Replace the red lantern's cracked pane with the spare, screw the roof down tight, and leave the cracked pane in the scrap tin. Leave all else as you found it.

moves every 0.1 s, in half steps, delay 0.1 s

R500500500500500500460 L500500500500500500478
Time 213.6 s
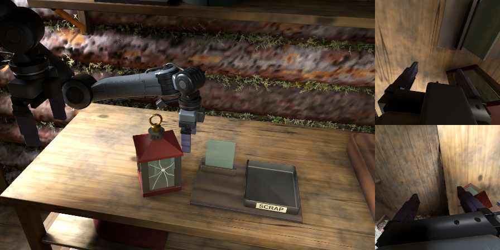C533 R425597392500600500519500598094e372484352 L503651457500600500481500402094e418612472

R502498499500506500460e504504492 L501502502499500496500
R505496497500516500460e512510478 L504506507498500489500
R509494492500530500500e521522460 L508514512496500479500
R516492487500548500500e530534447 L514520517494500466500
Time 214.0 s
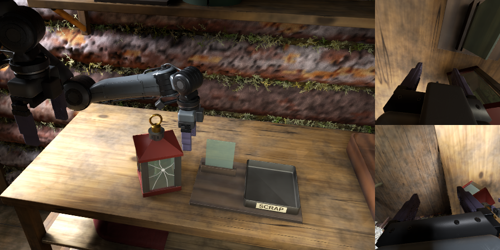C533 R426597392500600500528500596086e373485350 L504652458506600499482500402072e417614472

R521488484500564500460e527532454 L515524523491500453500
R524486482500576500466e518524466 L519526528490500444500
R525486479500580500500e520528465 L518524527491500446500
R526484478500582500500e519524471 L515520523490500452500
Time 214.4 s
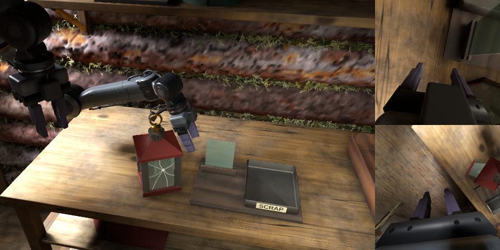C533 R430594388500600500572500570030e378491340 L508657464541591493482500402072e404627482

R529482479500582500500e512516482 L514514517492500462500
R527484480500582500500e508512490 L506510513493500476500
R526486478498582501500 L504506507496500486500
R525484479500582500500
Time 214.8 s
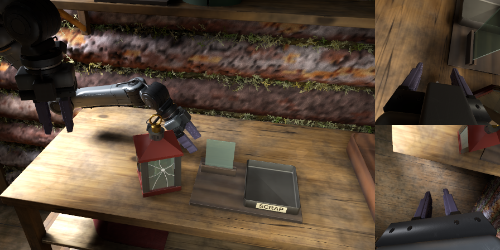C533 R436590383500600501599500513030e381495334 L510660467562577488482499402072e392633497

R527484480499582498500
R526484478499582498500
R527484480500582500500
R527484480500582500500
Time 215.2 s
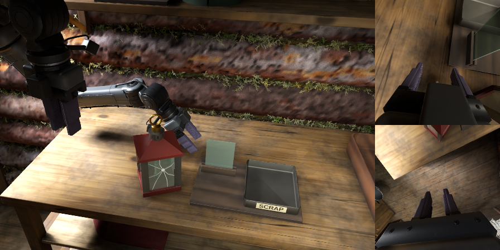C533 R442587378500600500587500451030e383498332 L510660467563577488482499402072e391633498

R526484481500582500500e508506502
R526484478500582500500e503498508
R526486478500582500500e506502506
R526484478499582498500
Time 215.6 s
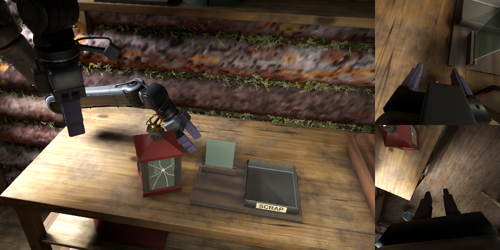C533 R448583373500600500541501409030e385500332 L510660467563577488482499402072e391633498

R526484478500582500500e509506506
R526484481500582500500e504498514
R526484481500582500500e507498514
R526484478500582500500e505496516
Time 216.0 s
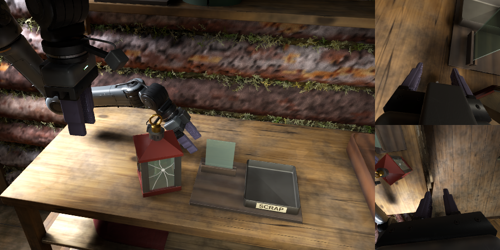C533 R454580369500600500478500402030e387501334 L510660467563577488482499402072e391633498

R525486479500576500500e505498516
R522486483500568500500e508500512
R516490487500552500500e504496514
R511494491499534498500e500494512
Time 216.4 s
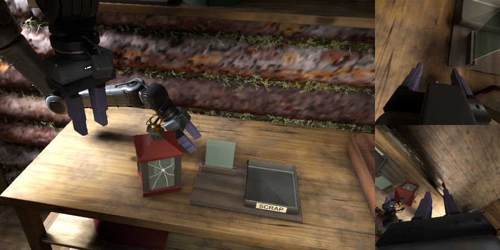C533 R459576365500600501430500429030e388500337 L510660467563577488482499402072e391633498

R506496494499518498500
hold
hold
hold
B500499502
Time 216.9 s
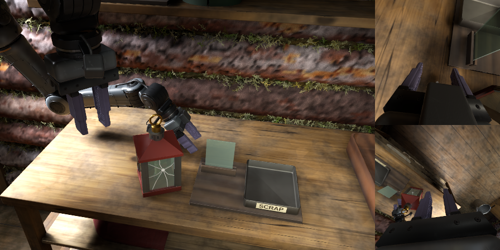C533 R460576364500600500422500437030e388500338 L510660467563577488482499402072e391633498

B500495509
B500489517
B501484526
R500500500 B501479534
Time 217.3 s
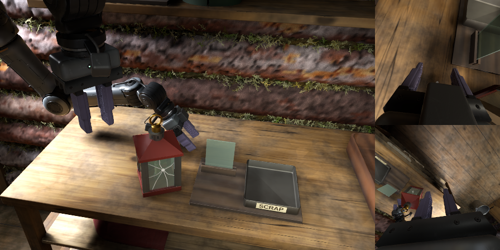C533 R462576366500600500425500434030e392500336 L507660472564577491487499401072e387633496

B501475542
B502471549
B503467555
B503463561
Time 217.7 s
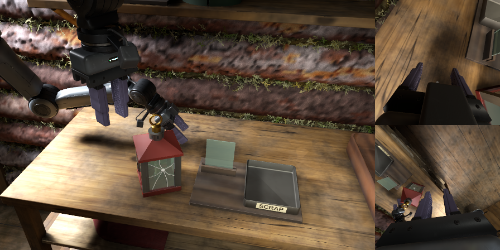C533 R469576373500600500436500423030e403500334 L498660484564577500501499400072e375633491

B503460566
B503457571
B504455574
B504454577
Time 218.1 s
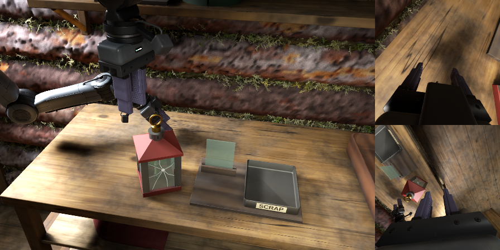C533 R475576383500600500452500412030e416500332 L483660498563577512520499402072e363633483

B505453579
B505452579
B504452579
B504453579
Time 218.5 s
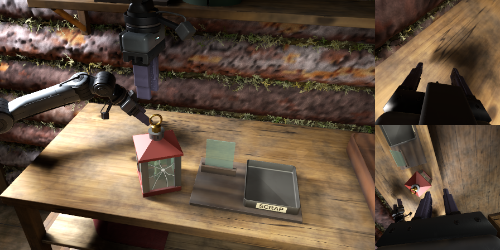C533 R481576398500600500474500403030e436500334 L460660511558577527543499410072e348633467

B504454577
B504455574
B504458570
B504460566
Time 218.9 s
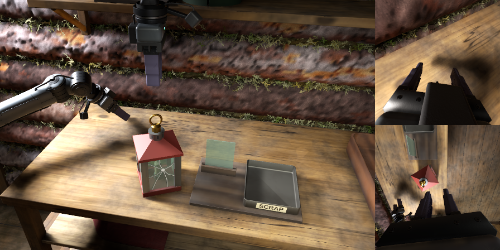C533 R483576413500600500498500400030e454500340 L436660517550577540563499423072e337633448

B503464560
B502467554
B502471548
B501475541
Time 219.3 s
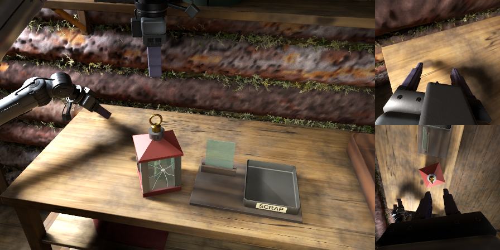C533 R482576424500600500516500401030e467500348 L416660519542577549577499436072e331633432

B501480533
B501485525
B501490517
B500495508
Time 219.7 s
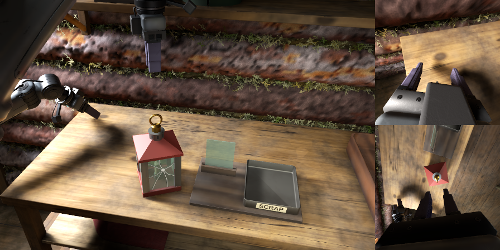C533 R480576431500600500526500403030e475500354 L406660518537577553583499444072e330633422

hold
hold
hold
hold
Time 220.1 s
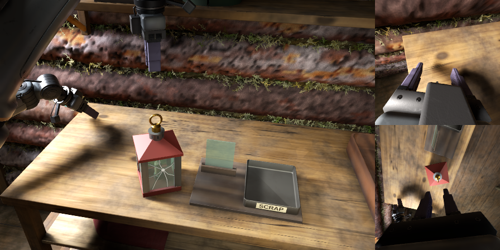C533 R480576431500600500526500404030e475500354 L405660518536577553583499444072e330633421

hold
L503498501
L513488501503502498500
L530472502508504494500
L549454501513508491500e498490518
L567436499517512489500e497486528
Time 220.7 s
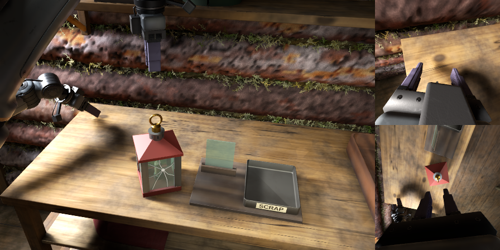C533 R480576431500600501526500404030e475500354 L409657518539574555582499443072e330633422

L581420492522514486500e499482532
L595410481524518482500e500480533
L604404465526522481500e498474537
L608402450526526478500e498472540
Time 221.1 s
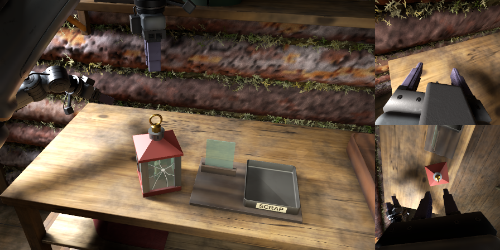C533 R480576431500600500526500404030e475500354 L429637515555558561574501433072e330627431

L610406430525530476500e494468542
L605414412523534477500e493466543
L595426397522536478500e493464543
L583444383517540479500e489462541
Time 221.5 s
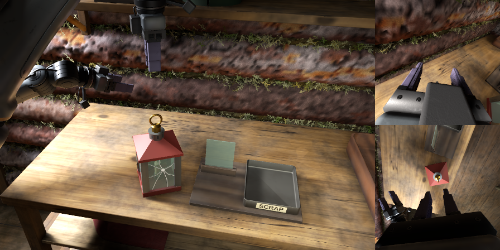C533 R480576431500600501526500404030e475500354 L453617498576535554556504417072e329620441

L568462374512542482500e486458540
L549478372509540485500e485458539
L532494374507540488500e483460535
L516508379502540492500e482460531
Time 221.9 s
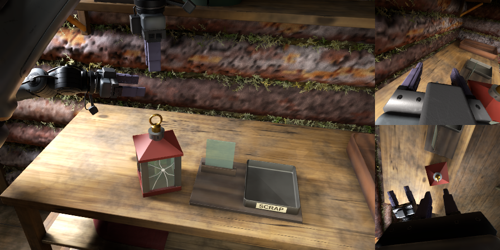C533 R480576431500600501526500404030e475500354 L466610474592522534533506406072e327613447

L503516388498536494500e483462528
L492524400498532497500e483464525
L483528413494528499500e483468521
L480526429494526499500e484472515
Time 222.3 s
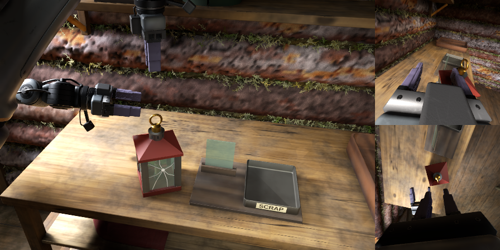C533 R480576431500600500526500404030e475500354 L467613449598517508507505400072e323605454

L479524442496520501500e487476513
L480520458496514501500e489482509
L486514471496512501500e493488507
L492508484e496492505
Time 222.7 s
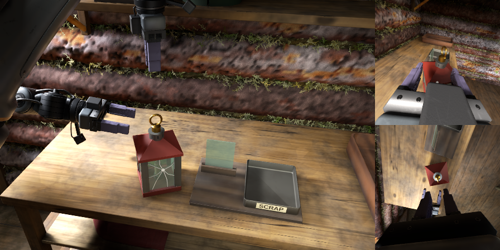C533 R480576431500600501526500404030e475500354 L462618435598517492492501400072e320599457

L496504493498502501500e498496501
Le500498500
hold
hold
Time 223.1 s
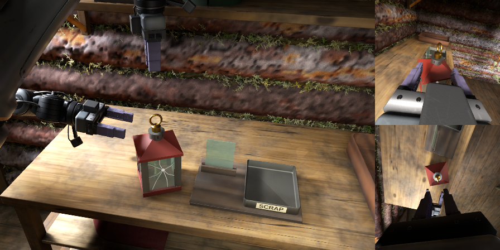C533 R480576431500600501526500404030e475500354 L461619433598517489489500401072e319598457

R500514500 L514500500
R500534500 L529502497
R500558500500498500500 L550506496
R500580500 L566510495
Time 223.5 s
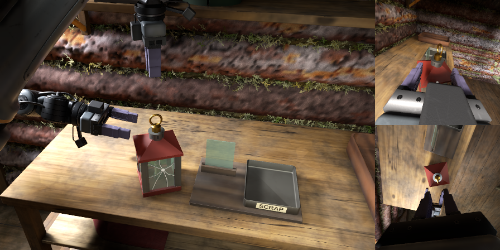C533 R480581431500600500526500404030e477501355 L466620433598517489489500401072e322599457

R500592500500498500500 L569510493
R500596500 L564510491
R498592501500498500500 L549510494
R500582500 L536508496
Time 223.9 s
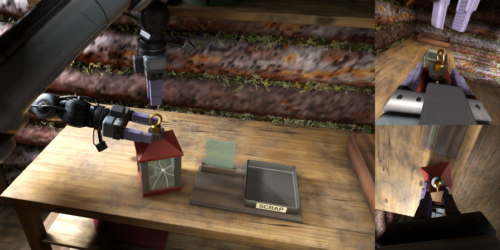C533 R480602431500600500528500404030e484511357 L480622431598517488488500401072e337602455

R500566500e521542510 L521504498
R500546500e517534508 L510502501
R500528500 L503502501
R501514502 L502500499
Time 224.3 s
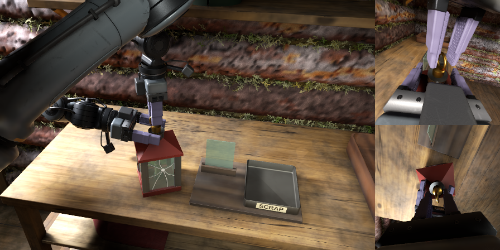C533 R480615431500600500528500404030e488520360 L485623431598517489489500401072e342603453

hold
hold
R500498500500500500470 L498500501500500500460
L500500500500500500460
R500500500 L500500500500500500460
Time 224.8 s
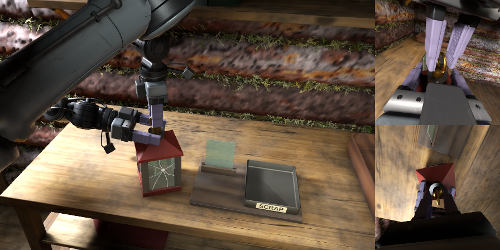C533 R480616431500600500528500404030e488521361 L485623431598517489489500401072e342603453

L500500500500500500460
L500500500500500500460
L500500500500500500460
L500500500500500500490
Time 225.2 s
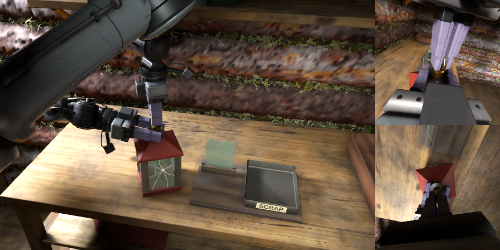C533 R480616431500600500528500404006e488521361 L485623431598517489488500401042e342603453

L500500500500500500490
L500500500500500500490
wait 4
R500500500500454500500e500500500
R500500500500410500500
R500500500500396500500e499498498
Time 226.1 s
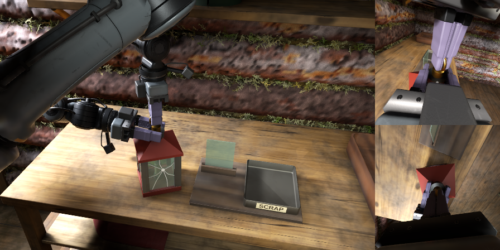C533 R480616431500600500550500413006e488520361 L485623431598517489488500401042e342603453

R500500500500398500500
R500500500500414500500e499498498
R500500500500434500534e506508498
R500500500500462500500
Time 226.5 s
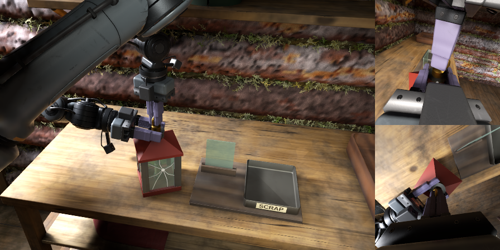C533 R480616431500600500592500461006e487520361 L485623431598517489488500401042e342603453

hold
hold
R500500500
hold
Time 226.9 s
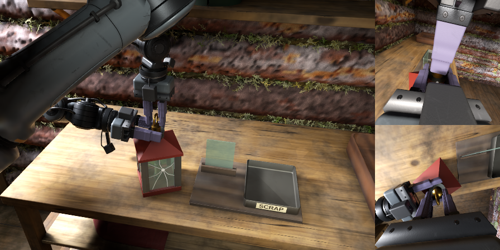C533 R480616431500600500597500477034e488521361 L485623431598517489488500401042e342603453

hold
hold
R502494477
R509488456
R533490459
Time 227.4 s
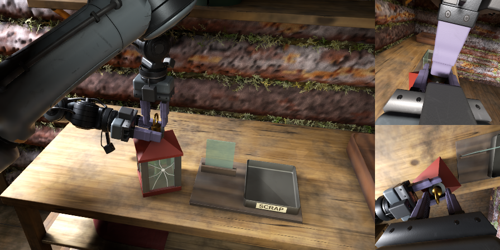C533 R480615429500600500597500477040e489520359 L485623431598517489488500401042e342603453

R551496476
R547498510
R535500539
R516500557 L499500503
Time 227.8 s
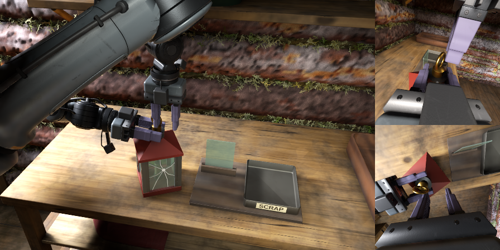C533 R490614426499600500597500477040e491520356 L485623430598517489488500401042e342603453

R498500559
R468500538
R444500510
R451500477
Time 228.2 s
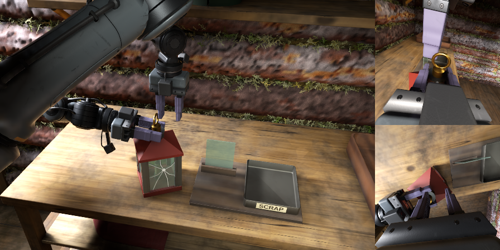C533 R488614435500600500597500477039e487522363 L485623431598517489489500401042e342603453

R472500454
R498500442
R518500447
R538500475
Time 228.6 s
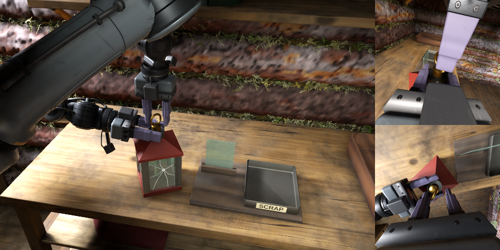C533 R482614427500600500597500477040e491520356 L485623431598517489489500401042e342603453

R550500507
R542498535
R520498549
R490500554
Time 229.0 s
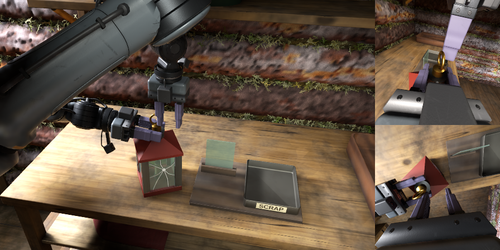C533 R490614427500600500597500477040e492521355 L485623431598517489489500401042e342603453

R468500545
R456500513
R452502479e506488484
R465502454e517484465
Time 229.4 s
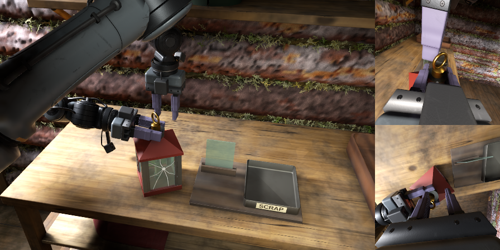C533 R484614434500600500597500477039e488521361 L485623431598517489489500401042e342603453

R484502443 Le503492505
R517500450
R544498469
R549498501
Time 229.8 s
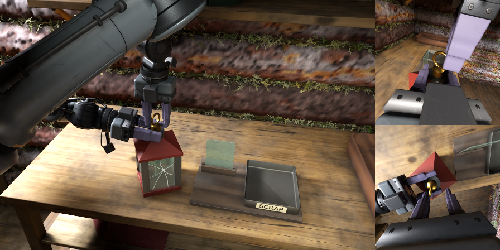C533 R483614425500600500597500477040e492519354 L485623431598517489489500401042e342602454

R539500537
R521500558
R504500560
R473500539
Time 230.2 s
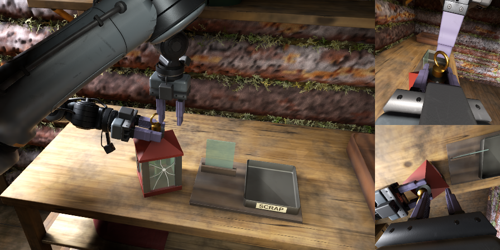C533 R491614430500600500597500477040e490521358 L485623431598517489489500401042e342602454

R448500515
R450500483
R468500454
R494500440
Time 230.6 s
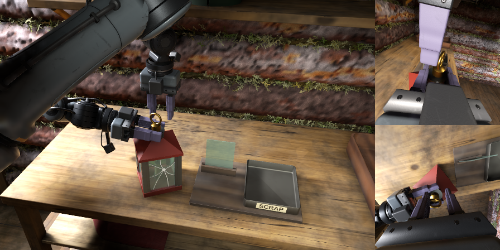C533 R482613433500600500597500477040e489521360 L485623431598517489489500401042e342602453

R513500443
R538500470
R553500501e501498497
R544500531
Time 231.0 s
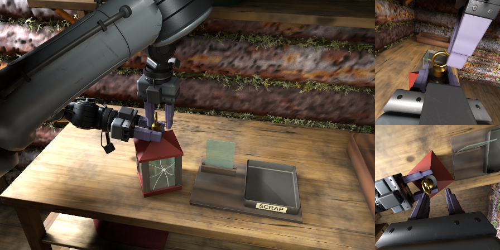C533 R485613424500600500597500477040e493520353 L485623431598517489489500401042e342602454

R520498549
R493498555
R474500548
R457500519
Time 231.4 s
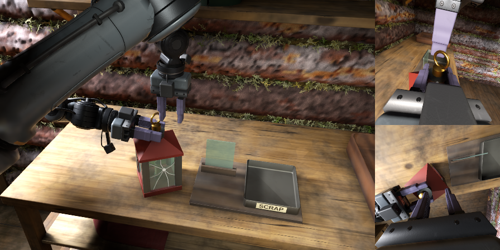C533 R489613434500600500597500477040e487522363 L485623431598517489489500401042e342602454

R450502483
R461502459
R481500446
R502498453
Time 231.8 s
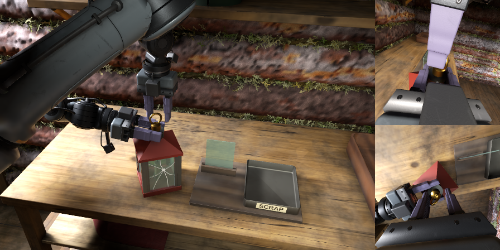C533 R481613429500600500597500477040e491520357 L485623431598517489489500401042e342602454

R515500468
R506506501
R491508530
R484508537
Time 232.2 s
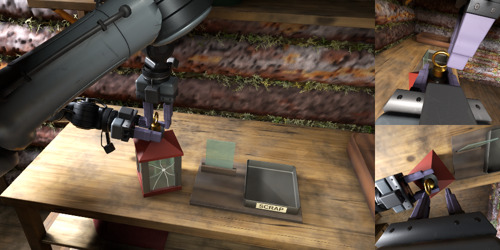C533 R483613425500600500597500477040e492521354 L485623431598517489488500401042e342602454

R487506528
R494504513
R499502506
hold
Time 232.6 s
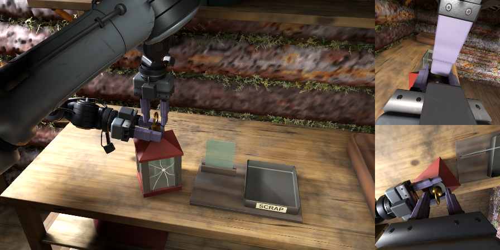C533 R480615431500600500597500477040e489522360 L485623431598517489488500401042e342602454

hold
R499500498500500500460
hold
hold
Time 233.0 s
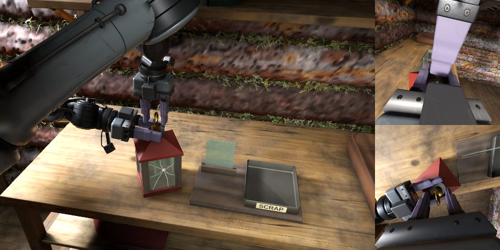C533 R480615431500600500597500477039e489522360 L485623431598517489488500401042e342602454

hold
hold
hold
hold
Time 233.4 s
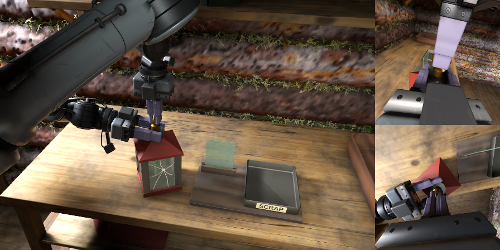C533 R480615431500600500597500477006e489522360 L485623431598517489488500401042e342602454

hold
R500498500
R500494500
R501488502
R503486501
R500486500
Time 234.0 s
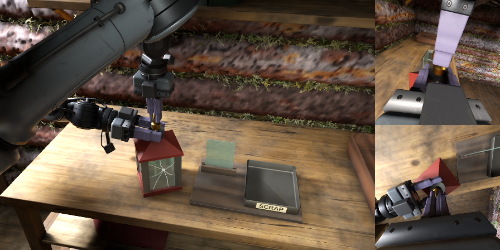C533 R480613431500600500597500477006e489521360 L485623431598517489488500401042e342602454

R500490500
R500496500
hold
hold
R506490498500502500500e498490497
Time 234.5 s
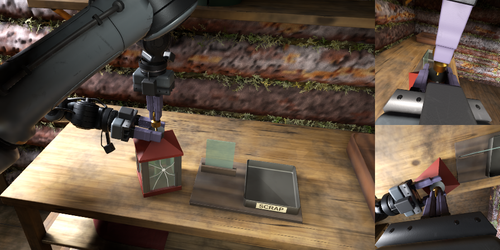C533 R480612431500600500597500477006e489521360 L485623431598517489488500401042e342602454

R516482495500506500500e499486491
R538486485500514500500
R560498475500520500500
R576518469500526500500
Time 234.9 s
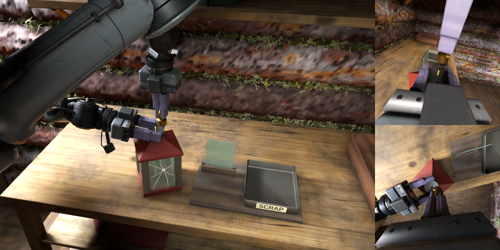C533 R486609428500600500595500469006e490519357 L485623431598517489488500401042e342602454

R580542469500528500500
R576564469500526500500
R566576473500524500500
R561584476500522500500e529560490 L500494500
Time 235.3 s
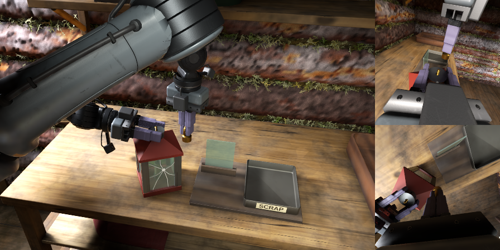C533 R503620421499600500587501451006e497525351 L485623431598517489488500401042e342602454

R558588476501520497500e528566491 L500484500
R557590477501520497500e523568492 L500464500
R553588479500520500500e519568492 L500448500
R548586482500518500500 L494432502
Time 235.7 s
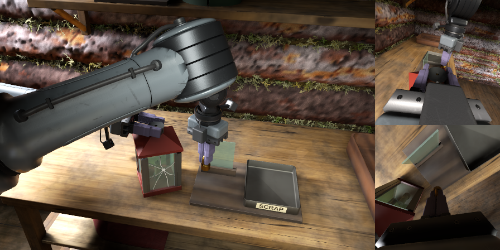C533 R516640416500600500578500437006e503540349 L485618431598517489489500401042e342601455

R542582484502514499500 L483426504
R525570491502508499500 L460440505
R513554494500504500500e502544503 L437458506
R503532498500502500500e503530501 L416476510
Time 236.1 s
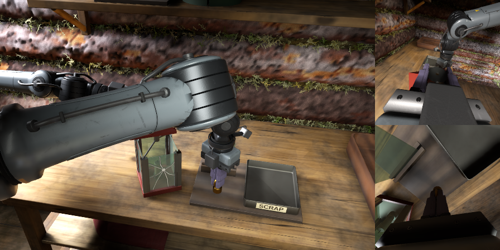C533 R524657413500600500572500430006e504552350 L478604431598517489489500401042e338595459

R500516500500500500520e501514502 L403488513
R501504502500500500500 L401498513
L400502511
L400502511e392474489
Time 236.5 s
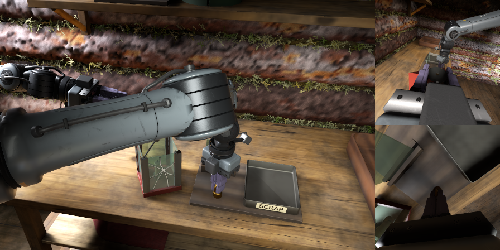C533 R524660413500600500571500430006e504556350 L454601434598517489489500401042e312591460

L398504512e394466484
L402504512e398466476
L411504511e408464472
R500500500 L433502508
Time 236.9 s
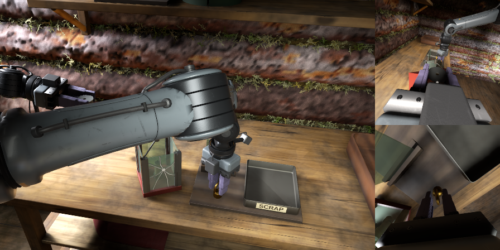C533 R524661413500600500571500430026e504556350 L434602437598518489489500401042e294585457

L458502506
L481500503
hold
hold
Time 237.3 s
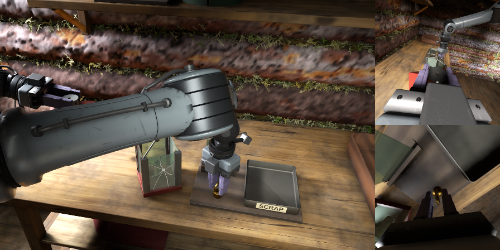C533 R524661413500600500571500430026e504556350 L426602438598517489488500401042e283580453

hold
R498484501
R497464502
R488440503500506500500
R473422503500510500493
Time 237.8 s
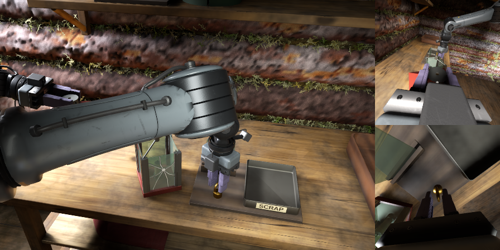C533 R523657413500600500571500430026e505554349 L426602438598517489488500401042e283580453

R454416506500516500500
R436420509500524500500 L500500500
R426424511500528500500e494452494
R421426511498530501500e486442504
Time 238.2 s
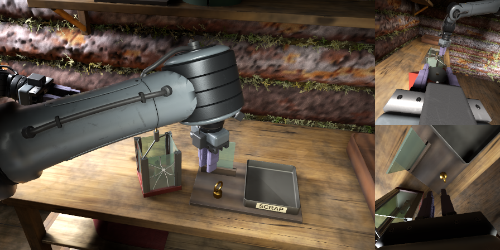C533 R512637415500600501559500420019e505542345 L426602438598517489488500401042e283580453

R414434511498532501500e482442509
R411444511498532501500e478446514
R417466512498530501500e477458520
R430486510500526500500e483480521
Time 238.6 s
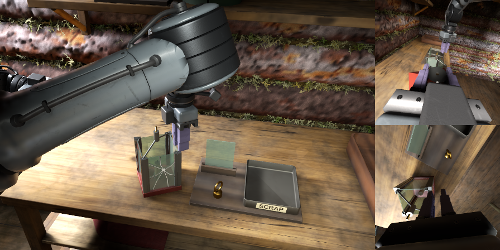C533 R493623418501600500539500408019e500531348 L426602438598517489488500401042e283580453

R451504506501518502500
R473514503499510503500
R491512501
hold
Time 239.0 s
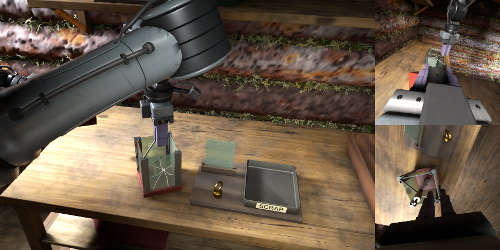C533 R484624419500600500527500404019e500531351 L426602438598517489488500401042e283580453

hold
hold
R501512502 L500500500
R501526502500498500500
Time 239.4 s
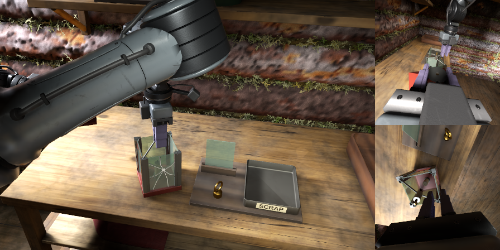C533 R484625419500600500527500404019e500532351 L426602438598517489488500401042e283580453

R500542500500496500500
R500552500500496500500
R501548502
R500536500
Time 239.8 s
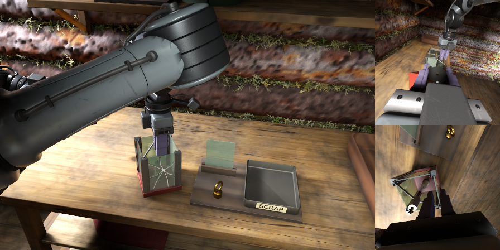C533 R484634419500600500530500404019e500538353 L426603438598517489488500401042e283580453

R500522500
R500510500
hold
hold
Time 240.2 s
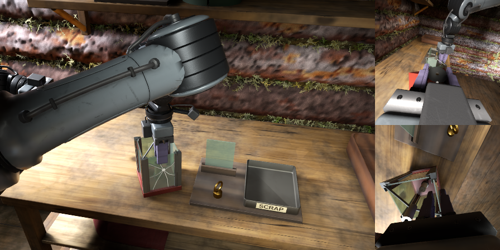C533 R484638419500600500530500404019e500539354 L426602438598517489488500401042e283580453

R500500500500500500481
hold
hold
hold
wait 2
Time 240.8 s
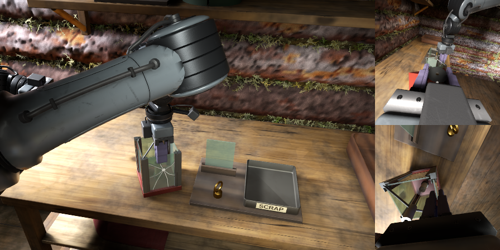C533 R484639419500600500530500404003e500540354 L426603438598517489488500401042e283580453

hold
hold
R500494500
R500484500
R500462500
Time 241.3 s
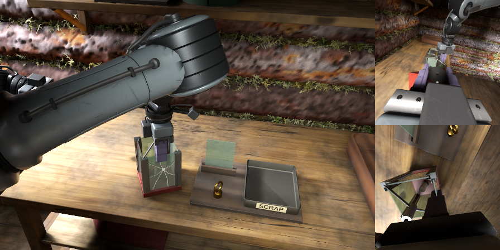C533 R484637419500600500530500404002e500539353 L426603438598517489488500401042e283580453

R500438500e495462489
R501418502e491450487
R501406502e489446483
R500402500e482434483
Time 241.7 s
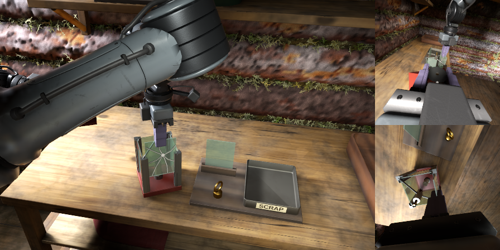C533 R484620419500600500530500404002e499529350 L426603438598517489488500401042e283580453

R502402499e476432482
R507410500502500499500e473434482
R514420500504500499500e478446478
R537448502508504502500e501474468
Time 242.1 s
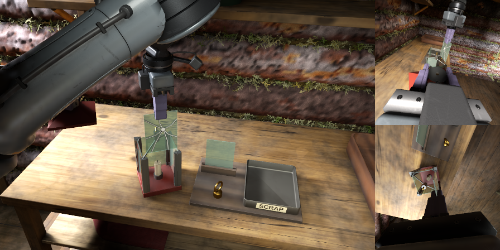C533 R485600419500600502530502405002e494515345 L426602438598517489488500401042e283580453

R564480503514506503500e520504458
R586506503519508504500
R596520504524510503500
R600524503526510502500
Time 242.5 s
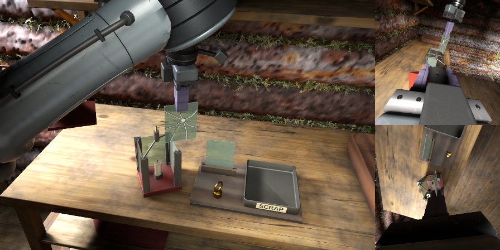C533 R500599419498599513524513404002e498517338 L426603438598517489488500401042e283580453

R602524502526510502500
R602524502524510503500
R601522505524510503500
R601522505526510502500
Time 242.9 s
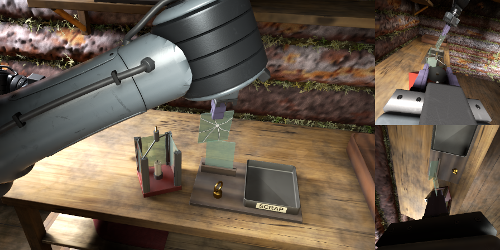C533 R523604420497595531516532407002e505526327 L426602438598517489488500401042e283580453

R602522502526510502500e522554471
R600526503524510503500
R594534505523508502500
R580548505520508501500
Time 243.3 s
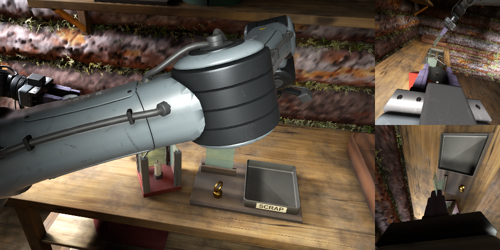C533 R548611421498586550508550414002e510539321 L426602438598517489488500401042e283580453

R567564504517506503500
R554574502515504505500
R544576502511504502500
R533560502508504502500
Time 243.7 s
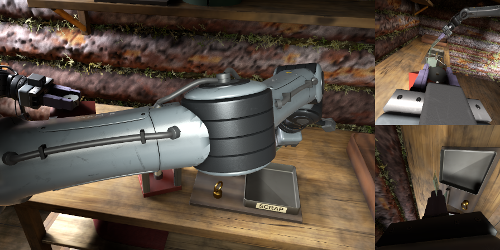C533 R560625421498581559504559419002e512548323 L426603438598517489488500401042e283580453

R519538504506502501500
R508518502
hold
hold
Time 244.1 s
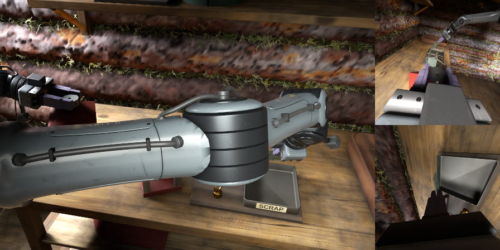C533 R564632421498579561503561421002e512555326 L426602438598517489488500401042e283580453

R498510501
R500522500
R499536498503500501500
R499544498
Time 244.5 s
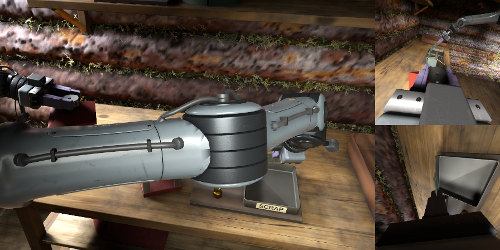C533 R564635421498579561503561421002e512556327 L426603438598517489488500401042e283580453

R502540499
R501530502
R500518500
R500510500499500498512
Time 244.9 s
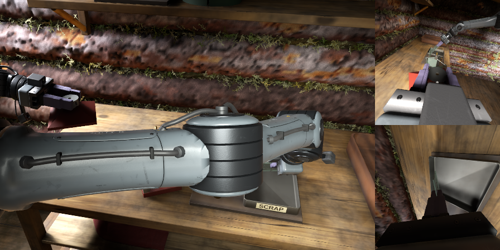C533 R564644421498579562502562421002e511561328 L426603438598517489488500401042e283580453

hold
hold
R500500500
hold
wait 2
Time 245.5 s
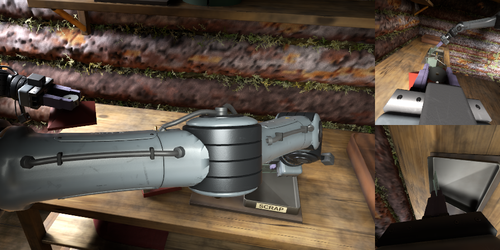C533 R564644421498579561503561421002e511562328 L426603438598517489488500401042e283580453

hold
hold
hold
hold
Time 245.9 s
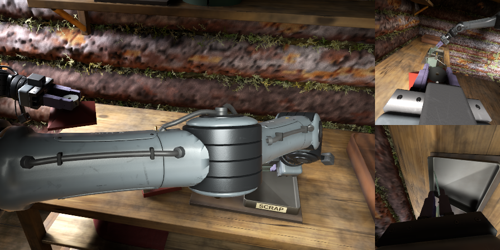C533 R564644421498579562503562421014e511562328 L426603438598517489488500401042e283580453

hold
R499506496500500500503
R500512488
R501522480
R502532474
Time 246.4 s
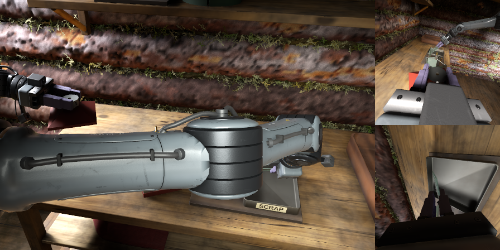C533 R564646419498579562503562421014e511563326 L426603438598517489488500401042e283580453

R501538473
R501540476
R500540481
R500536486501500502506
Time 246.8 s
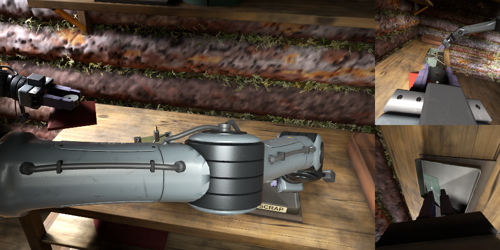C533 R564654414498579561503561421017e511566324 L426603438598517489488500401042e283580453

R501530487
R500522486
R501506480
R501488476499500498500
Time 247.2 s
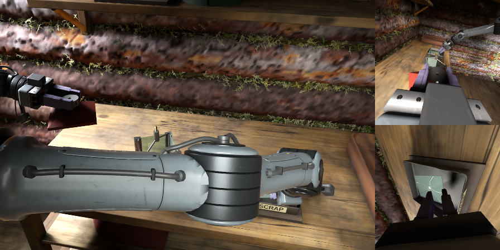C533 R564660411498579562502562421023e511570324 L426602438598517489488500401042e283580453

R496472479496502501500e508468476
R486460490491502501500
R471452514484504501500
R455452534478508503500
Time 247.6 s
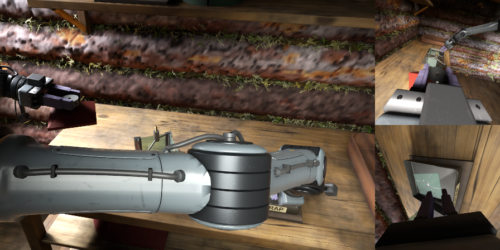C533 R563655407498581559502559419023e512564318 L426603438598517489488500401042e283580453

R445450548473510503500
R441448553469510504500
R439448557467510505500
R439448557467510505500
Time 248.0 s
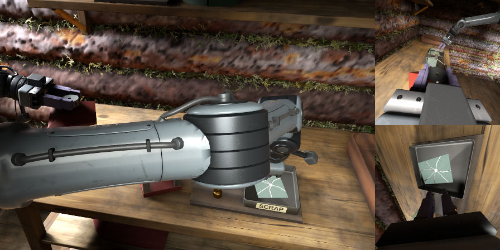C533 R551644416500591542495542410023e511554327 L426603438598517489488500401042e283580453

R436454556469510504500
R436462559468512502500
R435474557466512503500e421480641
R438482555468510502500e404500642
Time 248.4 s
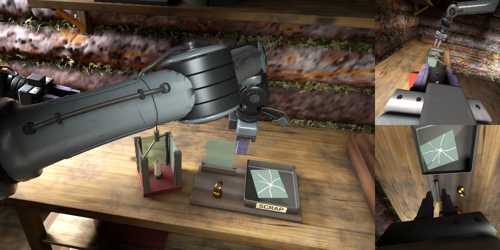C533 R538634428500598519486519403023e503546351 L426603438598517489488500401042e283580453

R454486542476508499500
R468494528486506500500
R484496513493502500500
hold
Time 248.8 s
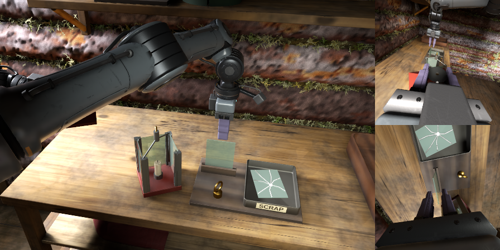C533 R527630438500600501479501402023e483549377 L426603438598517489488500401042e283580453

hold
hold
R500514500
R500528500
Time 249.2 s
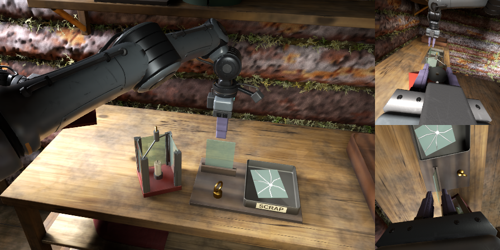C533 R527630438500600500479500402023e483550378 L426602438598517489488500401042e283580453

R501538497
R502540499
R502530499
R500516500
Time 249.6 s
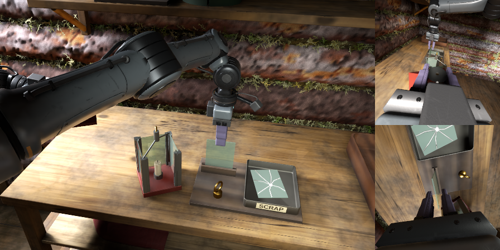C533 R527638438500600500479500402023e483554378 L426602438598517489488500401042e283580453

hold
hold
R498500501500500500477
hold
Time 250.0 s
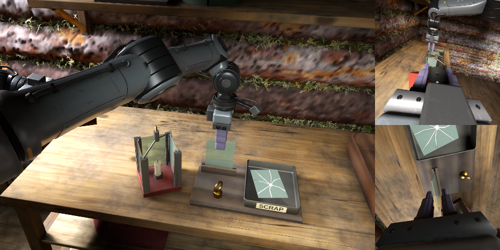C533 R527640438500600500479500402023e483555378 L426602438598517489488500401042e283580453

hold
hold
hold
hold
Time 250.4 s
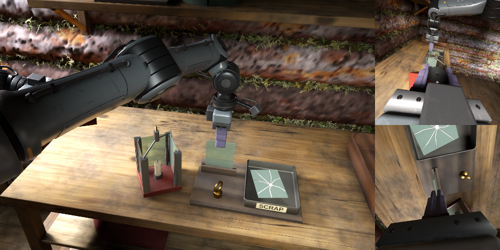C533 R527640438500600500479500402002e483555378 L426602438598517489488500401042e283580453

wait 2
R500494500
R500482500
R500462500
R499442498
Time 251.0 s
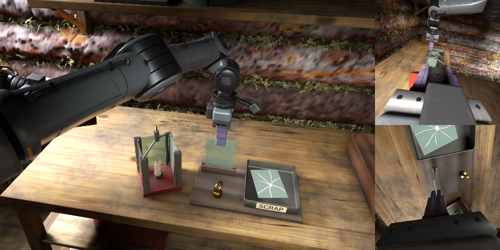C533 R527637438500600500479500402002e483554378 L426603438598517489488500401042e283580453

R489426495500496500500
R476418489500492500500
R465412483500488500500
R455412479498484501500e517420450
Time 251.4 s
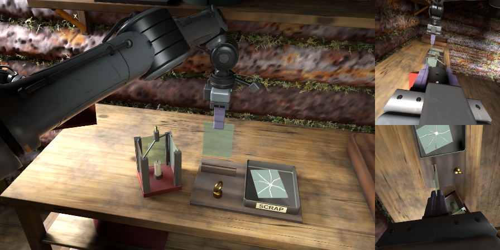C533 R523621436500600500483500401002e486542373 L426602438598517489488500401042e283580453

R447416475498482501500e510418450
R442422474498480501500e503424450
R432432470500476500500e502428448
R425446466498474501500e502442448
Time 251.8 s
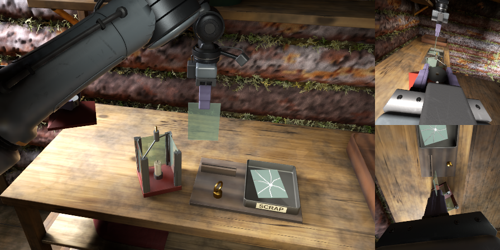C533 R511602431501600500498500400002e490524361 L426603438598517489488500401042e283580453

R420462462499474503500e501450451
R418480463499472503500e499456455
R422508465500474500500e504478466
R432532470500478500500e512500478
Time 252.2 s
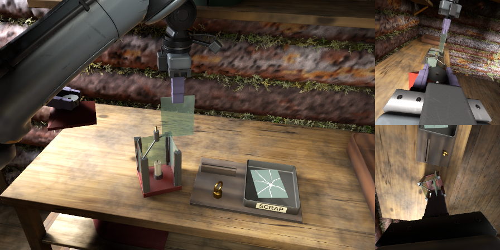C533 R493595423500600500519500402002e490512350 L426602438598517489488500401042e283580453

R452536479499484503500
R473528489499490503500
R488516496
R496504501500498500500
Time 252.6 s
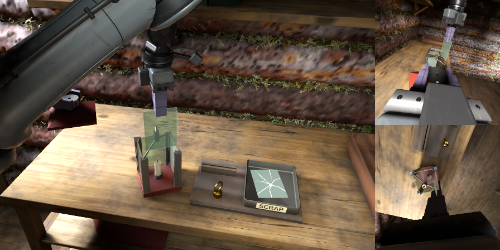C533 R484602419500600500530500404002e492513347 L426602438598517489488500401042e283580453

hold
hold
R502506499
R500512500
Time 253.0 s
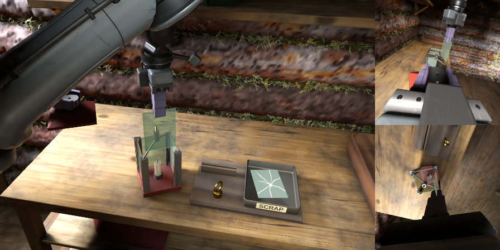C533 R484603419500600500530500405002e492514347 L426602438598517489488500401042e283580453

R500518500
R500522500
R500528500
R500532500
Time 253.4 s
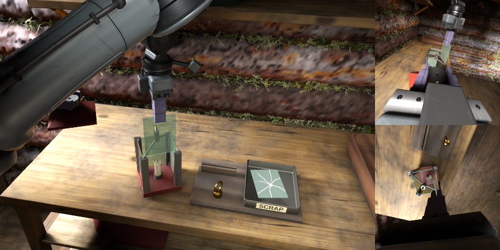C533 R484608419500600500530500405002e494516348 L426603438598517489488500401042e283580453

R501542502
R500552500
R500560500
R500566500
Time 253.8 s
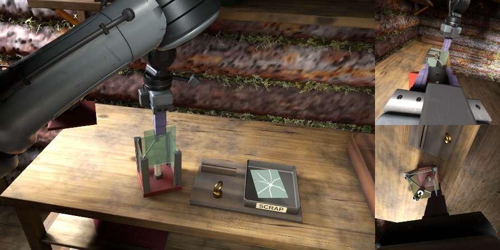C533 R484619419500600500530500405002e496522351 L426603438598517489488500401042e283580453

R500570500e514550514
R500568500
R500556500
R500544500
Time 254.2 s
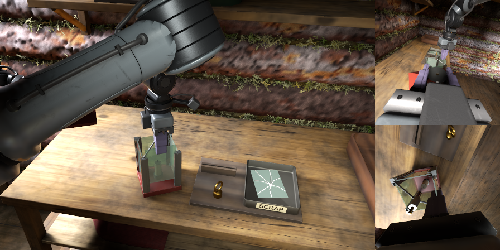C533 R484633419500600500530500405002e498530353 L426603438598517489488500401042e283580453

R500528500
R500516500500500500515
hold
hold
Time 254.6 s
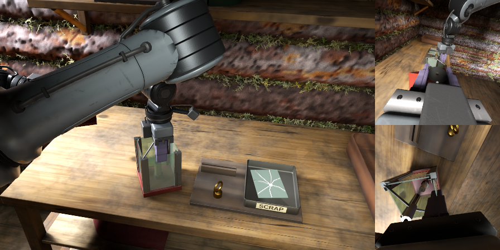C533 R484638419500600500530500405008e498535355 L426602438598517489488500401042e283580453

hold
hold
hold
R500486500 L513500498
R500468500 L531498496
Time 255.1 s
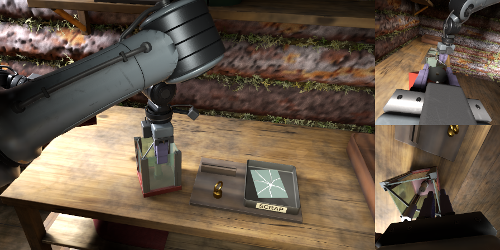C533 R484638419500600500530500405017e498535355 L427603438598517489488500401042e283580453

R503442501 L558496493
R507428500500498500500 L578496492
R525438498500492500500 L592498490500498500500
R543464493500484500513e500474481 L593498489
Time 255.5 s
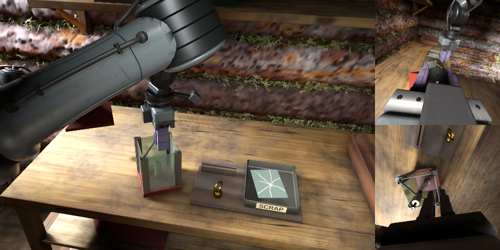C533 R486624419500600500533500405017e498527350 L444602436598517489489500401042e301588458

R563498490500478500500e506494484 L592498487501498502500
R577528490500474500500e519528485 L593498489
R582546487500472500500e523542487 L593498489500498500500
R583548488500470500500e521546491 L593498489
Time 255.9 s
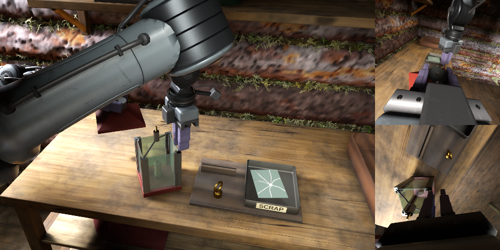C533 R500627417500600500548500412021e500529348 L462602433598518490490500401042e318592460

R583548488500470500500e517546496 L589500489
R580552488500472500500e513546498 L581502492
R568554491502476499500e511548502 L560504494
R553556494502480499500e510550501 L538504496
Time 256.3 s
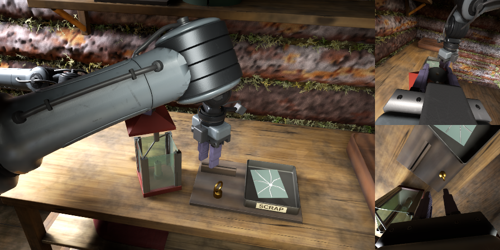C533 R518638414499600500566500425030e504539347 L481602431598518490490500400042e338594459

R531546496e505538504 L517502501
R512534497499496498500 L504500499
R503516501
hold
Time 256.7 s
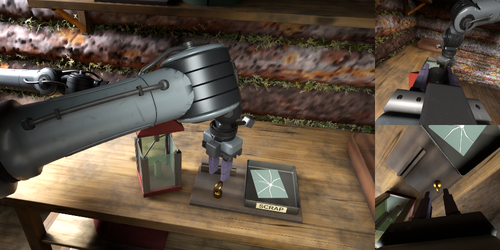C533 R524647413500600499571500430030e505547348 L485602431598518490490500400042e343594458

hold
hold
R500512500 L500508500
R500524500 L500520500
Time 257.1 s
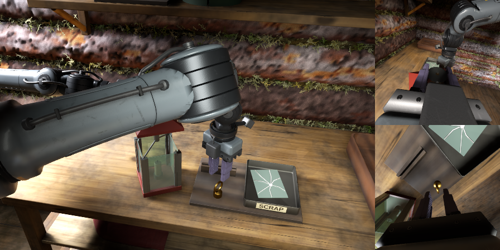C533 R524648413500600500571500430030e504548348 L485603431598518490490500400042e343595458

R500538500 L500536500
R501546502 L500546500e497516492
R500544500 L500552500e497518492
R501532502 L498550501e498520489
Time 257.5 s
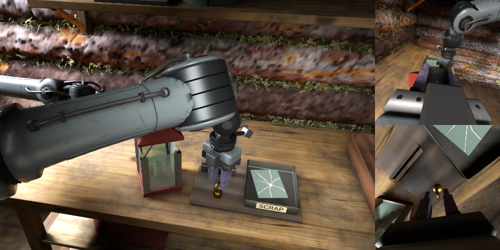C533 R524657413500600500571500430030e504553350 L485613431598518490490500400042e343598456

R500520500 L500542500e498518489
R501510502 L500534500e499514491
L500526500e500512493
R500500500500500500470 L500520500e501508494
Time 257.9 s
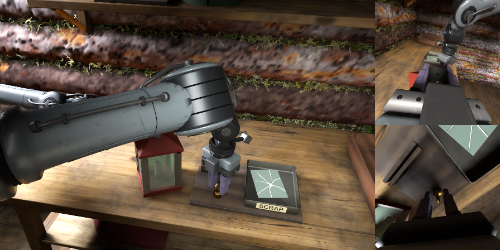C533 R524660413500600500571500430030e504555351 L485621431598518490490500400042e342602454

R499500498 L500514500
L500508500
L500504500
hold
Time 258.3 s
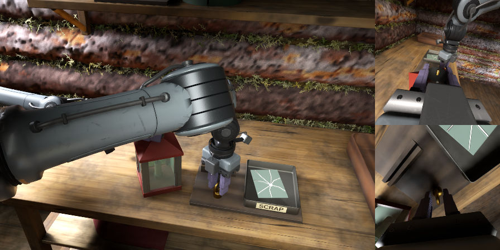C533 R524660413500600500571500430015e504555351 L485623431598518490490500400042e342603453

hold
hold
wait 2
R500492500
R500480500
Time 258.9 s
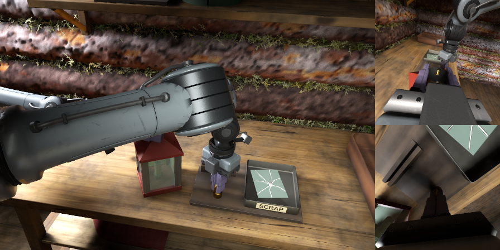C533 R524660413500600500571500430006e504555351 L485623431598518490490500400042e342603453

R493460504
R484440508
R470424513
R459420518
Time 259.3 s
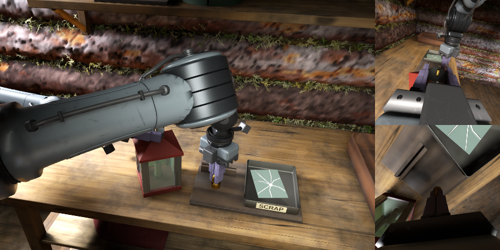C533 R520648415500600500571500430006e504548349 L485623431598518490490500400042e342603453

R453418519
R451418520
R450420519
R448422520e483450507
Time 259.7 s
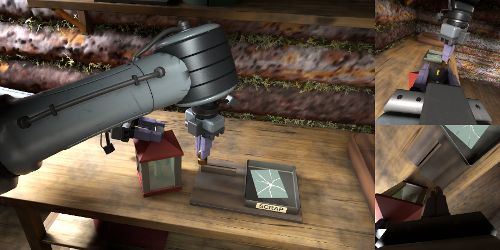C533 R510629419500600500571500430006e503539349 L485623431598518490490500400042e342603453

R445422522e474438512
R443426523e471442517
R438434526e466444518
R432442528e466452520
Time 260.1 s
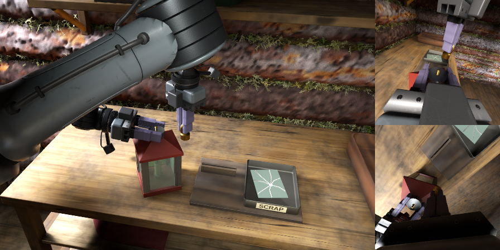C533 R498615424500600500571500430006e498529351 L485623431598518490490500400042e342603453

R428454528e466464525
R429466527e463464524
R445476522e470474520
R466484513e482486512
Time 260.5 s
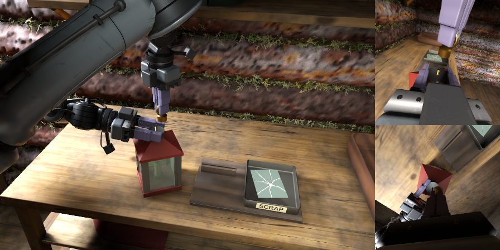C533 R482605430500600500571500430006e489518358 L485623431598518490490500400042e342603453

R484492508
R495498503
hold
hold
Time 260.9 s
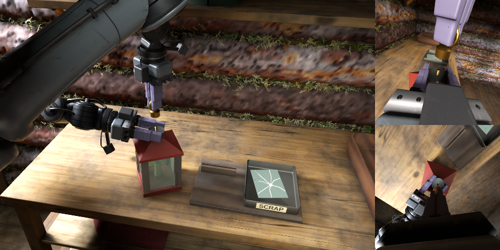C533 R480604431500600500571500430006e487517359 L485623431598518490490500400042e342603453

R502508499
R500520500
R501530502
R501536502
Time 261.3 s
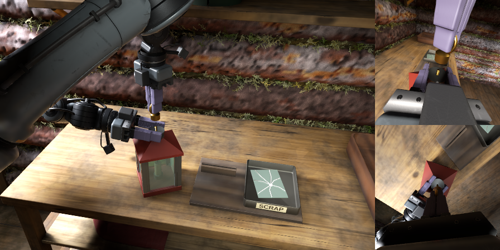C533 R480608431500600500571500430006e488520359 L485623431598518490490500400042e342603453

R502536499
R500528500
R500518500
R500510500500506500500
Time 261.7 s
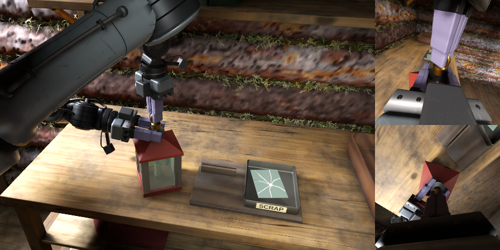C533 R480615431500600500571500430006e489523361 L485623431598518490490500400042e342603453

R500504500500542500500
R500502500500580500500
R500502500500588500500e507514500
R501502502500578500500e497496499
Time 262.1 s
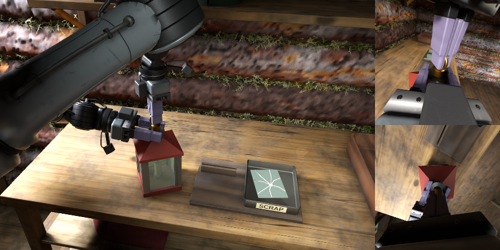C533 R480615431500600500531500405006e491526360 L485623431598518490490500400042e342603453

R501502502500548500500
hold
hold
hold
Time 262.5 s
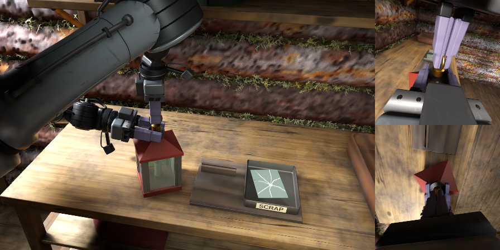C533 R480615431500600500510500400006e491525360 L485623431598518490490500400042e342603453

R500502500500500500534
hold
hold
hold
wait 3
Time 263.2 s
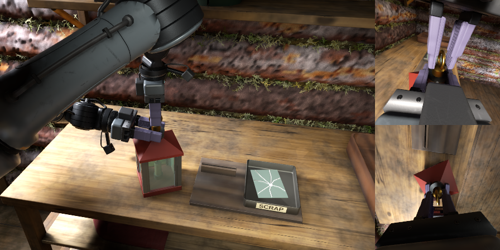C533 R480615431500600500510500400032e491525360 L485623431598518490490500400042e342603453

hold
R512496500500498500500
R533488495500492500500
R541488478500488500500
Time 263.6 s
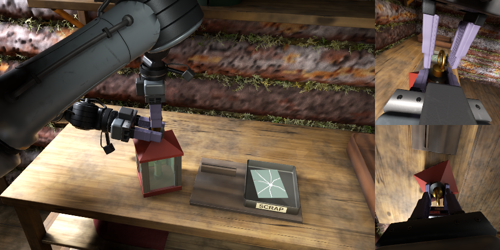C533 R481615431500600500510500401040e491525360 L485623431598518490490500400042e342603453

R532494455500488500500e524486453
R507500450500486500500
R478502459500486500500
R453502476500486500500
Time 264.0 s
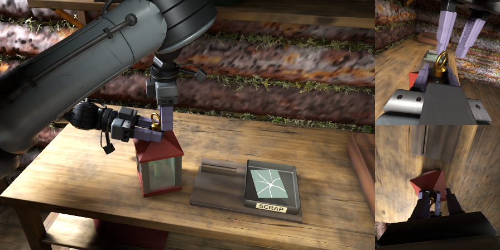C533 R487613423500600500520500402040e495523352 L485623431598518490490500400042e342603453

R444502491500484500500
R454500514500484500500
R475500543498486501500
R502500554498486501500
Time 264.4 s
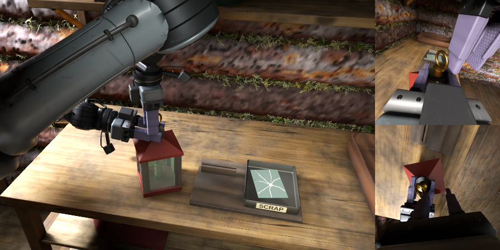C533 R477614421500600500531500405039e494522352 L485623431598518491490500400042e342603453

R531500544500484500500
R553500522502486499500
R562500507502486499500e501494494
R547502484500486500500
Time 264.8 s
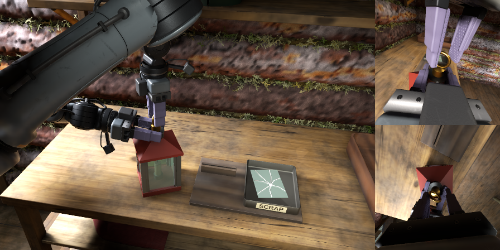C533 R482613430500600500541500409040e490523359 L485623431598518490490500400042e342603453

R523500459500486500500
R496502450500486500500
R472502458500486500500
R455500479500486500500
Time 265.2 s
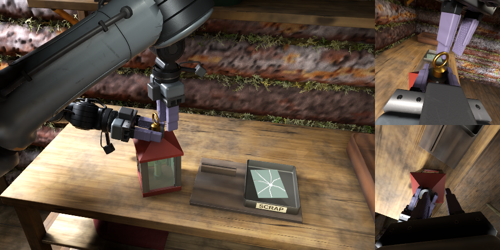C533 R488614423500600500551500414040e494521352 L485623431598518490490500400042e342603453

R446500502500486500500
R462500525500486500500
R489500545498484501500
R515500555498484501500
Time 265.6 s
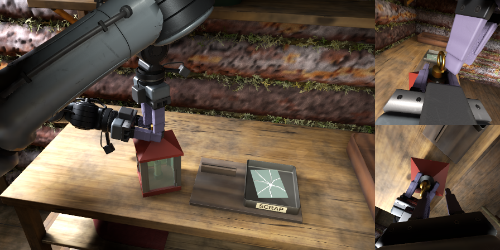C533 R479614424500600500561500421039e491520356 L485623431598517491490500400042e342603453

R535500549500486500500
R551500526502486499500
R554500495502486499500
R542502470500486500500e516490470
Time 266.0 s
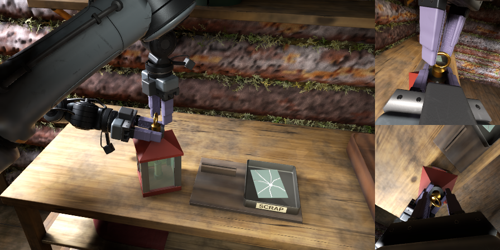C533 R487614432500600500570500429040e489521360 L485623431598518491490500400042e342603453

R511502455500486500500
R480500451500486500500
R463500455500486500500
R455502479500484500500
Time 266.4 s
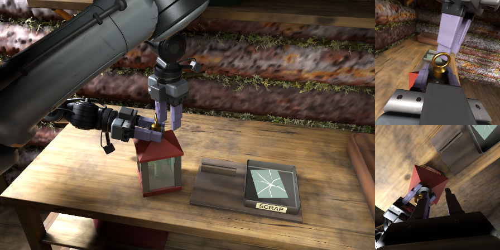C533 R488614424500600500576500436040e492519353 L485623431598518490490500400042e342603453

R453500516500486500500
R466500544500486500500
R495500554500484500500
R527500552500486500500
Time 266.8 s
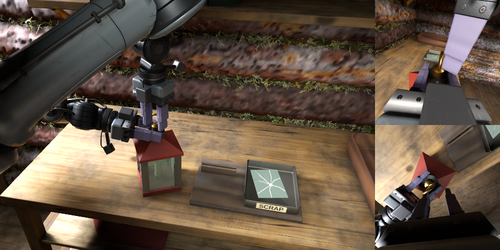C533 R480614426500600500583500445040e490518356 L485623431598518490490500400042e342603453

R544500545500486500500e488520532
R548500519500486500500
R546500482500486500500
R532500457500486500500
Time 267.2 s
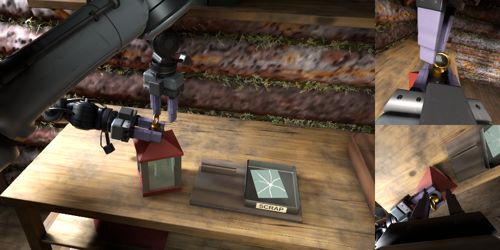C533 R487614434500600500589500455040e487521362 L485623431598518490490500400042e342603453

R506502451500486500500
R477502458500486500500
R458502465499486498500
R454500492500486500500
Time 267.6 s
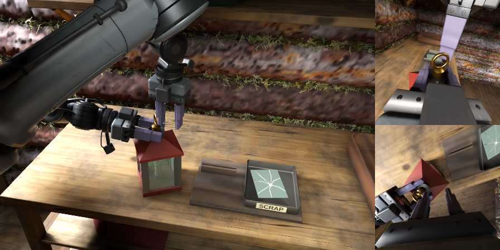C533 R489614425500600500593500464040e492520354 L485623431598518490490500400042e342603453

R461500528500484500500
R476502551498484501500
R494500559500486500500
R514498553501488502500
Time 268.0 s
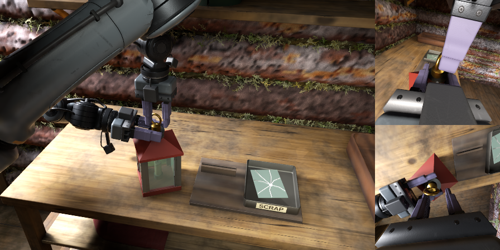C533 R481614429500600499597500475040e489519358 L485623431598517491490500400042e342603453

R529500536500490500500e489518527
R519504511500492500500e503516508
R492508484e514506486
R474508472
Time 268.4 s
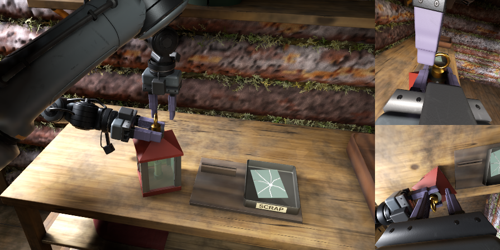C533 R485615436500600500599500484040e487522363 L485623431598518490490500400042e342603453

R474506474
R485504484
hold
hold
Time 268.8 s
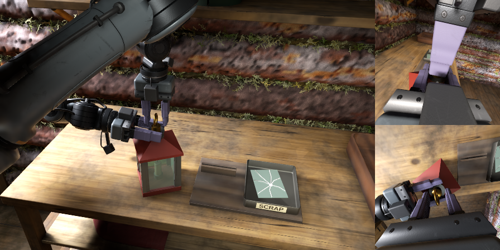C533 R480616431500600500599500484040e489522361 L485623431598518490490500400042e342603453

R500500500
hold
R500500500500500500460
hold
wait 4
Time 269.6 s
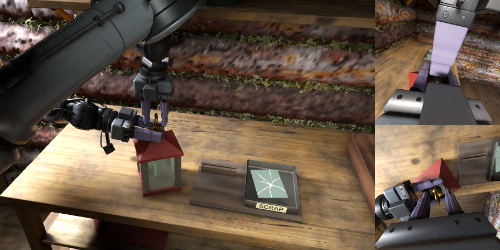C533 R480616431500600500599500484024e489522361 L485623431598518490490500400042e342603453

hold
hold
hold
hold
R500502500500508500500
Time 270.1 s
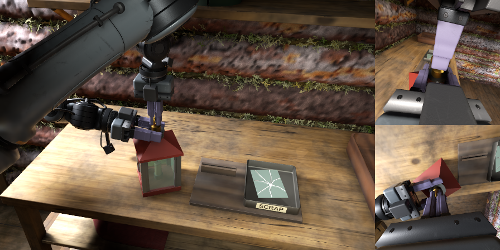C533 R480616431500600500599500484006e489522361 L485623431598518490490500400042e342603453

R500502500500524500500
R500504500500544500500
R500504500500566500500
R500504500500580500500
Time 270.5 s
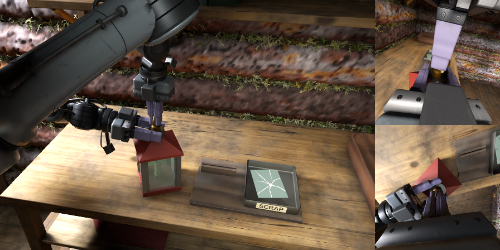C533 R480616431500600500591500460006e490524361 L485623431598518490490500400042e342603453

R500506500500582500500
R500506500500576500500e507514500
R500506500500568500500e500500500
R500506500500550500500e496492501
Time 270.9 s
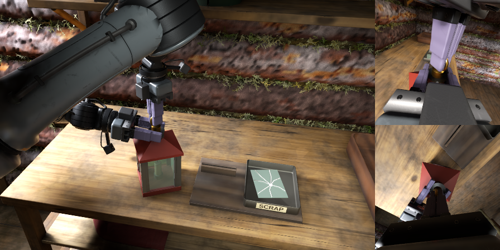C533 R480616431500600500554500416006e491526361 L485623431598518490490500400042e342603453

R500506500500524500500
R500506500500510500500 L500500500500498500500
hold
hold
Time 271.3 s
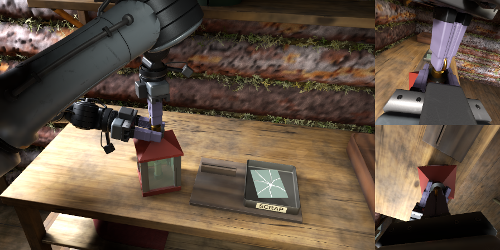C533 R480616431500600500542500409006e491525361 L485623431598518490490500401042e342603453

R500506500500504500522 L500500500500498500530
hold
hold
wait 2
R500502500
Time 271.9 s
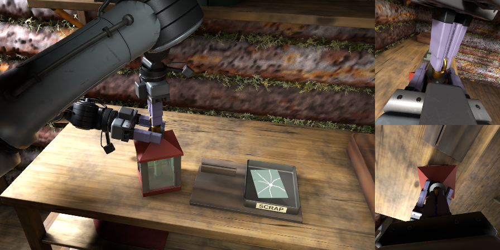C533 R480617431500600500541500409023e491526361 L485623431598518490490500400069e342603453

hold
hold
R500494500 L493498500
R499482498 L479496502
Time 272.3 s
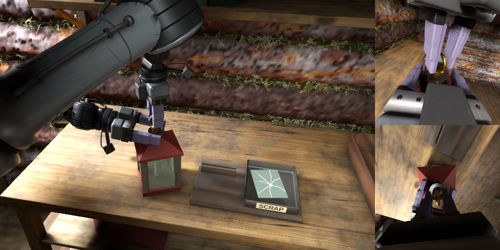C533 R480617431500600500540500408028e491526361 L485623431598518490490500400072e342603453

R500464500 L456494505
R500446500 L431488507
R498436501e478450488 L417486509
R500432500e473446489 L413486507
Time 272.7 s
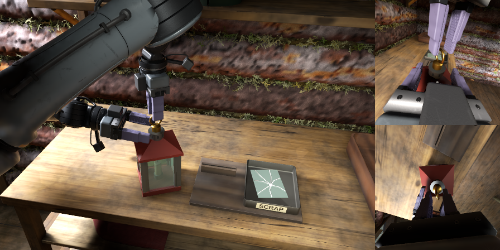C533 R480609431500600500540500408028e490522359 L475621432598518491491500400072e333602455

R500440500e478460493 L425486506
R500460500e484472494 L448490505
R502478499e488482496 L472494502
hold
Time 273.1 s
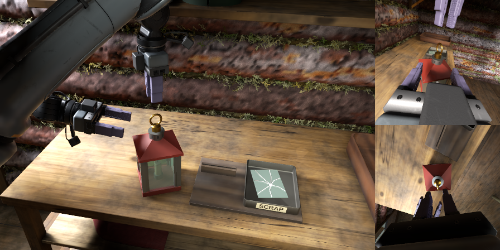C533 R480596431500600500540500408028e484512357 L458618433598518491491500400072e316598457

hold
hold
hold
hold
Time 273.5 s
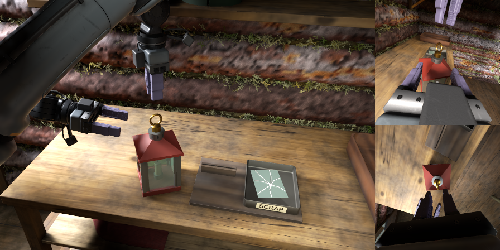C533 R480595431500600500540500408028e484512357 L458618433598518491490500400072e316598457

hold
hold
hold
hold
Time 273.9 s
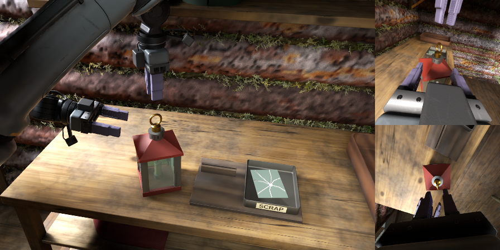C533 R480595431500600500540500408028e484512357 L458618433598518491490500400072e316598457

hold
hold
hold
hold
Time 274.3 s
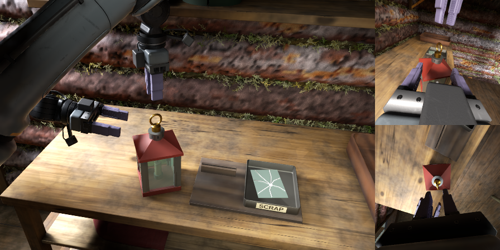C533 R480595431500600500540500408028e484512357 L458618433598518491490500400072e316598457

done
